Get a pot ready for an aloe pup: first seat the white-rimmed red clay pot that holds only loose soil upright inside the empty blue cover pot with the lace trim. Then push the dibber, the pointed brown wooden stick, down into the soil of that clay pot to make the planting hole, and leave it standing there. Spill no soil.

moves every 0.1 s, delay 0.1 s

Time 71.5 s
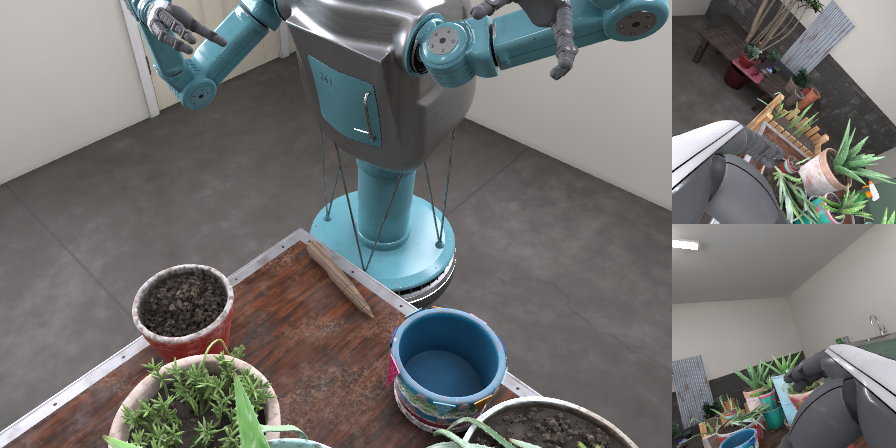C543 R447607478585533460474460412096t515488623i521606624m504606625e417668550 L559574409453520414416461537096t515512623i521394624m504394625e621588471

hold
L499501500t500494501i500506501m500506500
L498502500t500489501i500511501m500512500e499496505
L497501500t500489501i500512501m500512500e499495507
Lt500488500i500512500m500512500e500497504
Lt500488500i500511500m500512500
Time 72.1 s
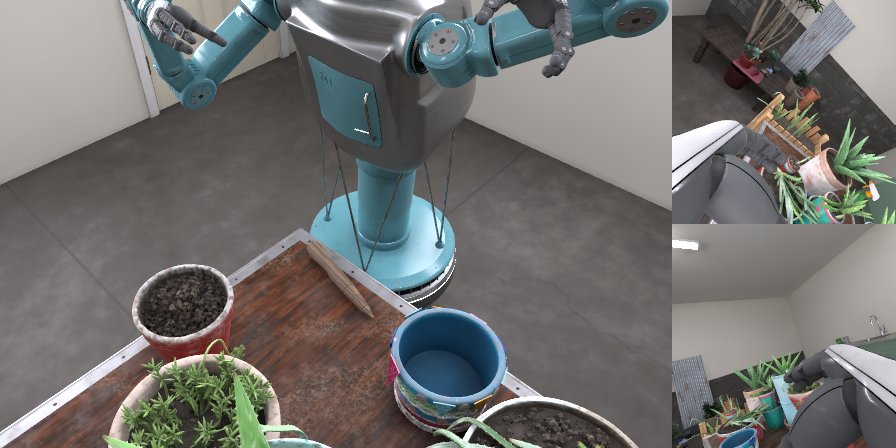C543 R447607478585533460474460412096t515488623i521606624m504606625e417668550 L559574409453520414416461537086t515504624i521403626m504402625e621587473

Lt500488500i500511500m500512500
L500501500t500488500i500511500m500512500
L500501499t500494500i500506500m500507500
L502502497501500502500t500493499i500504499m500502499
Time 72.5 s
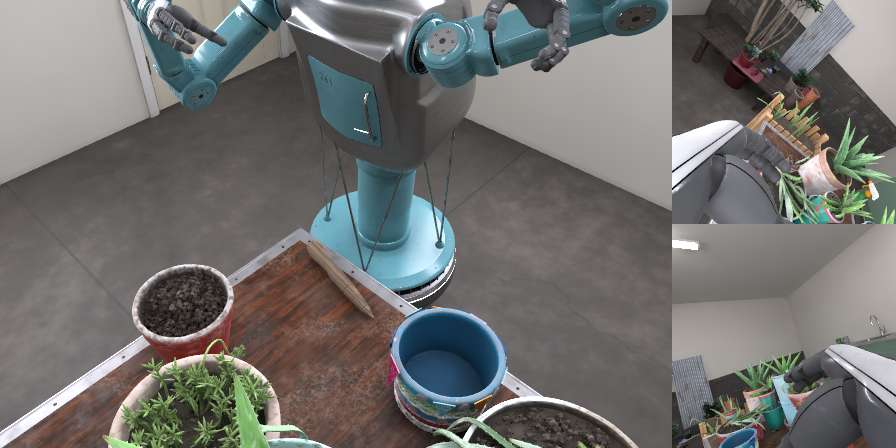C543 R447607478585533459474460412096t515488623i521606624m504606625e417668550 L558574409453520414416461537054t515488624i521419626m504419625e621586473

L503504494503500505500t500501500i500502500m500502500
L504508489506500508500t500497500i500504500m500504500
L505512484508499511500t500494500i500504500m500502500
L506517480511499513500t501480497i500513498m500506499
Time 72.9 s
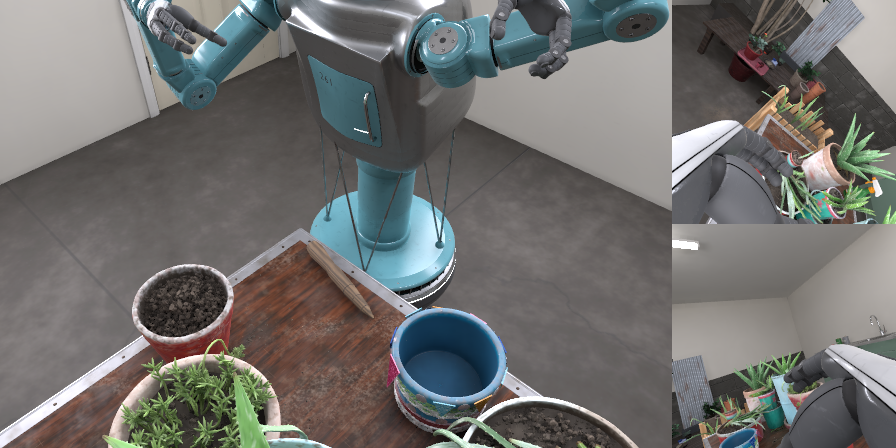C543 R447607478585533459474460412096t515488623i521606624m504606625e417668550 L559575407452520414418455535046t515484624i521423625m504422625e622589471

L504522476514500516500t500499500i500501500m500501500e500522476
L501527472516500518500i500497500e497526470
L496533468518500519500i500494501e493527468
L490538467521500519500e489528466
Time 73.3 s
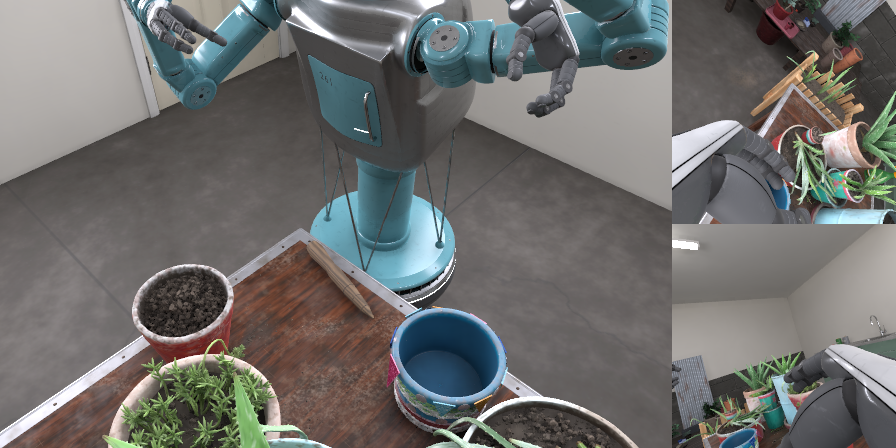C543 R447607478585533459474460412096t515488623i521606624m504606625e417668550 L561585397447525419432430523035t515477624i521428625m504426625e622598461

L482543467523500519500t500501500e484530463
L472547469524501517500e479531461
L462549472525502515500e471528458
L452549477526503513500
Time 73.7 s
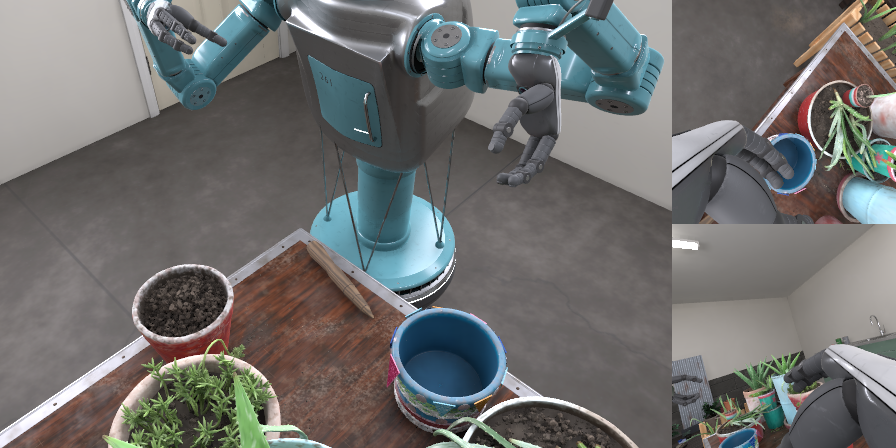C543 R447607478585533459474460412096t515488623i521606624m504606625e417668550 L553604383438534430455411497040t515481624i521426625m504426625e615611445

L444549482527504509500e459521460
L437546489526504506500e452516463
L432540496524504502500e447510467
L430537503522504498500e444503472
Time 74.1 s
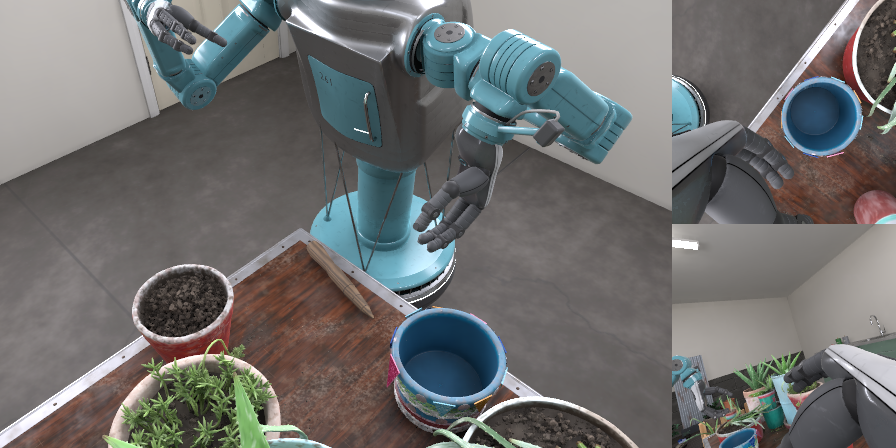C543 R447607478585533459474460412096t515488623i521606624m504606625e417668550 L529625376428548450467413464040t515480624i521426625m504426625e597620429

L430532509519504495500e441499477
L433526514515503493500e441495483
L438521517512502490500e441490489
L444515518509501489500e443484494
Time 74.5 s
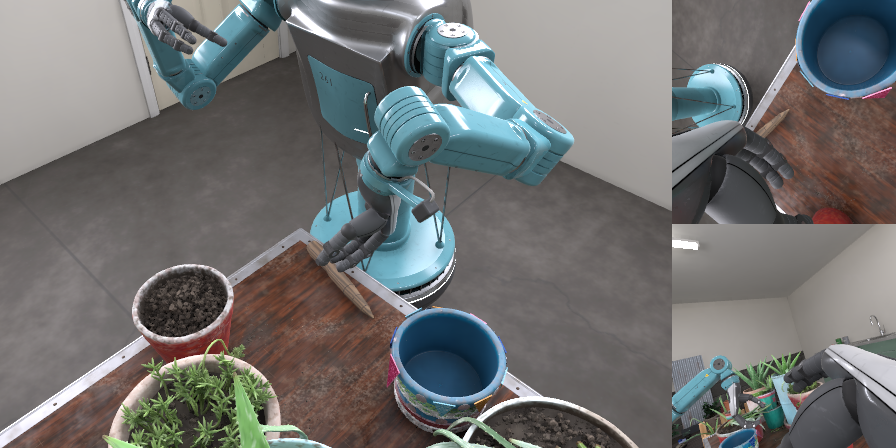C543 R447607478585533459474460412096t515488623i521606624m504606625e417668550 L500639380430565470459429442040t515480624i521426625m504426625e572620418

L451510518505501488500e445482499
L457505517502500488500e449480504
L463500516499498488500e453479508
L469497513497497489500e457480510
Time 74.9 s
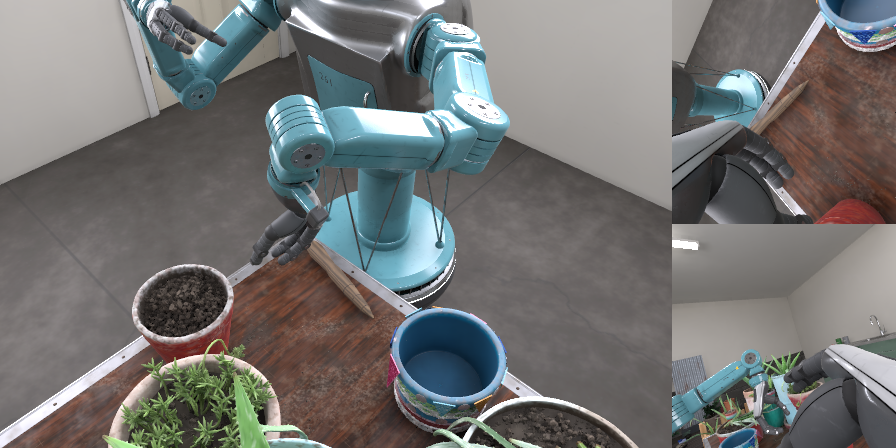C543 R447607478585533459474460412096t515488623i521606624m504606625e417668550 L478645388443579478447444437040t515480624i521426625m504426625e548612418

L474495510496497490500e464481513
L479492509495497491500e469483514
L484490507494496493500e475483513
L487491505494497494500e479487512
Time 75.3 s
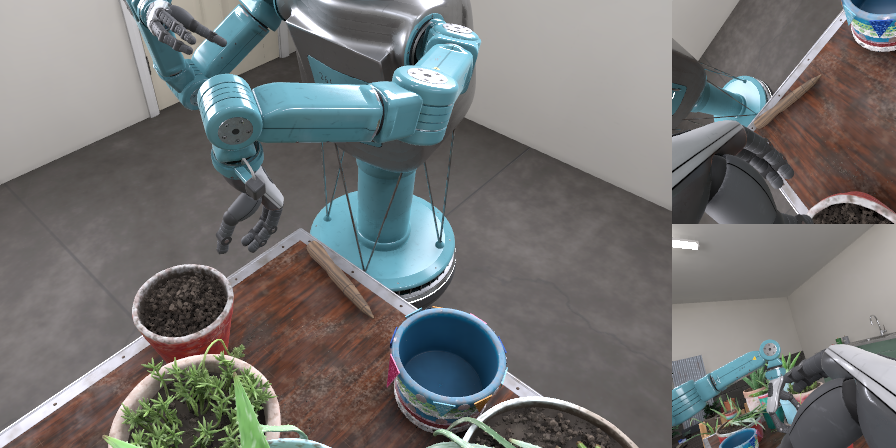C543 R447607478585533460474460412096t515488623i521606624m504606625e417668550 L467643392456585471441449437040t515480624i521426625m504426625e532604423

L490492504495498496500e484491509
L493494503497498497500e489493508
L496496501498498498500
hold
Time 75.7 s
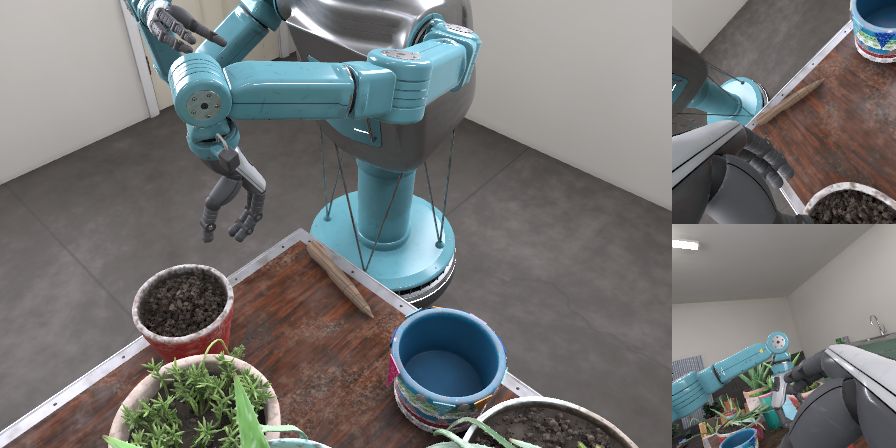C543 R447607478585533460474460412096t515488623i521606624m504606625e417668550 L463640394464586464440449438040t515480624i521426625m504426625e524599427

hold
hold
L499508500t500499500i500501500m500501500
L498517499t500498500i500502500m500502500
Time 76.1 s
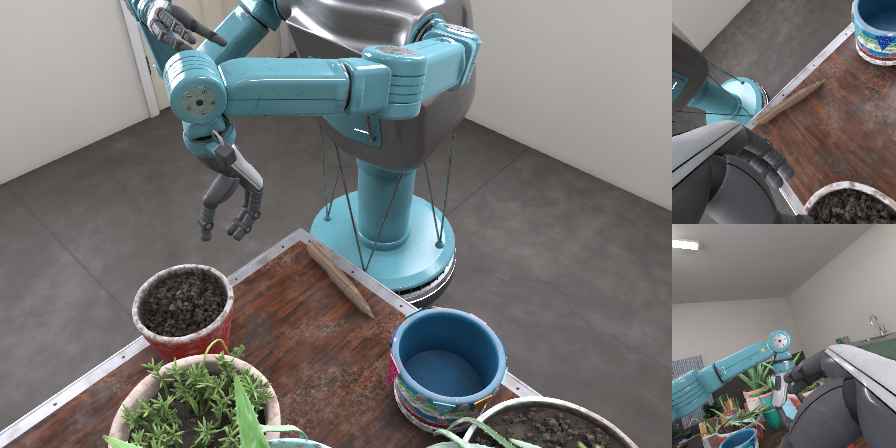C543 R447607478585533459474460412096t515488623i521606624m504606625e417668550 L463639394465586463441449438040t515480624i521426625m504426625e523599428

L496526497t500495500i500503500m500501500
L495531496t500499500i500502500m500502500
L495531496t500496500i500503500
L496529497t500491499i500506499m500504500
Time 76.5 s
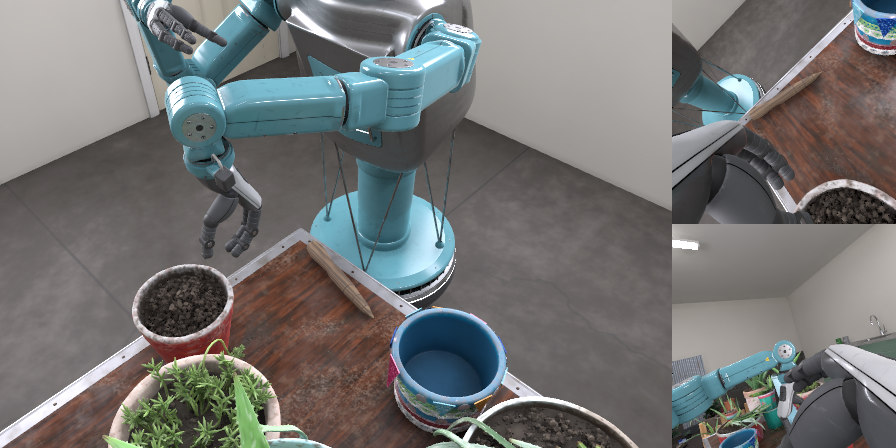C543 R447607478585533459474460412096t515488623i521606624m504606625e417668550 L461649393465586463441449438034t515477624i521428625m504427625e523604427

L497526497t500501500i500499500m500501500
L497523497t500501500i500499500m500502500
L498519497i500499500
L498515498t500499500i500502500m500502500
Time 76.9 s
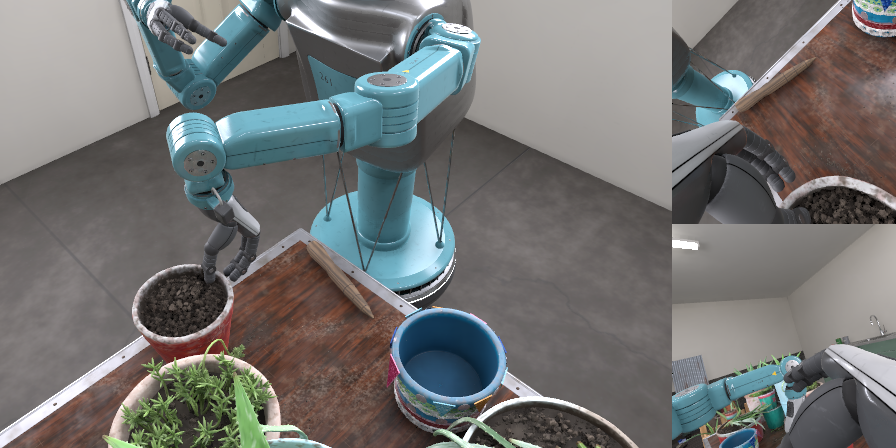C543 R447607478585533459474460412096t515488623i521606624m504606625e417668550 L460660391465586463440449438030t515475624i521430625m504430625e522609426

L499511499t500497500m500501500
L499509499t501488498i500507499m500503499
L500506499t500499500i500501500m500501500
Lt500492498i500506499m500504499
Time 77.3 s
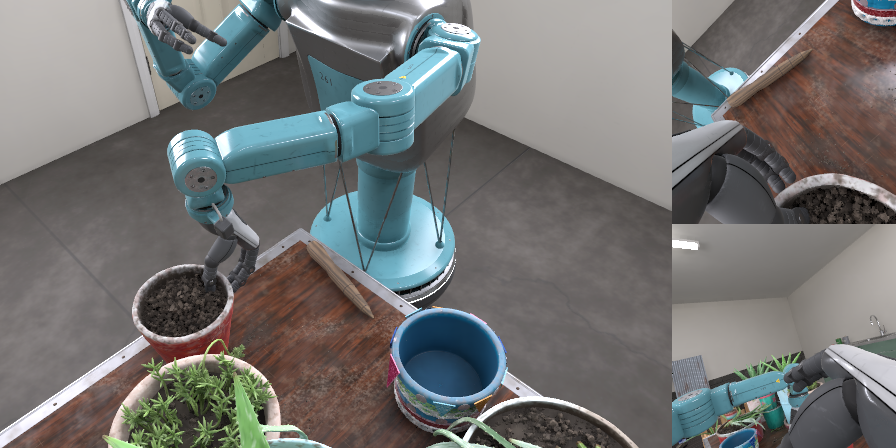C543 R447607478585533459474460412096t515488623i521606624m504606625e417668550 L459666391465586463441449438024t515472624i521433625m504432625e521612426

L500500500t499505501i500498501m500500501
Lt499502501i500500501m500501501
Lt500500501i500503501m500503501
Lt500497501i500505500m500505500
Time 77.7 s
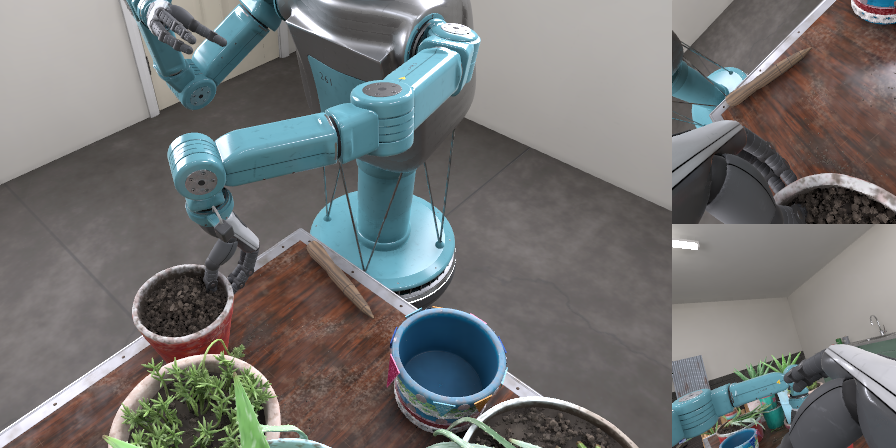C543 R447607478585533459474460412096t515488623i521606624m504606625e417668550 L459666391465586463441449438022t515471624i521434625m504433625e521613426

Lt500496500i500506500m500506500
Lt500495500i500506500m500505500
Lt500495500i500506500m500505500
Lt500495500i500507500m500506500
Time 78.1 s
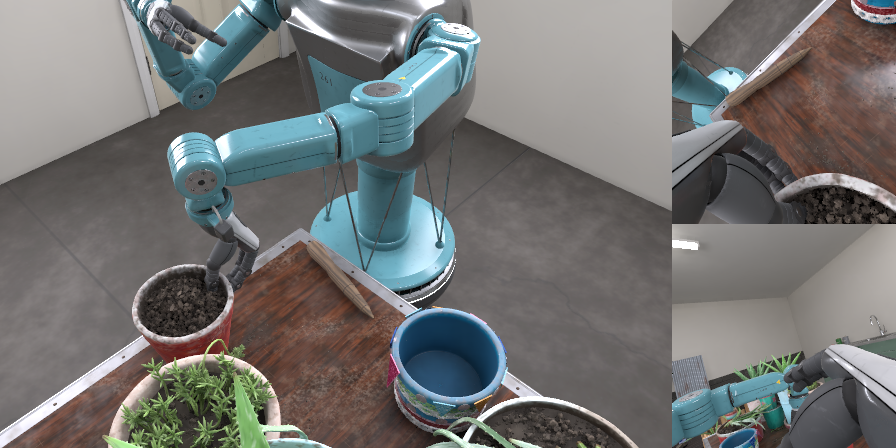C543 R447607478585533460474460412096t515488623i521606624m504606625e417668550 L459666391465586463441449438013t515468625i521441626m504440626e521612426

Lt500494500i500507500m500506500
Lt500498499i500501499m500506500
Lt500495498i500505498m500502499
Lt501482494i499514495m500506497
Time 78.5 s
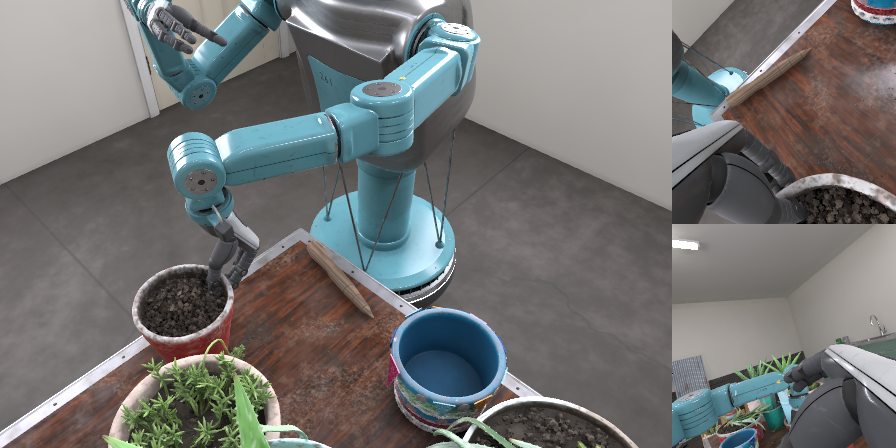C543 R447607478585533459474460412096t515488623i521606624m504606625e417668550 L459666391465586463440449438008t515468626i521445627m504445626e521612426

Lt503470489i498521492m500509495
Lt504463483i497526487m501512493
Li497526487
Lm501511494
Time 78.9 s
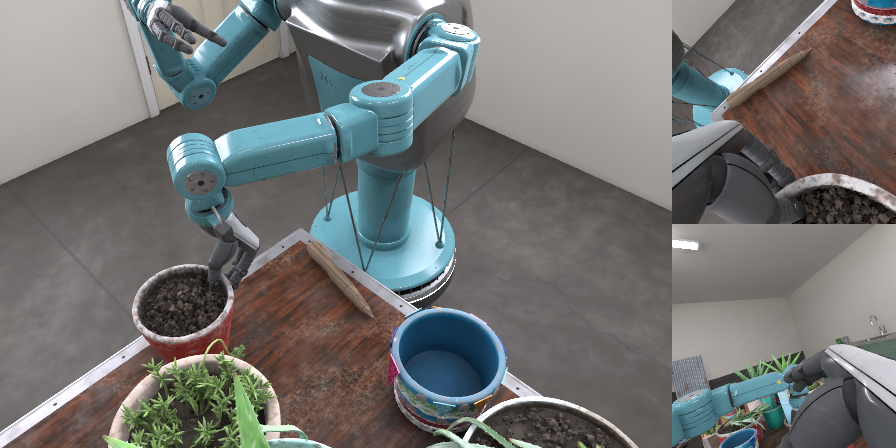C543 R447607478585533460474460412096t515488623i521606624m504606625e417668550 L459666391465586463440449438003t515465624i521446626m504446625e520613426

hold
hold
hold
hold
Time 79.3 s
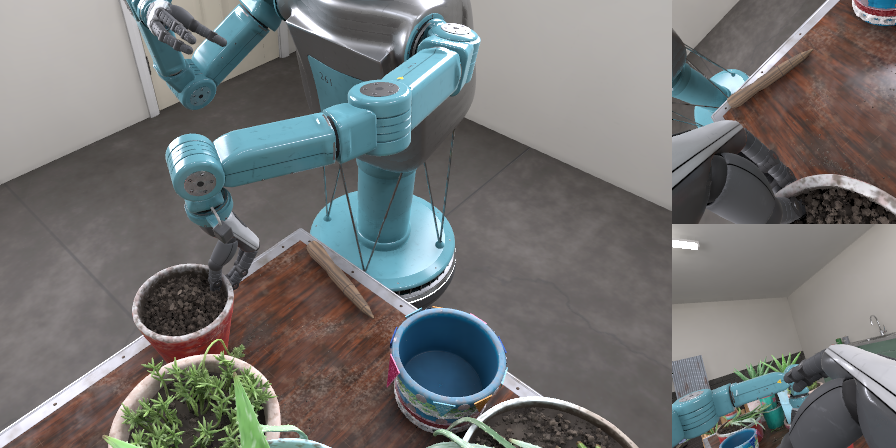C543 R447607478585533460474460412096t515488623i521606624m504606625e417668550 L459666391466587464440450437003t515465624i521447626m505446625e520613427

L498500499
hold
hold
hold
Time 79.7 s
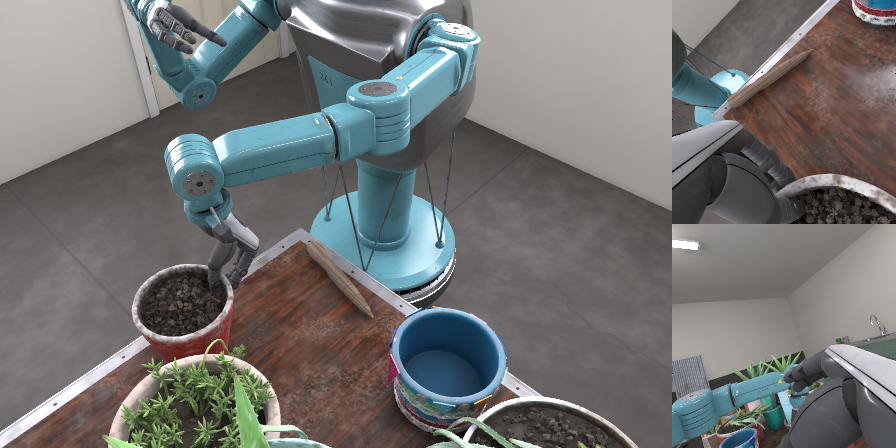C543 R447607478585533459474460412096t515488623i521606624m504606625e417668550 L459666391466587464440450437003t515465624i521446626m505446625e519613427

L499492499498500502500
L499483499497500502500
L500472500
L503463501496499503500
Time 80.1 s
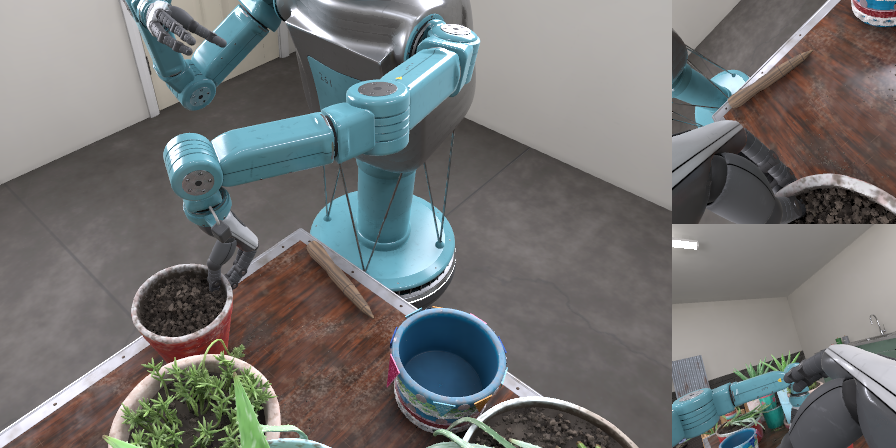C543 R447608477585532460474460412096t515488623i521606624m504606625e416668550 L459665390466587464440451437004t516464624i521445627m505445626e519612427

L510455501495496503500
L517457499495494503500
L526463498496490503500
L533469498497487502500
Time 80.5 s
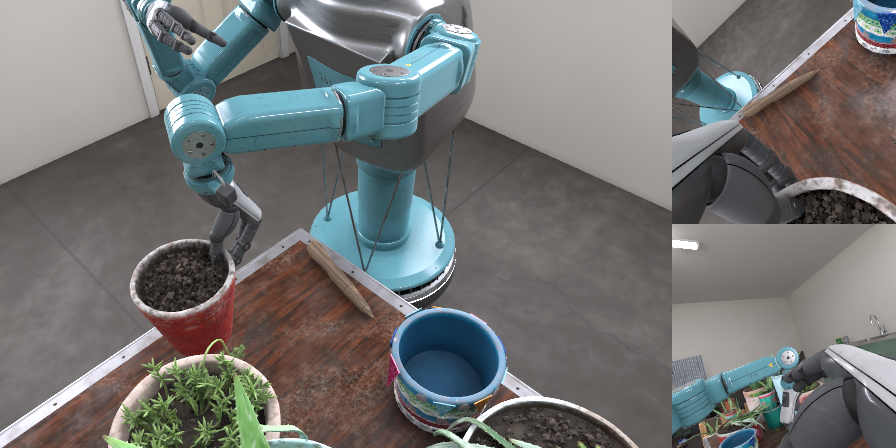C543 R447607478585533460474460412096t515488623i521606624m504606625e416668550 L462652391467586461442449436004t515463624i521445627m505443626e524604426

L537471497497486502500
L538471497497486502500
L537473497497485502500
L537475496498485502500
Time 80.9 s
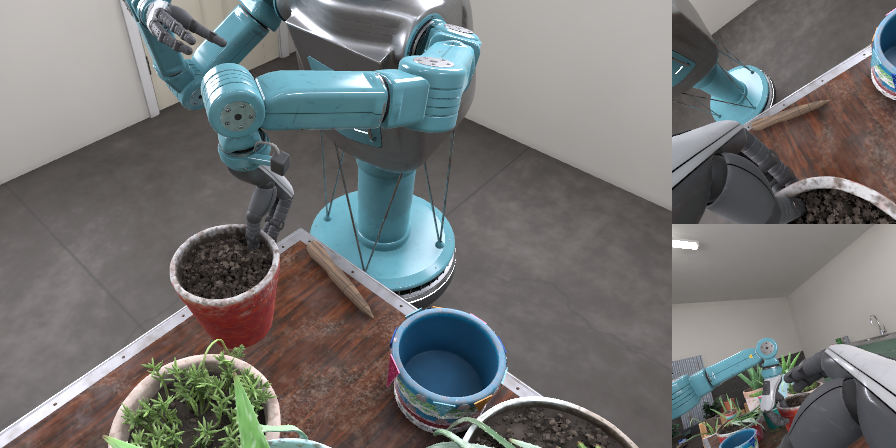C543 R447607478585532460474460412096t515488623i521606624m504606625e417668550 L478640389476585454457448426004t515463624i521444627m505443626e538599422

L536478495497485502500e533491497
L537480496497486501500e533488501
L536482496497486501500e533486503
L536485495497486501500
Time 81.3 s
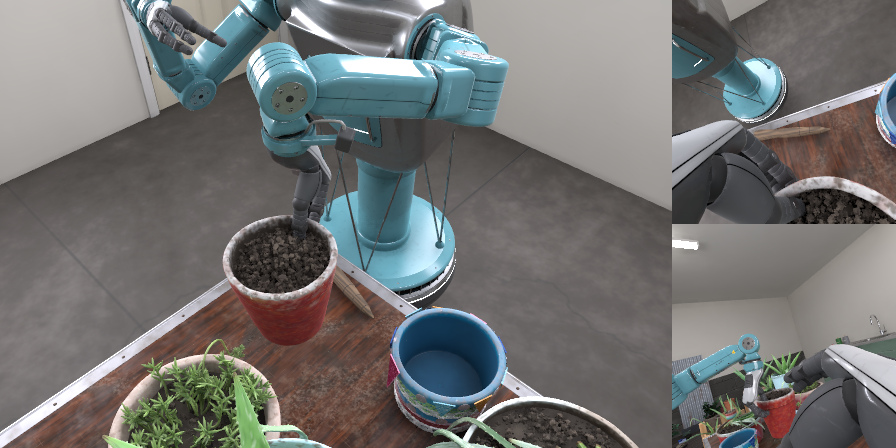C543 R447607478585533460474460412096t515488623i521606624m504606625e417668550 L495632386487586450474448418004t515463624i521444627m505443626e551596421

L536489494497485501500
L536490493496485501500
L536491493496485501500
L536494493496486500500
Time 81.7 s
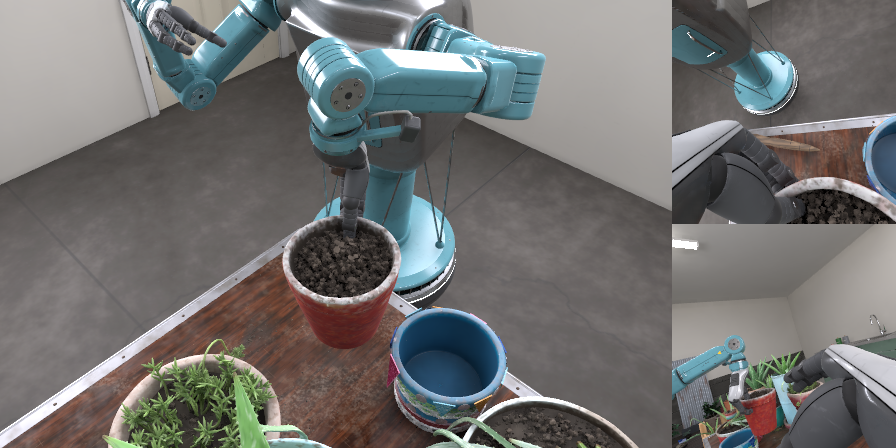C543 R447607478585533460474460412096t515488623i521606624m504606625e417668550 L510629383498586449492449415004t515463624i521444627m505443626e563595421

L536497493497486500500
L535497492497486500500
L532497493496487500500
L528496493496488499500
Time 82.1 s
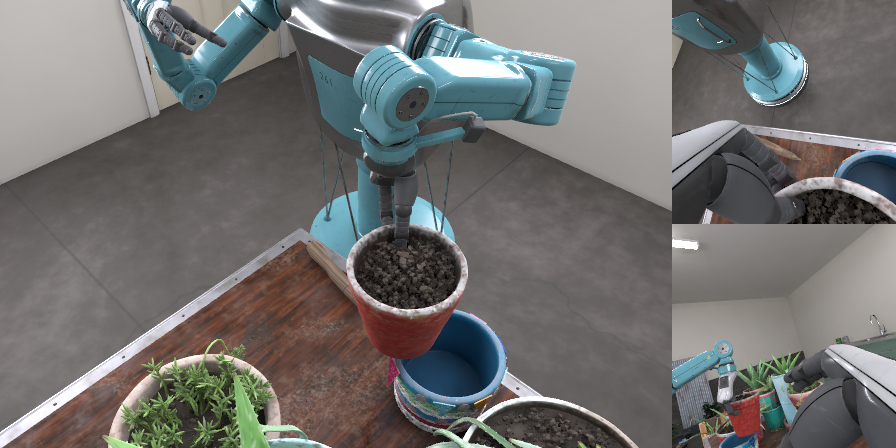C543 R447607478585533460474460412096t515488623i521606624m504606625e417668550 L526630379508586450510449415004t515463624i521444627m505443626e573598422

L521496495496491499500
L514496497496494499500
L507495500
L502494502497499499500
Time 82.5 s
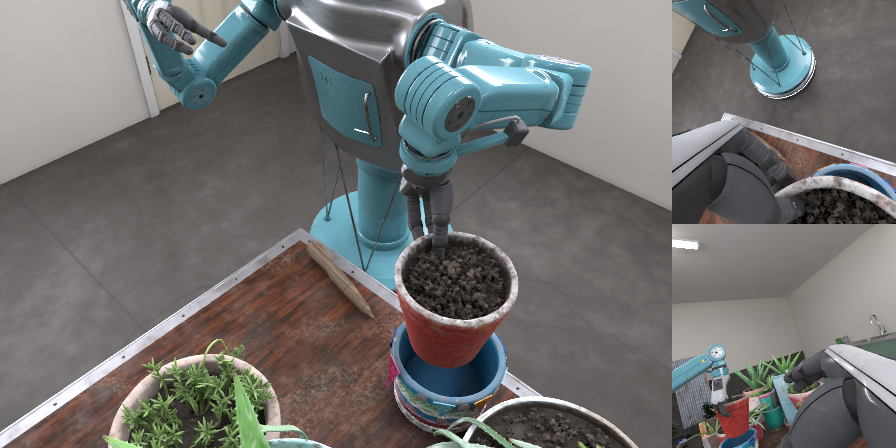C543 R447607478585533460474460412096t515488623i521606624m504606625e417668550 L537630376516586451522448417004t515463624i521444627m505443626e578600423

hold
L499495502495500499500
hold
L499494502495500499500
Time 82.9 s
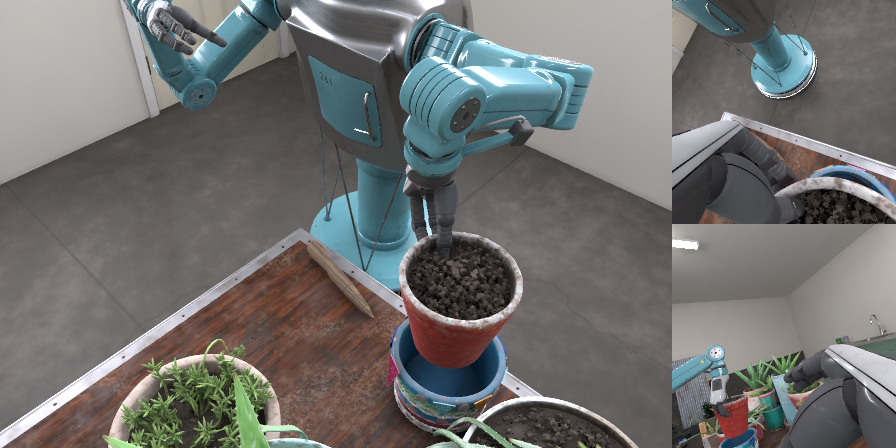C543 R447607478585533460474460412096t515488623i521606624m504606625e417668550 L537630376516586451523449417004t515463624i521444627m505443626e579600423

L499494502495500499500
hold
hold
L500494502496500499500
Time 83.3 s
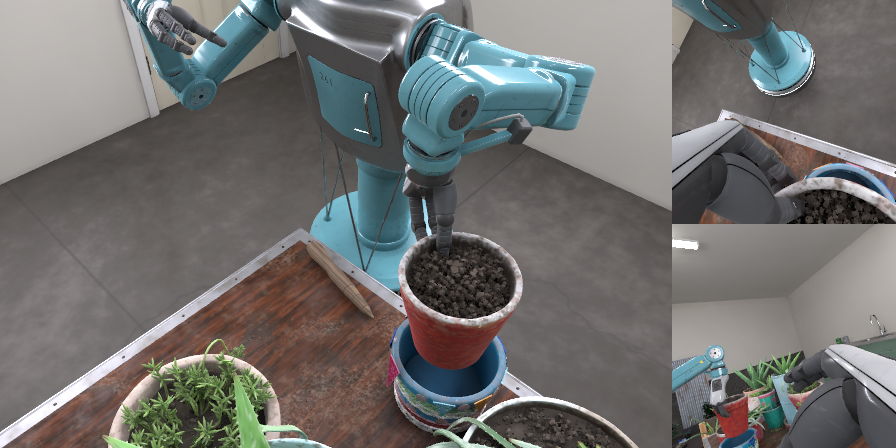C543 R447607478585533460474460412096t515488623i521606624m504606625e417668550 L537630376516585449523447418004t515463624i521444627m505443626e579600423

hold
hold
hold
L499495502
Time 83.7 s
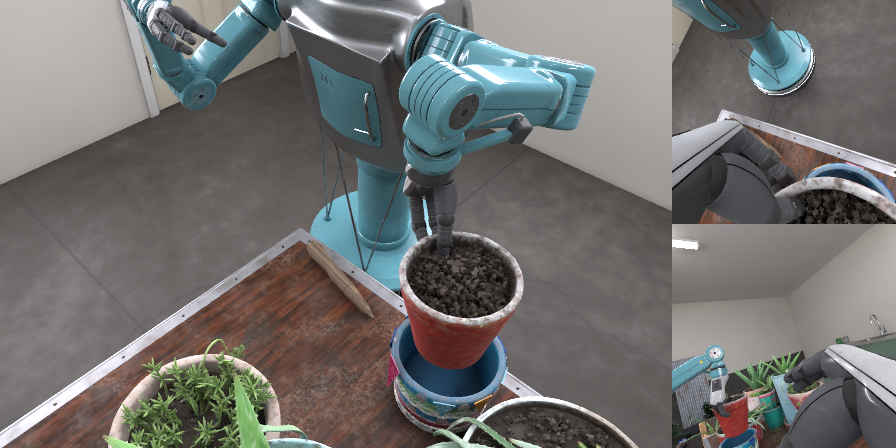C543 R447607478585533460474460412096t515488623i521606624m504606625e417668550 L537630376517584449523446419004t515463624i521444627m505443626e579600423

hold
hold
hold
hold
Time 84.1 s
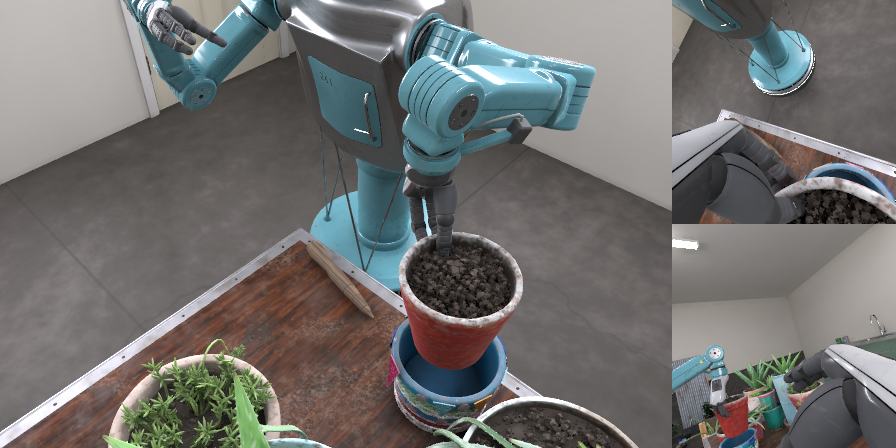C543 R447607478585533460474460412096t515488623i521606624m504606625e417668550 L537630376517584449523447419004t515463624i521444627m505443626e579600423

hold
hold
hold
L499494502496500499500
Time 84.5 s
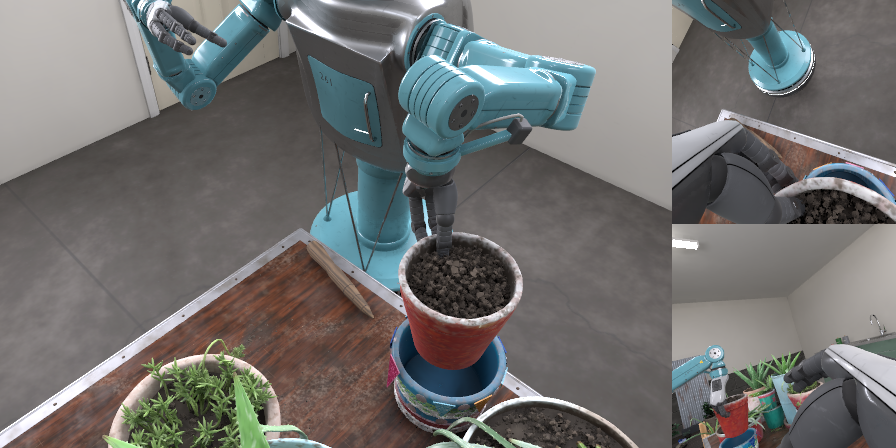C543 R447607478585533460474460412096t515488623i521606624m504606625e417668550 L537631376517584449523447419004t515463624i521444627m505443626e579600423

hold
hold
L500494502
hold
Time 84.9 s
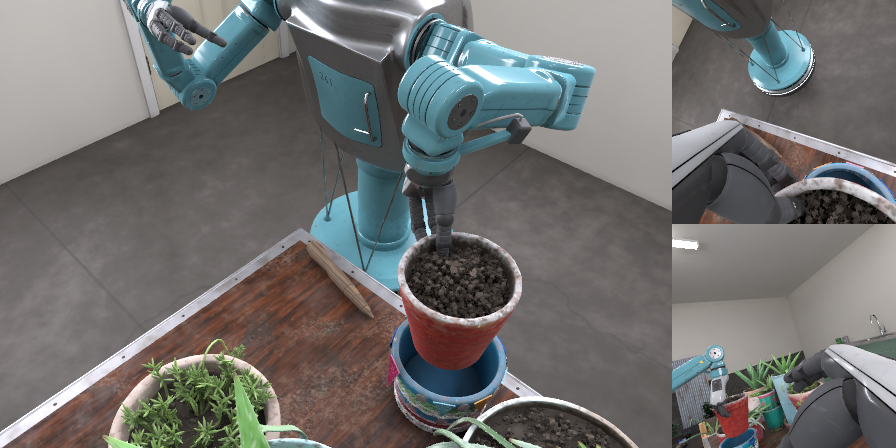C543 R447607478585533460474460412096t515488623i521606624m504606625e417668550 L537630376517584449523446419004t515463624i521444627m505443626e579600423

hold
hold
hold
hold
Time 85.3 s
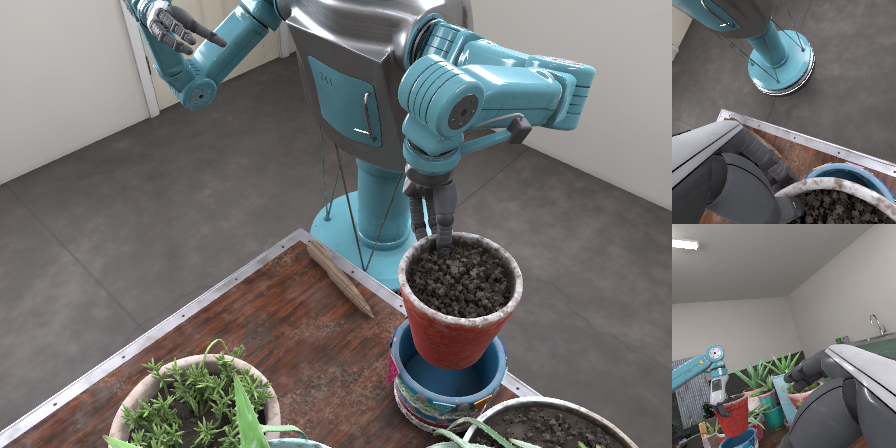C543 R447607478585533460474460412096t515488623i521606624m504606625e417668550 L537630376517584449523446419004t515463624i521444627m505443626e579600423

hold
hold
hold
hold
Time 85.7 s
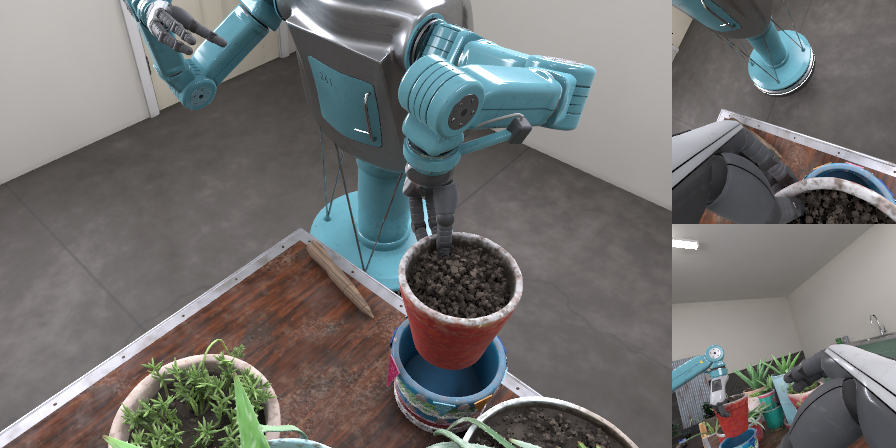C543 R447607478585533460474460412096t515488623i521606624m504606625e417668550 L537630376517584449523446419004t515463624i521444627m505443626e579600423

hold
hold
L501502501496500500500
L502510501496500501500
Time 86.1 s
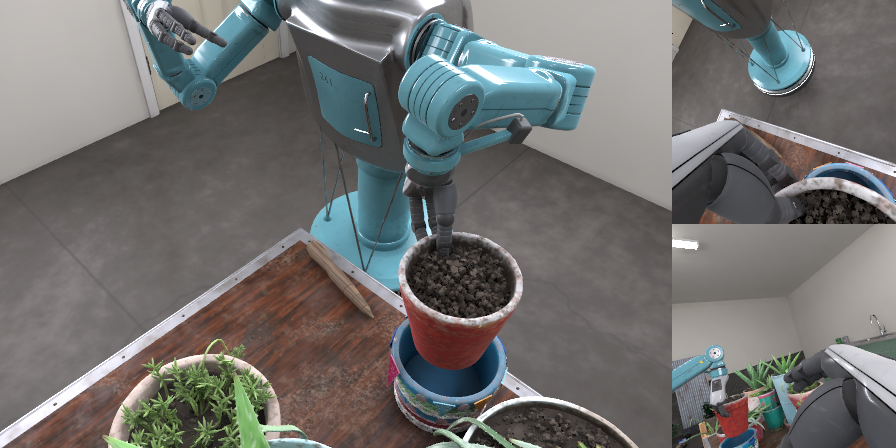C543 R447607478585533460474460412096t515488623i521606624m504606625e417668550 L537630376517584449523446419004t515463624i521444627m505443626e579600423

L503518500
L502521501496500501500
L501524502
L500525502e507507501
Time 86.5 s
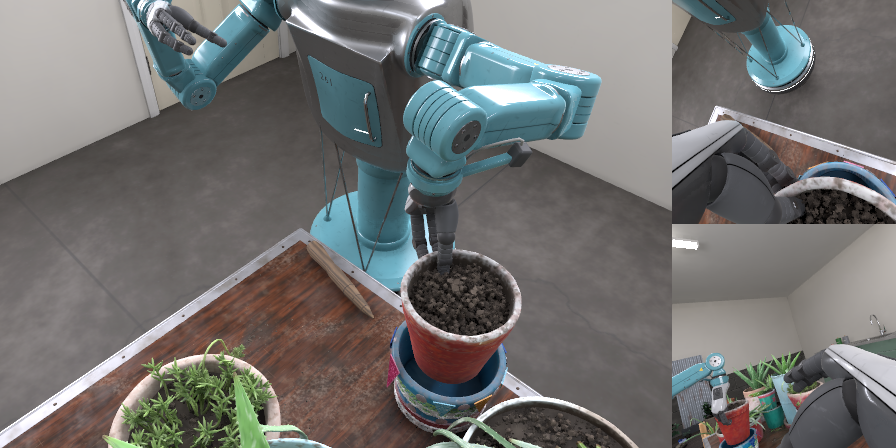C543 R447607478585533460474460412096t515488623i521606624m504606625e417668550 L538639375515584448524446419004t515463624i521444627m506443626e583604424

L500525502e506506500
L500522502e504506500
L500516502
L499510502
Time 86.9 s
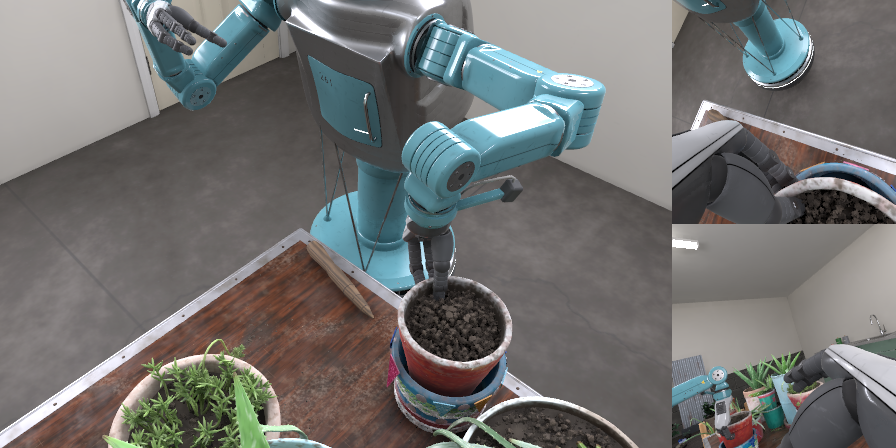C543 R447607478585533460474460412096t515488623i521606624m504606625e417668550 L538652375515584448524446419004t515463624i521444627m506443626e586608424

L499505502
L500503502
L500502502
L500501502
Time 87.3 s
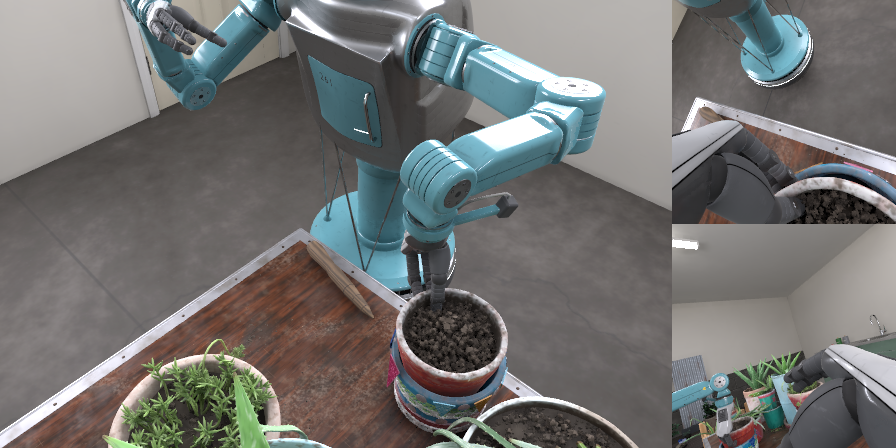C543 R447607478585533460474460412096t515488623i521606624m504606625e417668550 L538658375514584448524446419004t515463624i521444627m506443626e587610424

L499498501
L500497501
hold
L500497501
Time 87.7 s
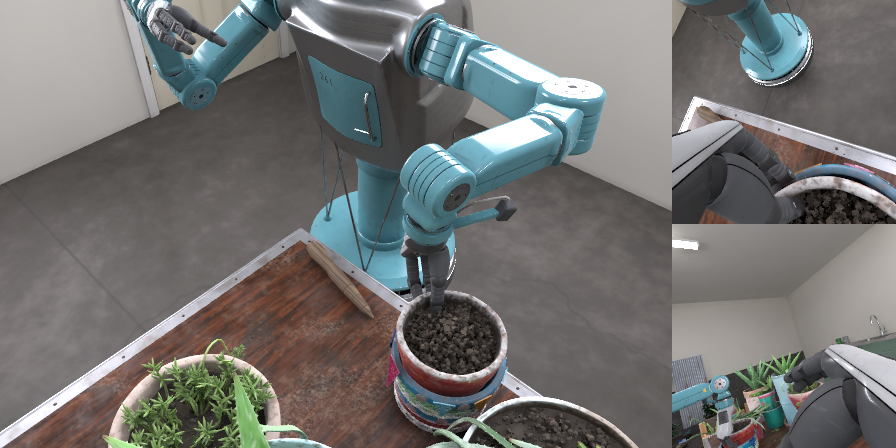C543 R447607478585533460474460412096t515488623i521606624m504606625e417668550 L538659375514584448524446419004t515463624i521444627m505443626e587610424

hold
hold
hold
hold
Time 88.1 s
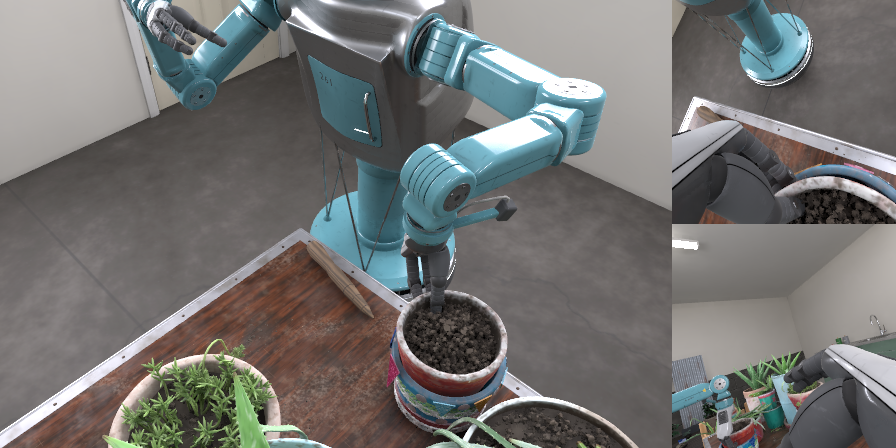C543 R447607478585533460474460412096t515488623i521606624m504606625e417668550 L538659375514584448524446419004t515463624i521444627m505443626e587610424

hold
hold
hold
hold
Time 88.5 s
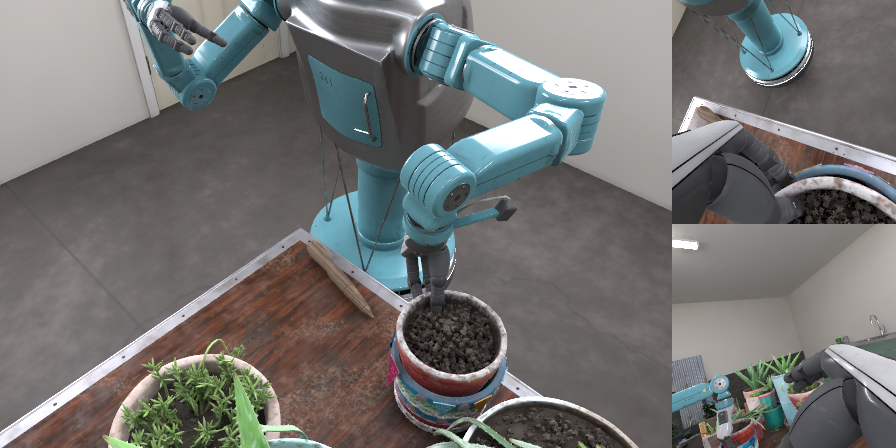C543 R447607478585533460474460412096t515488623i521606624m504606625e417668550 L538659375514584448524446419004t515463624i521444627m505443626e587610424

hold
hold
hold
hold
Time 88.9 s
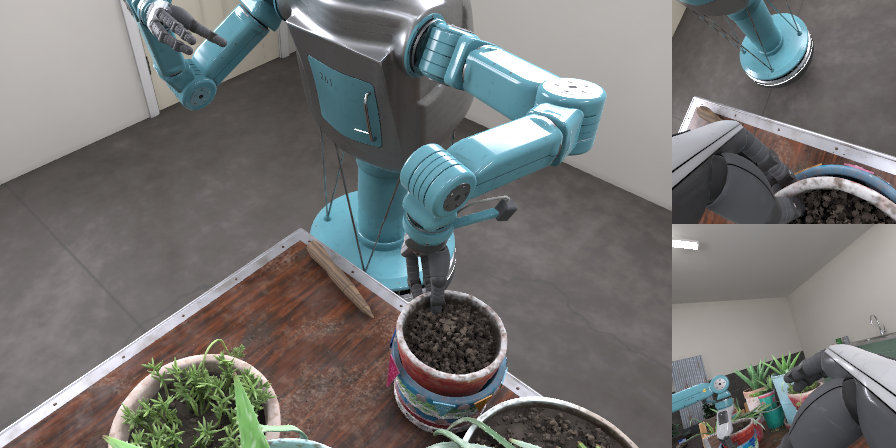C543 R447607478585533460474460412096t515488623i521606624m504606625e417668550 L538659375514584448524446419004t515463624i521444627m505443626e587610424

hold
hold
Lt504467484i497526488
L500500500501500500500t503473488i498522490m499511494
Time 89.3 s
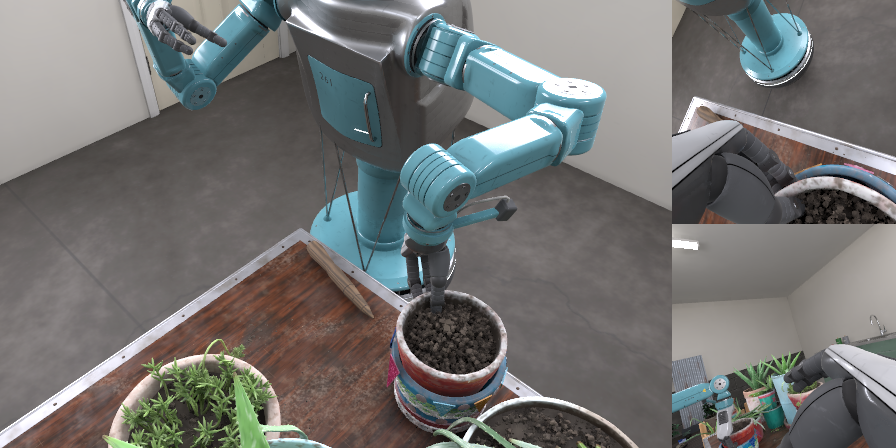C543 R447607478585533460474460412096t515488623i521606624m504606625e417668550 L538659375514584448524446419004t515463624i521444627m505443626e587610424

Lt501490496i499504497m499502497
Lt500504500i500494499m499495499
Lt500506500i500490500m500493500
L500499501t500506501i500493499m500493501
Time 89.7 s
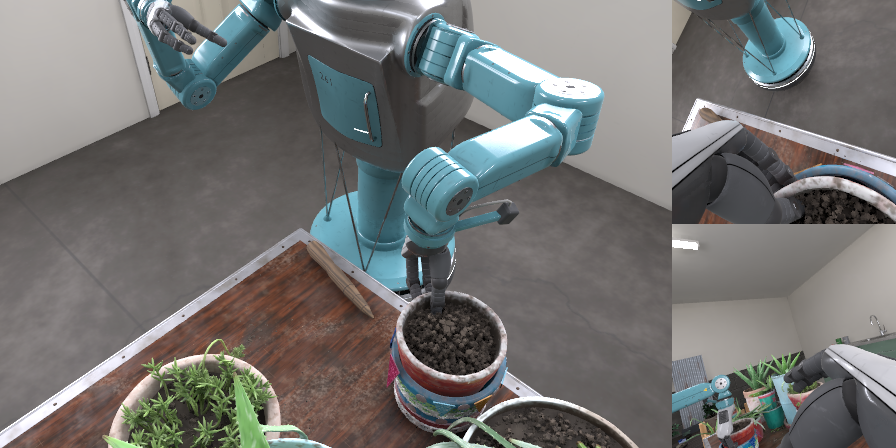C543 R447607478585533460474460412096t515488623i521606624m504606625e417668550 L538659375514585450524448418007t515465624i521443626m504442625e586610424

Li500497499m500497500
L500499500i500498499m500498500
L500493501t501504500i500496500m500495500
L499484502t501502499i500498500m500497500
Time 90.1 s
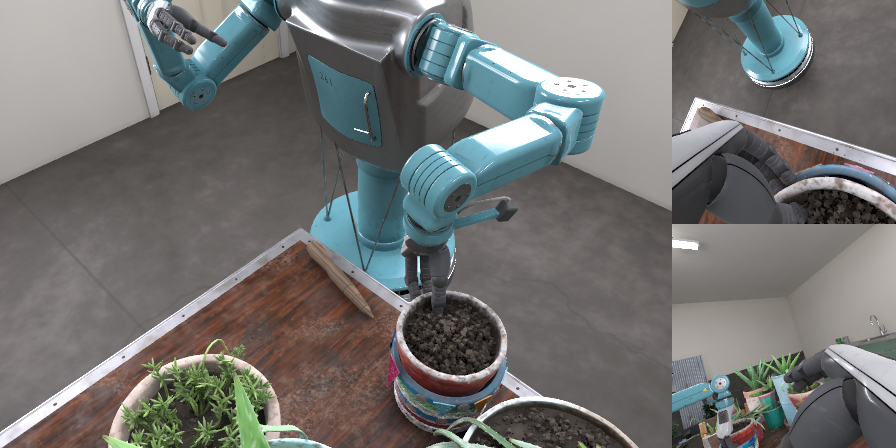C543 R447607478585533460474460412096t515488623i521606624m504606625e417668550 L538659375514585449524447419019t515470625i521436625m504437625e587610424

L499474503t500505499i500495500m500495500
L498468505t500502500i500498500m500498500
L496465508501502498500t500505500i500495500m500495500
L492467512501505496500m500497500
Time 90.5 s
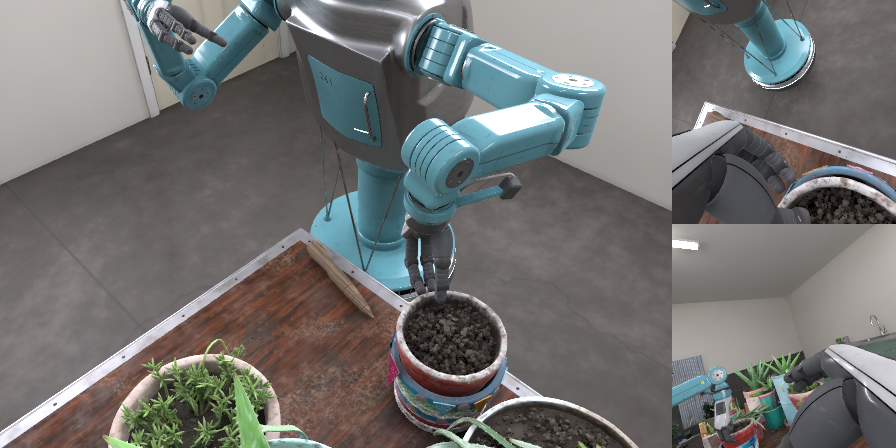C543 R447607478585533460474460412096t515488623i521606624m504606625e417668550 L538649377514585449524447419028t515474624i521432625m504431625e586608424

L487480517503509494500t500504500i500496500m500496500
L483494521505513491500
L481501523505515490500t500503500i500497500m500497500e481491496
L480503524505515490500t500503500e481487498
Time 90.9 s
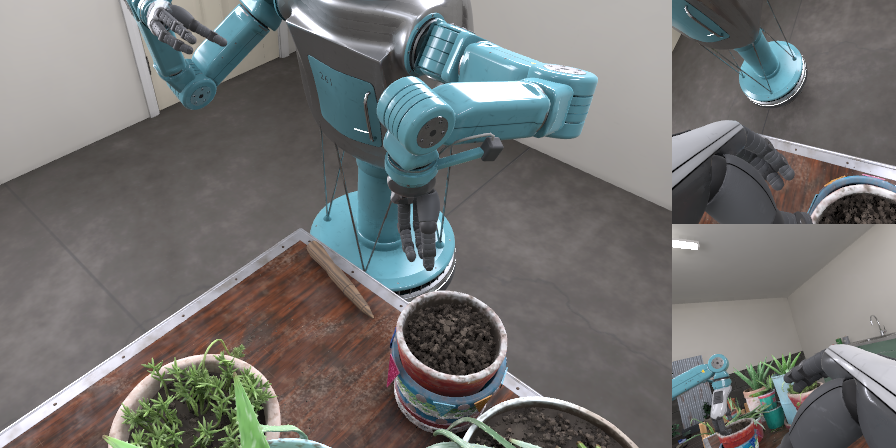C543 R447607478585533460474460412096t515488623i521606624m504606625e417668550 L533640384515586450509449415036t515478624i521428625m504427625e580603423

L480503524505514490500t500503500i500497500m500498500e480483500
L480504524505514490500t500503500m500498500e477486499
L480507524506515490500i500498500m500498500e475491498
L481510524506515490500t500502500i500498500m500498500e476492499
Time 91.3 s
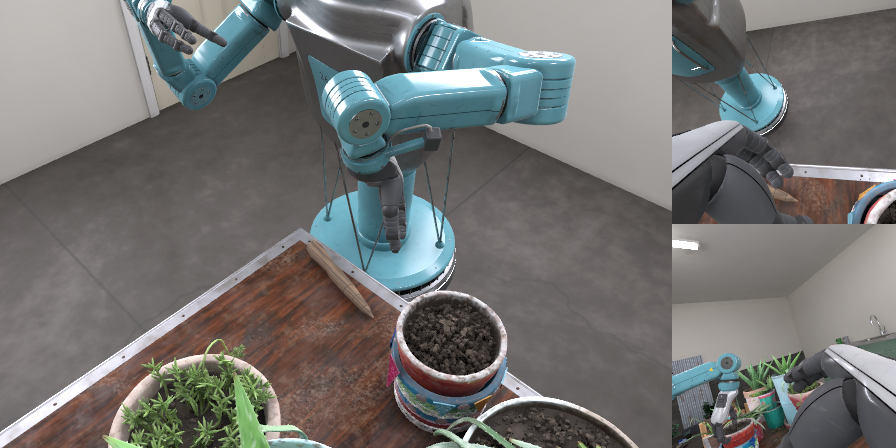C543 R447607478585532460474460412096t515488623i521606624m504606625e417668550 L524641394517586453483455412042t515482624i521424625m504425625e571597422

L481513523505515490500e474494499
L480515523505514491500t500502500m500498500e472494500
L480519524506514491500m500499500e471497500
L480522524505515490500i500499500m500499500
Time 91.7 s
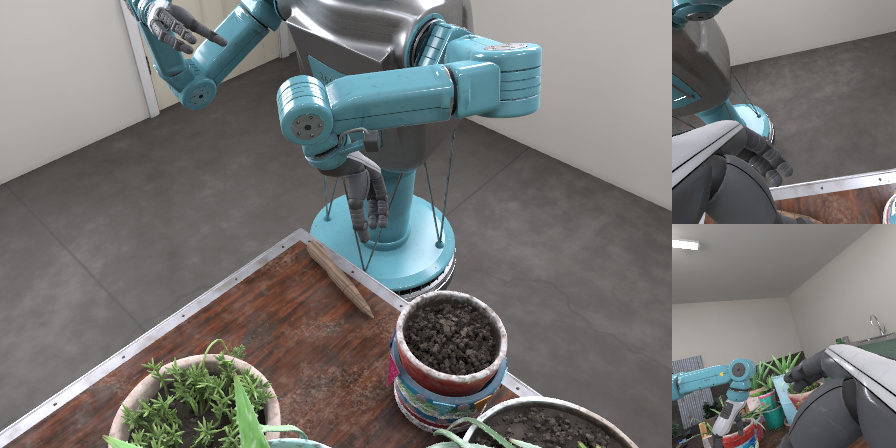C543 R447607478585533460474460412096t515488623i521606624m504606625e416668550 L517646403520587455460465415045t515483624i521423625m504423625e560594422

L481526524505515490500
L480529523505514491500
L480532524506514491500
L480534524505515491500
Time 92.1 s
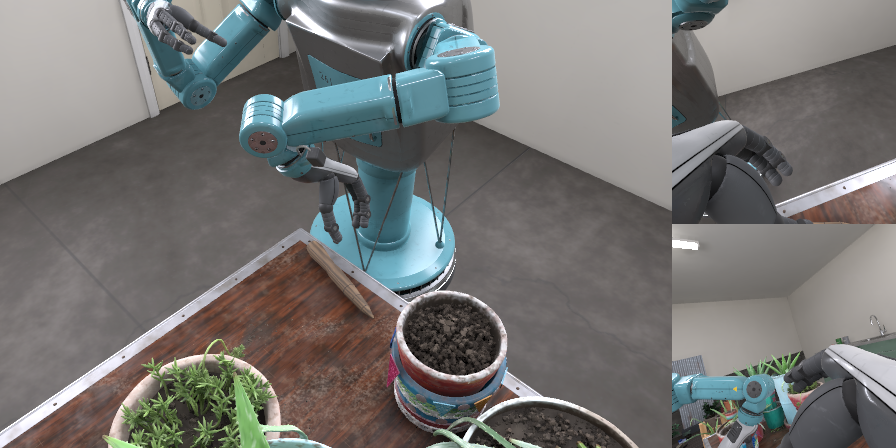C543 R447607478585533460474460412096t515488623i521606624m504606625e417668550 L508657414524587457436481425047t515484624i521422625m504422625e545597421

L481534523505514491500
L483531520505512492500
L487524516503510494500
L491517511502507496500
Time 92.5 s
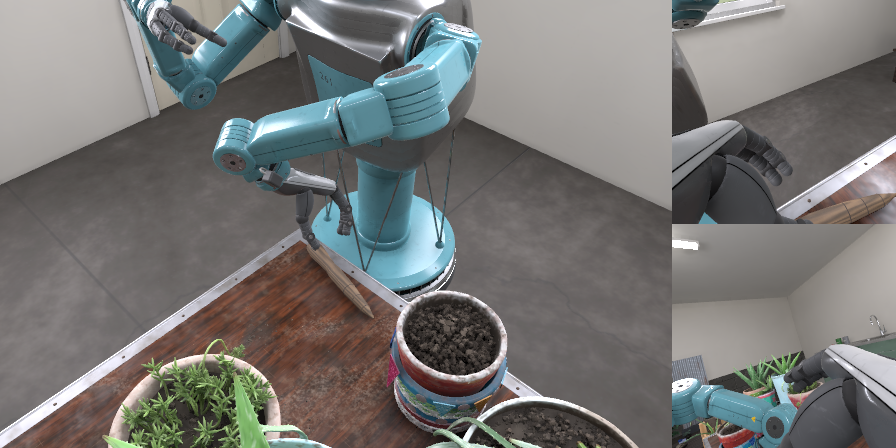C543 R447607478585533460474460412096t515488623i521606624m504606625e417668550 L501670423527587458422494437047t515484624i521422625m504422625e529605424

L496509506
L499503502501501499500
hold
hold
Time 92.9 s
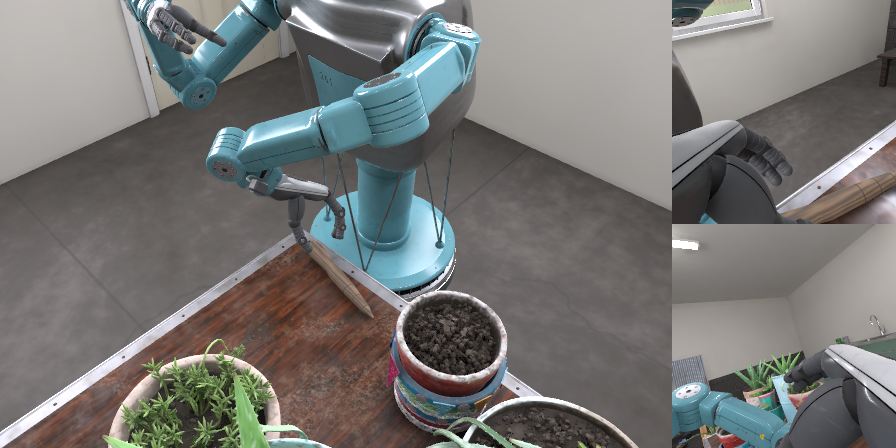C543 R447607478585533459474460412096t515488623i521606624m504606625e417668550 L497676427528587459417500444047t515484624i521422625m504422625e524608425

hold
hold
hold
L501500500
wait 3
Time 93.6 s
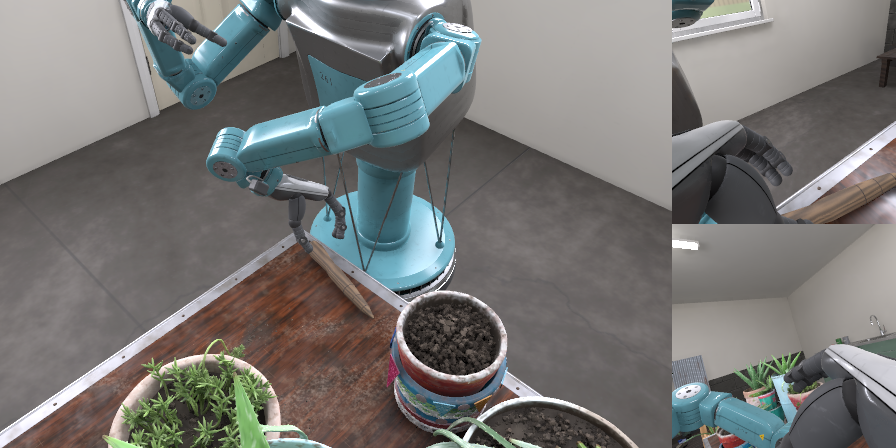C543 R447607478585533460474460412096t515488623i521606624m504606625e417668550 L498676427528587459417500444047t515484624i521422625m504422625e524608425

L501506498
L502513496t500499500
L503518495i500501500m500501500
L503519496t500498500i500502500m500502500
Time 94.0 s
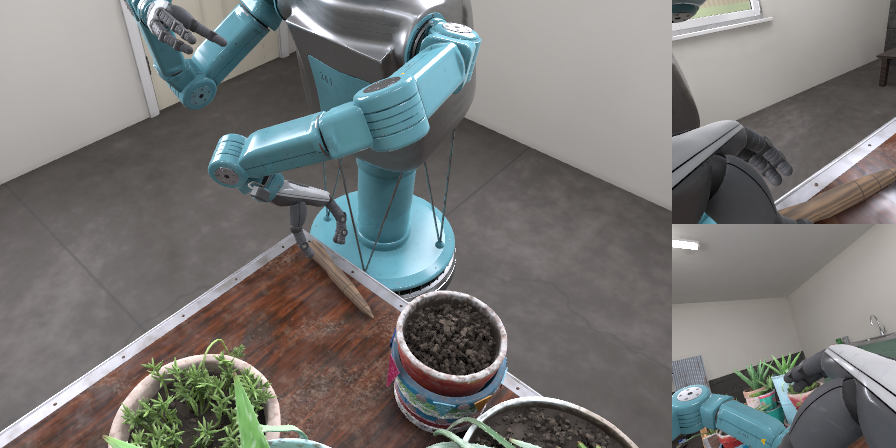C543 R447607478585533460474460412096t515488623i521606624m504606625e417668550 L498679427528587459417500444047t515484624i521422625m504422625e524610425

L503518497t501496500m500501500
L502515498t500498500m500502500e498505500
L501512499t500498500m500501500
L500509500t500494500i500504500m500503500
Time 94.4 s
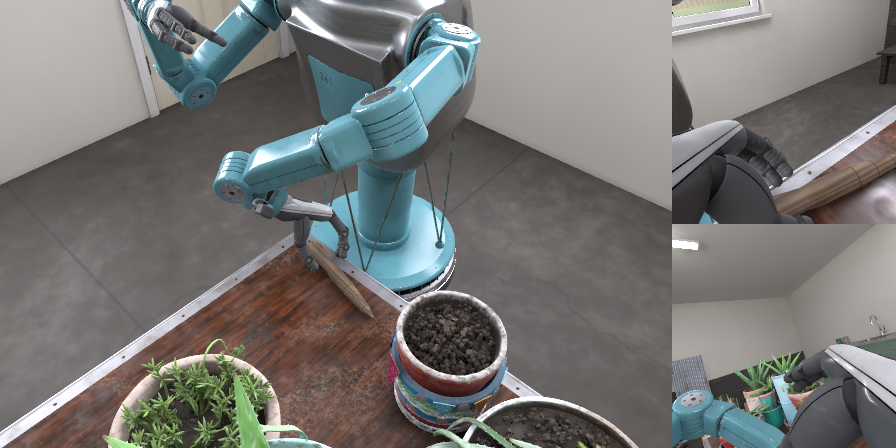C543 R447607478585533460474460412096t515488623i521606624m504606625e417668550 L499687425528587459417500444043t515481624i521424625m504424625e523614425

L500505500t500499500i500501500m500501500
Lt500495499i500503500m500502500
Lt500502500i500500501
Lt500499500i500502500
Lt500497501i500505500m499504501
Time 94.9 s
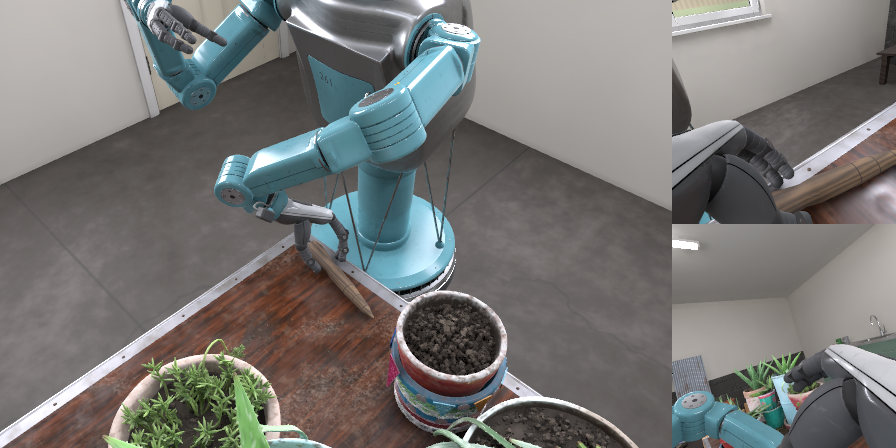C543 R447607478585533459474460412096t515488623i521606624m504606625e416668550 L499688425529587459417501444037t515478624i521426626m505425625e523615425

Li500506500
Lt500496500i500505500
Lt500495500i500505500m499505500
Lt500495500i500506500
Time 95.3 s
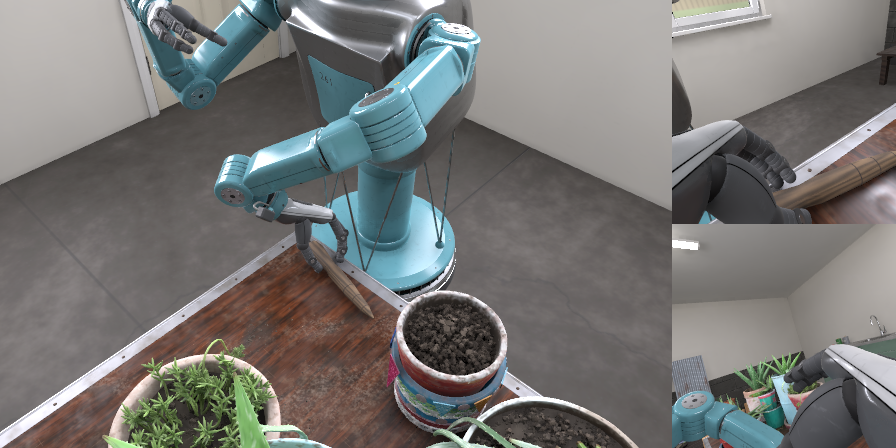C543 R447607478585533459474460412096t515488623i521606624m504606625e416668550 L500688425529587459417501444030t515475625i521432625m505426625e523615425

Lt500495500i500505500
Lt500500499i500501500m500505500
Lm500505500
hold
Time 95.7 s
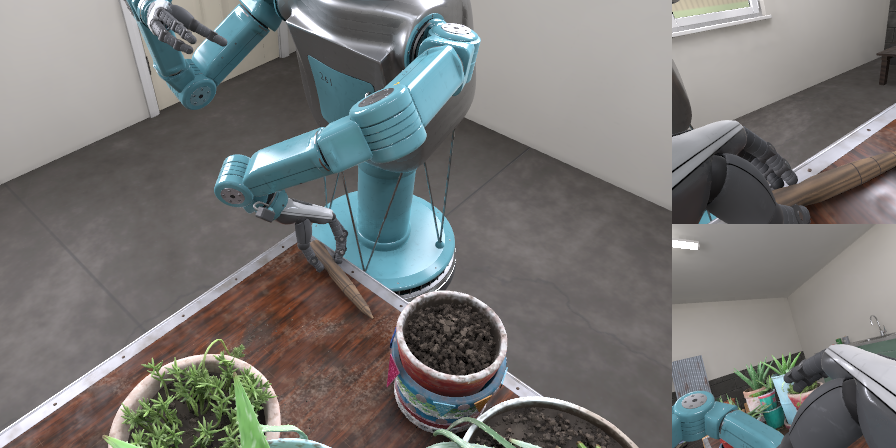C543 R447607478585533459474460412096t515488623i521606624m504606625e416668550 L500688425529587459417501444025t515472625i521435626m505429625e523615425

Lt500501500m499505500
hold
Lt500501500m499505500
hold
Lm500504500
Lm500504500
Lm500504500
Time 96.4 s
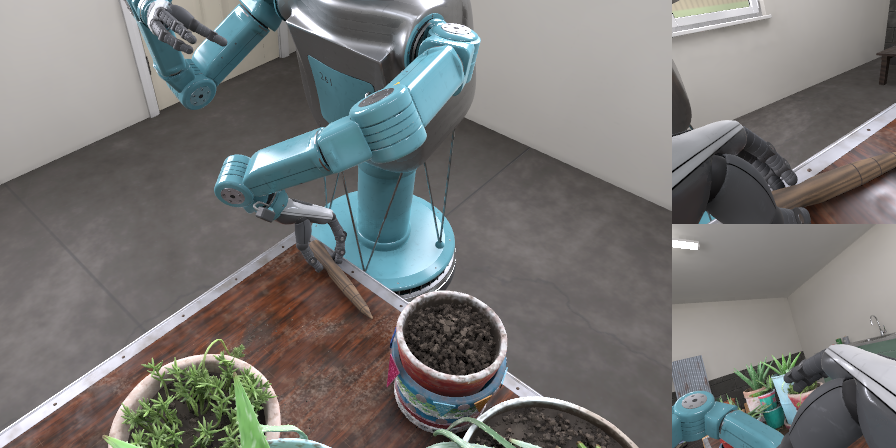C543 R447607478585533459474460412096t515488623i521606624m504606625e416668550 L500688425529587459417501444024t515474624i521435626m504434625e523615425

Lm500504500
hold
Lt500498500i500503499m499500500
Lt501493499i500506499m500501500
Lt501488497i499508497m500502499
Lt501488497i499508498m500504499
L499500499t501488497i499508497
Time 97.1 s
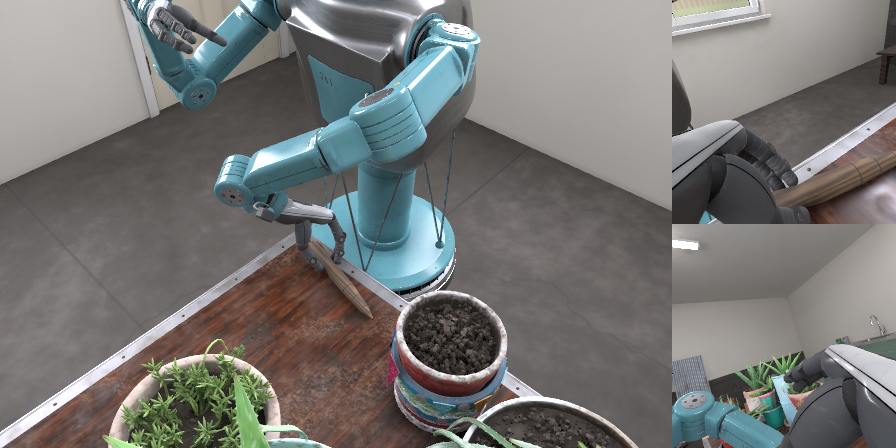C543 R447607478585533459474460412096t515488623i521606624m504606625e416668550 L499688425528587459417501444021t515473624i521437625m505435625e523615425

L499499499
hold
L500499500t500493499i500506499m500502500
hold
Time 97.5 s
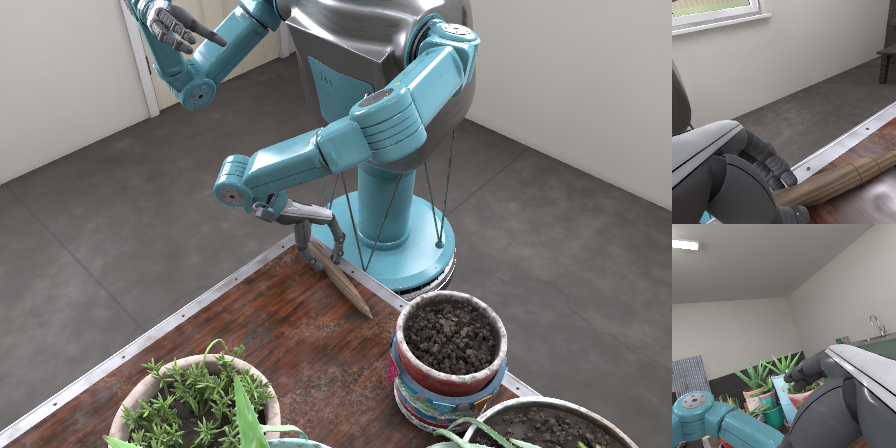C543 R447607478585533460474460412096t515488623i521606624m504606625e416668550 L499688425528587459417500444020t515472624i521437625m504436624e523614425

hold
L500489500t501492498
L501478500500499501500
L503467497500498503500
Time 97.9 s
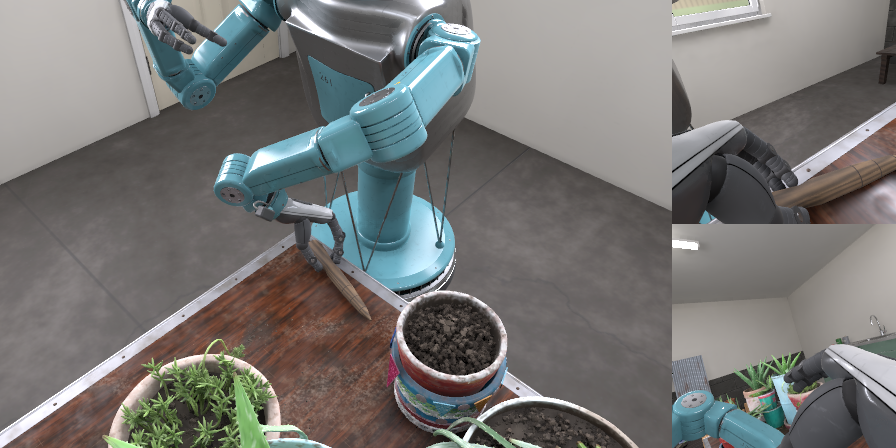C543 R447607478585533459474460412096t515488623i521606624m504606625e416668550 L499688425528587459417500444021t515473624i521438626m504436625e523613425

L505460492500495505500
L509456487500492509500
L512456483500489512500t501490498i500507498m500503499
L514458481500487514500t501488497i500508497
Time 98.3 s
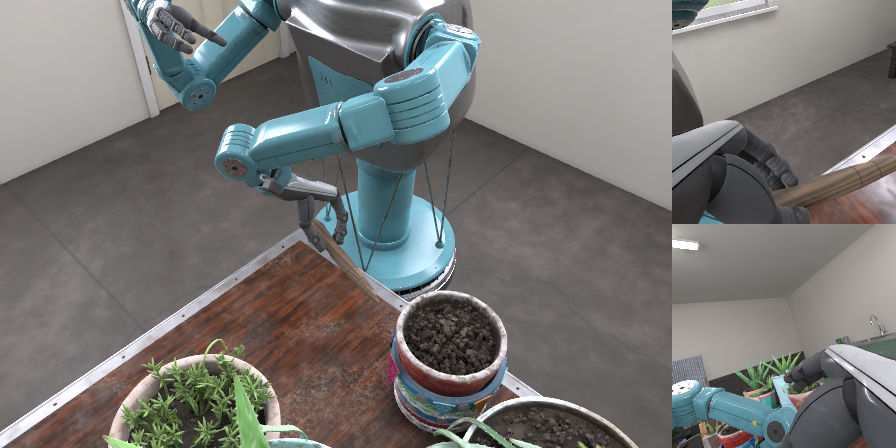C543 R447607478585532460474460412096t515488623i521606624m504606625e416668550 L501673423525588460420495440021t515473624i521437626m504436625e533604422

L514459481500487514500m500504499e542478498
L514458481500487514500e540475504
L514458481500487514500e537480505
L514459480500487515500e535486505
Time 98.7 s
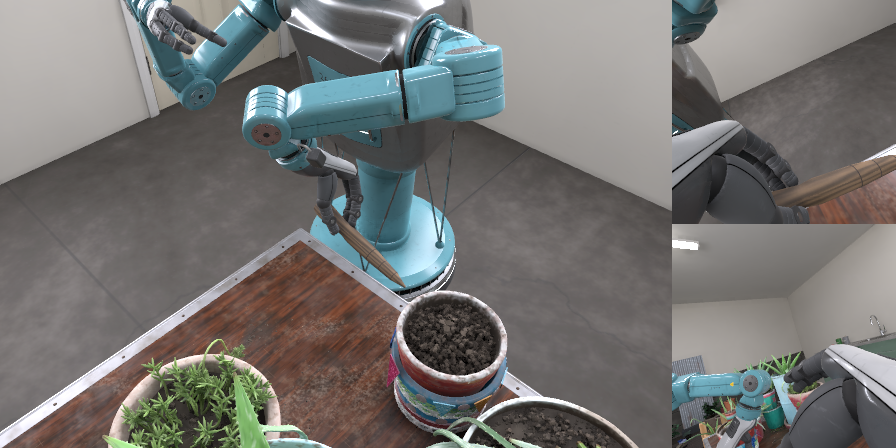C543 R447607478585532460474460412096t515488623i521606624m504606625e416668550 L507652414511593464437478425020t515472624i521438625m504436625e551594422

L514460480500487515500
L514462481500487514500
L514464481500488514500
L514467481500488514500
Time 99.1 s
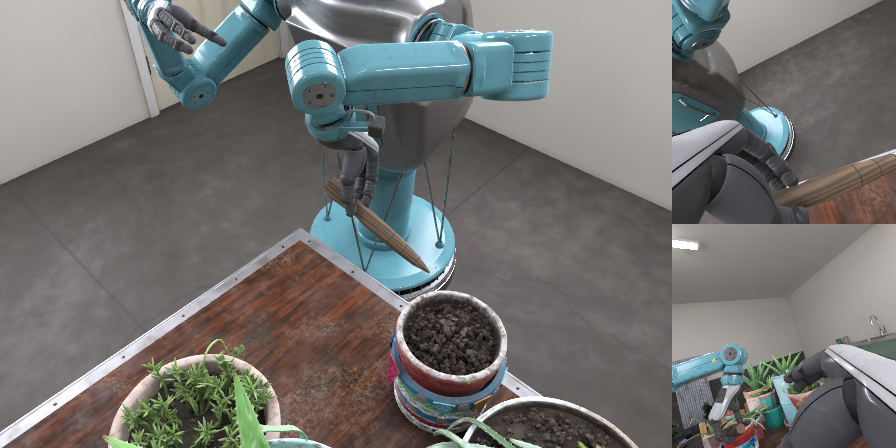C543 R447607478585532459474460412096t515488623i521606624m504606625e417668550 L512635406497594465459467415020t515472624i521438625m504436625e565590424

L514469481500487514500
L514473481500487514500
L514476482500487514500
L514478482500487515500
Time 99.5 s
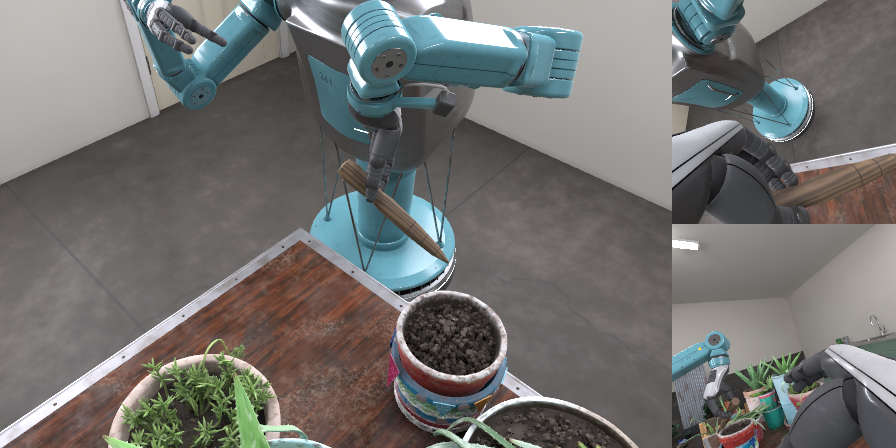C543 R447607478585532459474460412096t515488623i521606624m504606625e417668550 L518622397484592464483461409020t515472624i521438625m504436625e575590425

L514481482500487515500
L514484481500487514500
L514487481500487514500
L514490482500487515500
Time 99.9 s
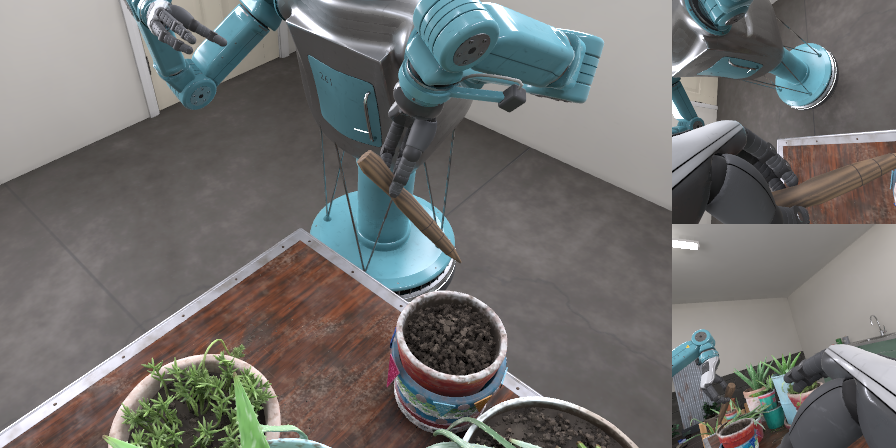C543 R447607478585533459474460412096t515488623i521606624m504606625e417668550 L523613389471587460510461408020t515472624i521438625m504436625e582593427

L514493482500488515500
L513496482500488514500e515517501
L513498482500487514500e515519501
L514501481500487514500e516519502
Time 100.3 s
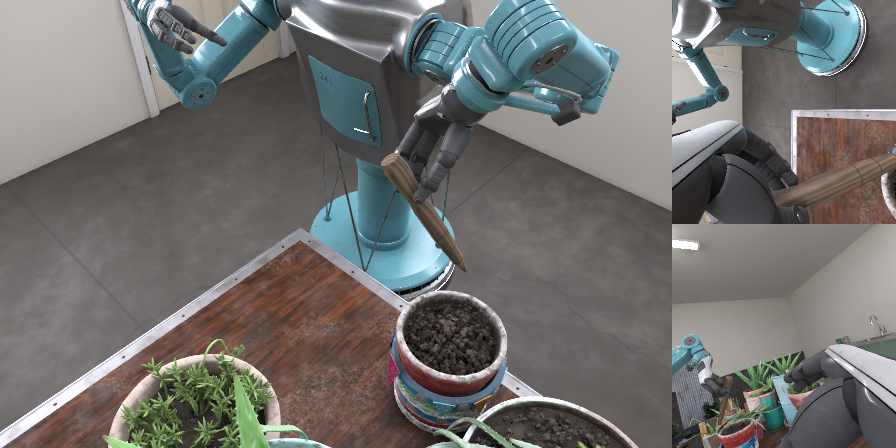C543 R447607478585533459474460412096t515488623i521606624m504606625e417668550 L529610381461580454534466412020t515472624i521438625m504436625e588598428

L513502482500487515500e518520505
L513503482500487515500
L513504482500487515500t502488497i499507498m500504498
L513504482500487515500
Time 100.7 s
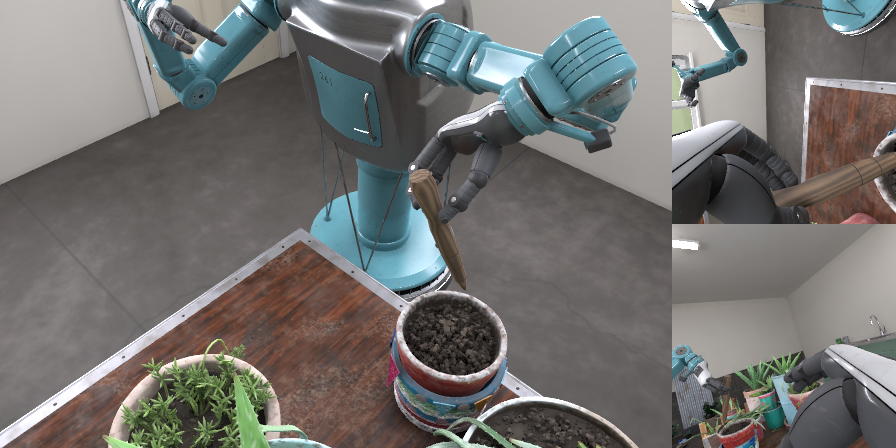C543 R447607478585533460474460412096t515488623i521606624m504606625e416668550 L534610373454571446557477421020t515472624i521438625m504436625e596606429

L514504483500487514500t502492498i499505499m500503499
L513505483500488514500m500502499
L511504484500489513500
L509503488500491510500t500492498
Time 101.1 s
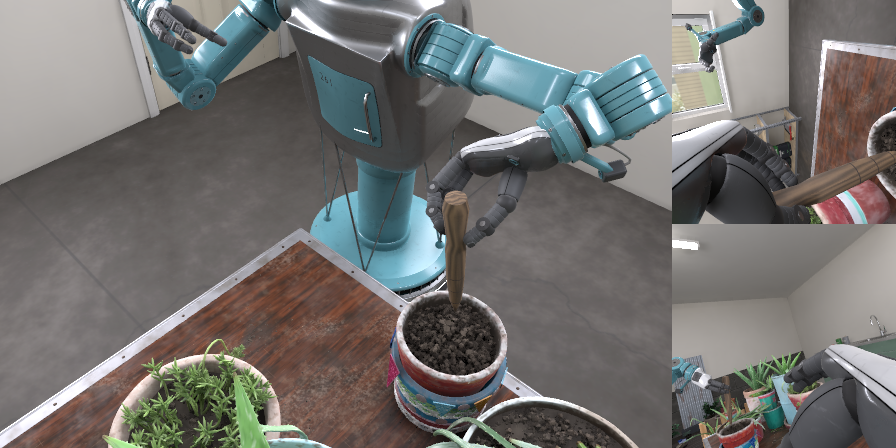C543 R447607478585533459474460412096t515488623i521606624m504606625e416668550 L539611366452562438573489432021t516472624i521437625m504436625e602613433

L506502492500494507500
L503501496499497504500
L501500499
hold
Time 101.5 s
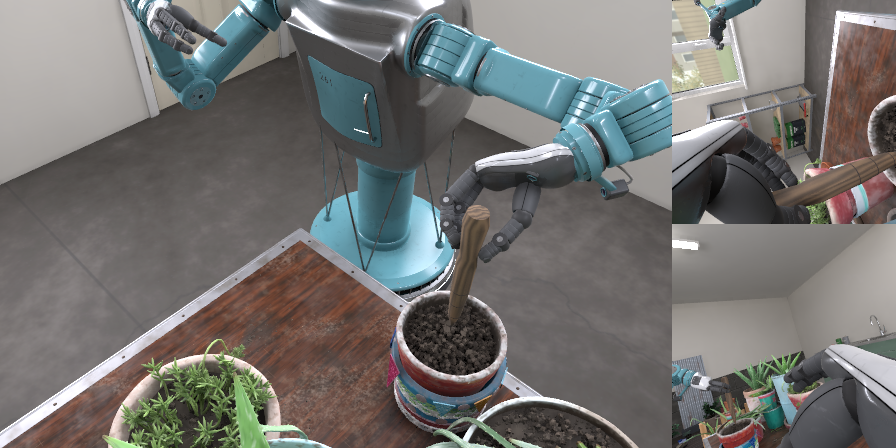C543 R447607478585533460474460412096t515488623i521606624m504606625e416668550 L542612361451555433581500441021t516472624i521437626m504436625e606616435

hold
hold
hold
hold
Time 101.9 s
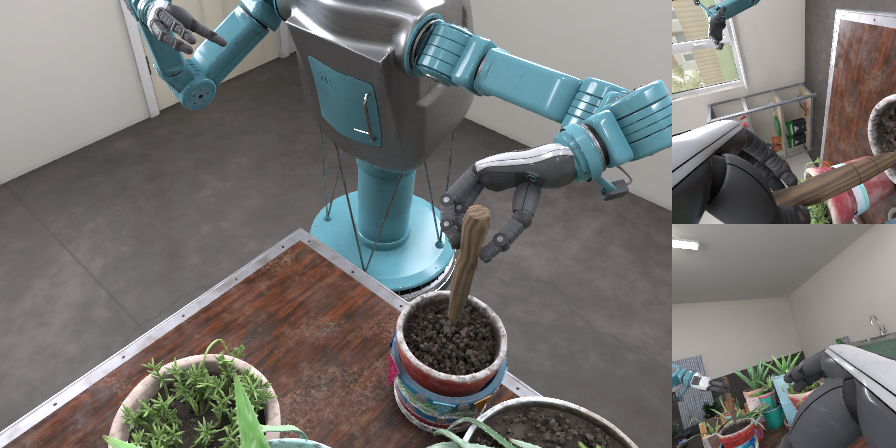C543 R447607478585533460474460412096t515488623i521606624m504606625e416668550 L542612361451555432581500441021t516472624i521437626m504436625e606616435

L499500501
Lt499492498i500506498
L500500500
hold
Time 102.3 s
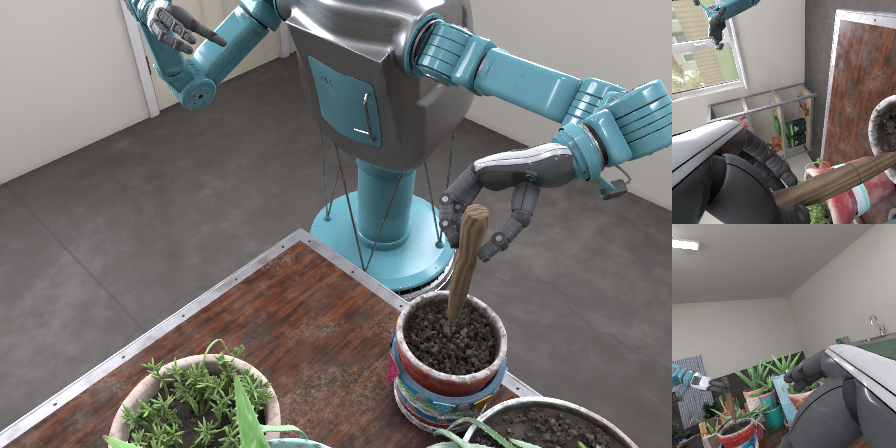C543 R447607478585533460474460412096t515488623i521606624m504606625e416668550 L542612361451555432581500441021t516472624i521437626m504436625e606617435

hold
hold
hold
L500509500
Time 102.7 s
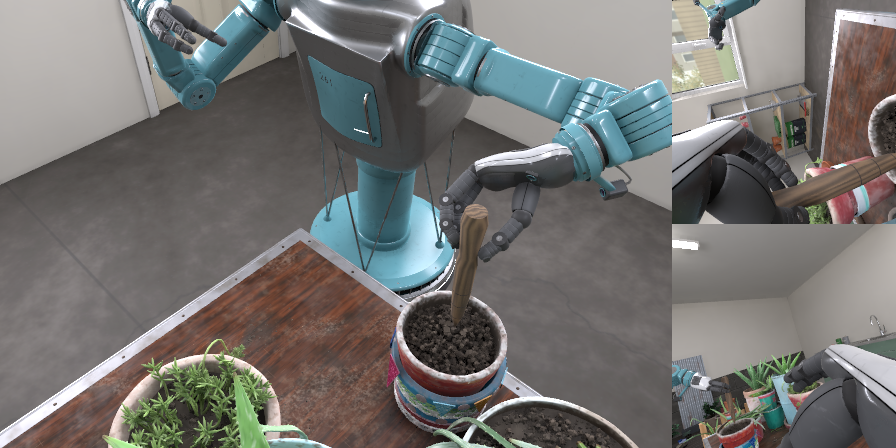C543 R447607478585533460474460412096t515488623i521606624m504606625e416668550 L542612361451555432581500441021t515473624i521437625m504436625e606616435

L501519500500500501500
L502526500
L501527500500500501500
L501525500
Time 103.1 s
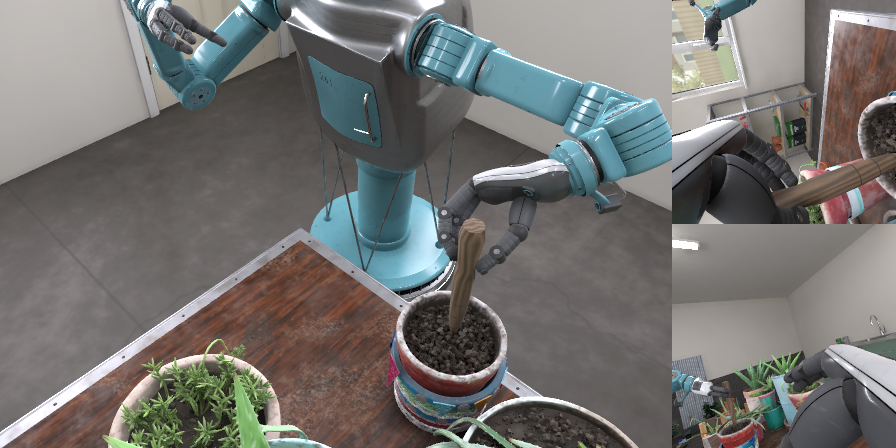C543 R447607478585533460474460412096t515488623i521606624m504606625e416668550 L543619361451555432581501441021t515473624i521437625m504436625e608619437

L501522499
L500519500
L500518500
L500517500
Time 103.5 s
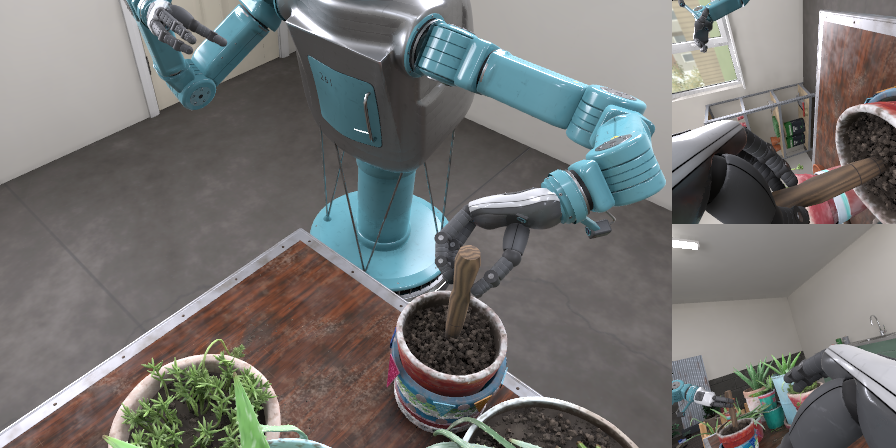C543 R447607478585533460474460412096t515488623i521606624m504606625e416668550 L543629361450554432581501441021t515473624i521437625m504436625e610622439

L500517500
L500517500
L500517500
L500516500
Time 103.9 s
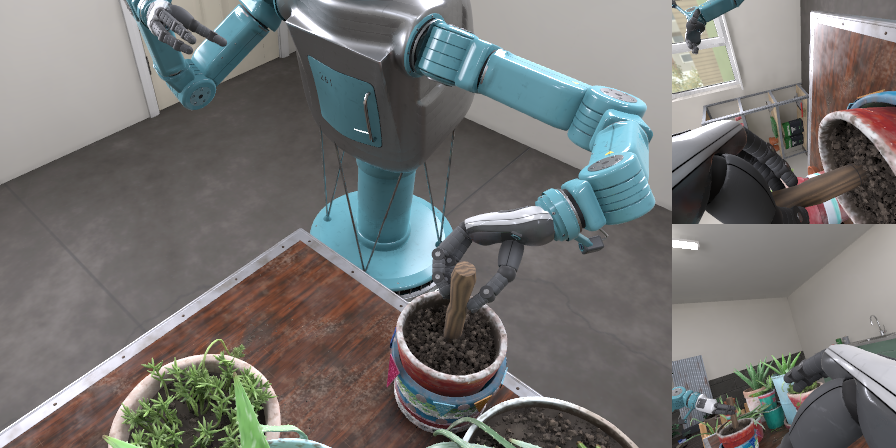C543 R447607478585533459474460412096t515488623i521606624m504606625e416668550 L543636361450554432581501441021t514473624i521437625m504436625e611623440

L500514500
L500513500
L500512500
L500507500
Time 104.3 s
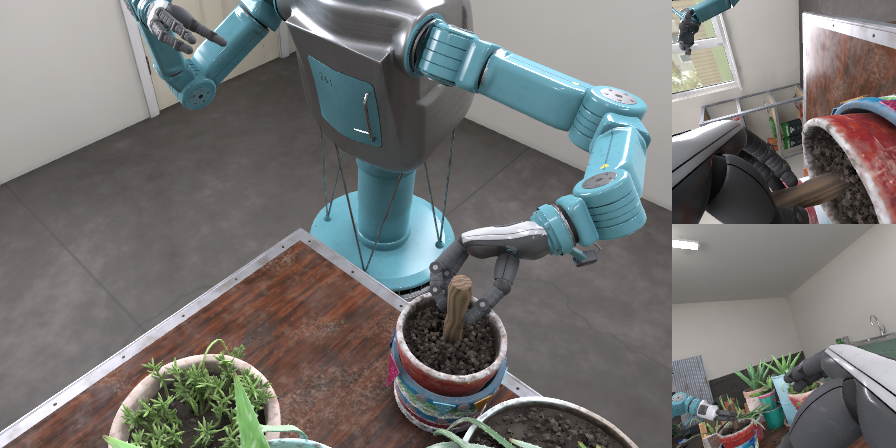C543 R447607478585533459474460412096t515488623i521606624m504606625e416668550 L543642361450554432581501441021t514473624i521438625m504436625e612624441

hold
hold
Lt501490498m500503499
Lt501495499i500503499m500502499
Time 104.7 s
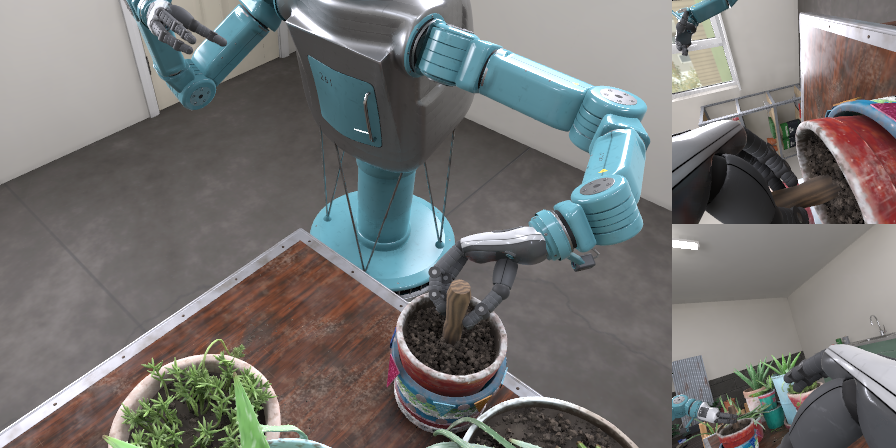C543 R447607478585533459474460412096t515488623i521606624m504606625e416668550 L543644361450554432581501441021t514472624i521438625m504436625e612624441

Lt500501500i500501500m500501500
Li500499500m500499500
Lt500501500i500498500m500498500
Lt500502500i500497500m500497500
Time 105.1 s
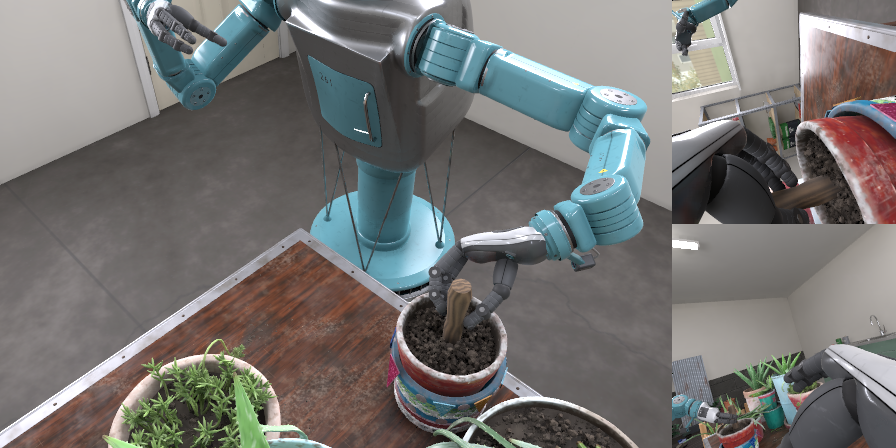C543 R447607478585533459474460412096t515488623i521606624m504606625e416668550 L543644361450554432581501441023t514474624i521437625m504436625e612624441

Lt500503500i500497500m500497500
Lt501507500i500491500m500493500
Lt501505500m500493500
hold
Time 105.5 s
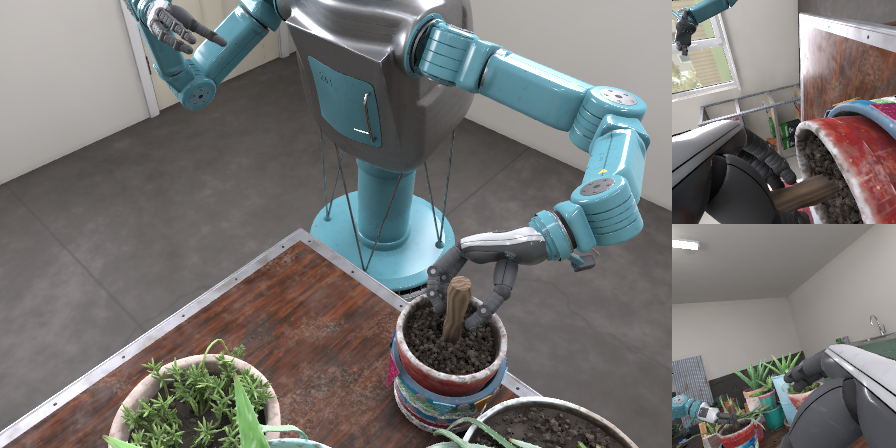C543 R447607478585533460474460412096t515488623i521606624m504606625e416668550 L543644361450554432581501441028t514476624i521434625m504432625e612624441

Lt501501500i500497500
hold
hold
L503498503t500504500i500497500m500496500
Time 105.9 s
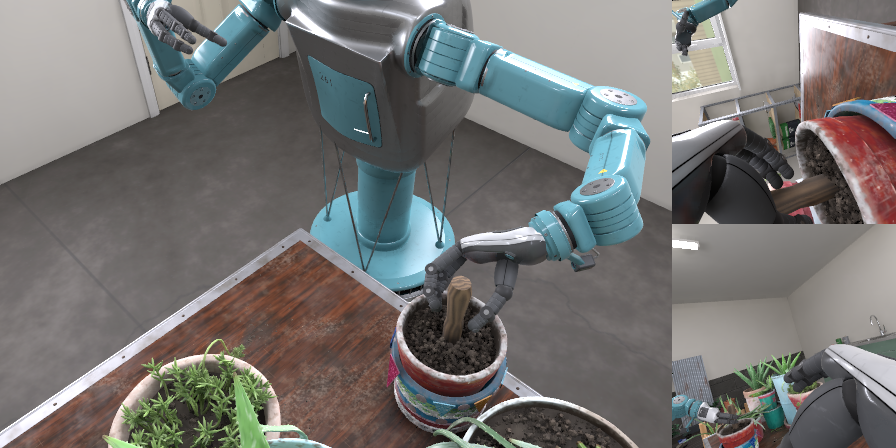C543 R447607478585533459474460412096t515488623i521606624m504606625e416668550 L543644361450554432581501441039t515480624i521426625m504426625e612624441

L507494509i500497500
L511488515t500505500i500495500m500495500e509509513
L515483520t500506500i500494500m500495500e511510514
L518477524e512510517
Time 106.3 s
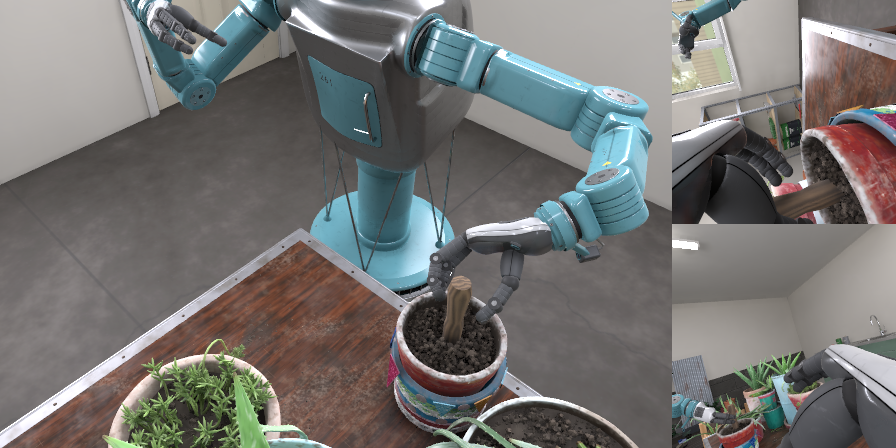C543 R447607478585533460474460412096t515488623i521606624m504606625e416668550 L545641365450554432581501441047t515484624i521422625m504422625e615626444

L519471526t500505500i500495500m500495500e510509515
L519467526t500504500
L518467524t500504500i500497500m500496500
L515472520i500498500
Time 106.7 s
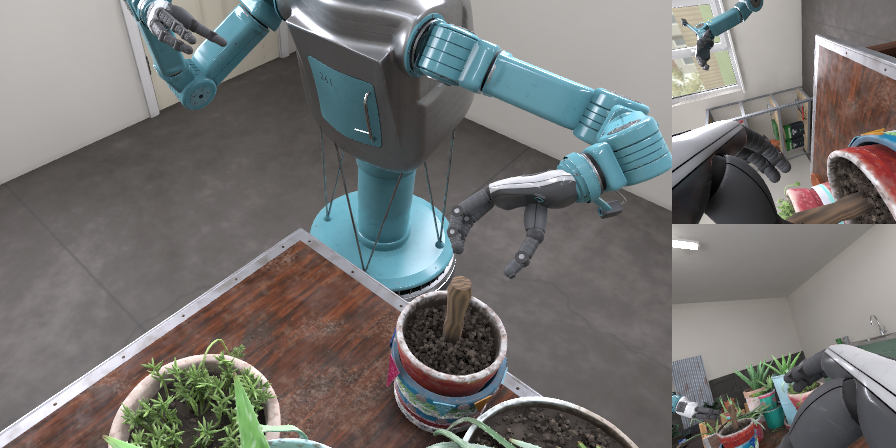C543 R447607478585532460474460412096t515488623i521606624m504606625e417668550 L553629375450554432581501442058t515490624i521416625m504416625e619630451

L510480515i500498500
L506489509
L503495503
hold
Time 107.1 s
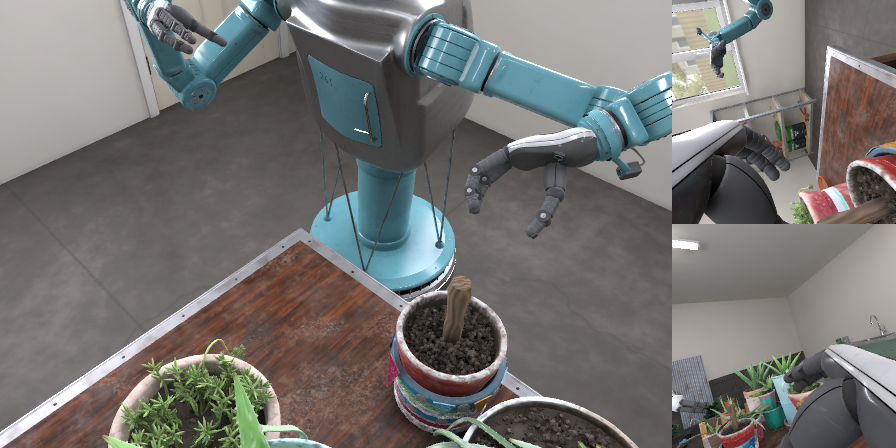C543 R447607478585532460474460412096t515488623i521606624m504606625e417668550 L558620382451554432581501442063t515492624i521414625m504414625e621630453

hold
hold
hold
hold
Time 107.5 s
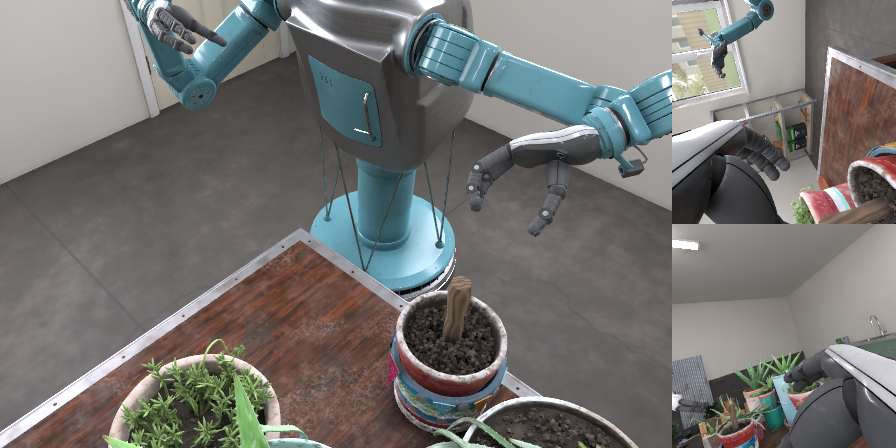C543 R447607478585533460474460412096t515488623i521606624m504606625e417668550 L558620382450554432581501441063t515492624i521414625m504414625e621630453

hold
hold
hold
hold
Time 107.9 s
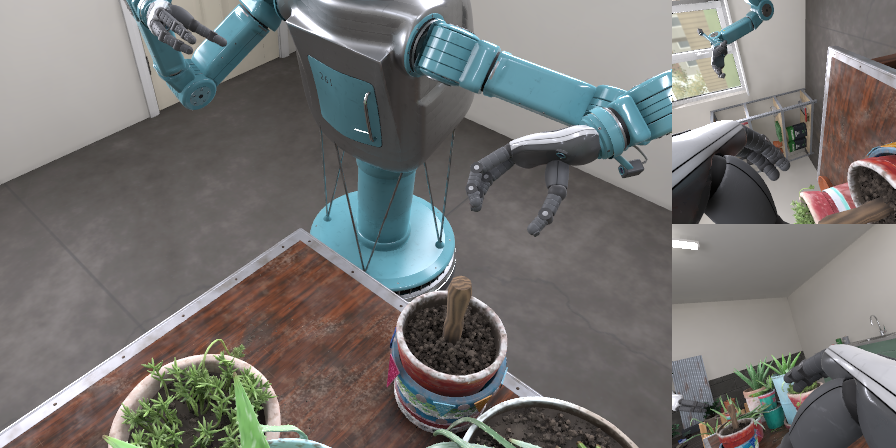C543 R447607478585533460474460412096t515488623i521606624m504606625e416668550 L558620382450554432581501441063t515492624i521414625m504414625e621630453

hold
hold
hold
hold
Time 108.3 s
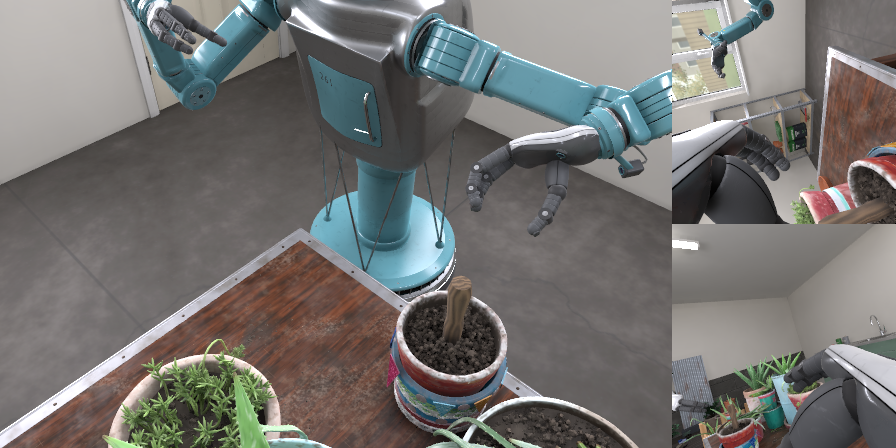C543 R447607478585533460474460412096t515488623i521606624m504606625e416668550 L558620382450554432581501441063t515492624i521414625m504414625e621630453

hold
hold
hold
hold
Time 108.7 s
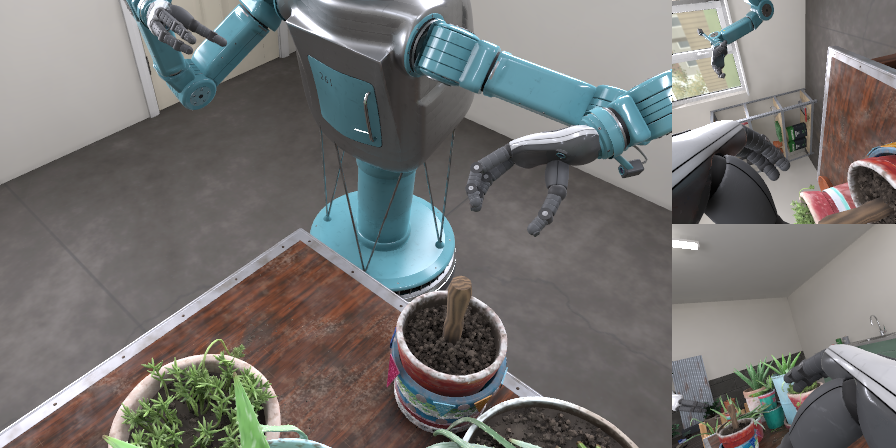C543 R447607478585533460474460412096t515488623i521606624m504606625e416668550 L558620382450554432581501441063t515492624i521414625m504414625e621630453

done
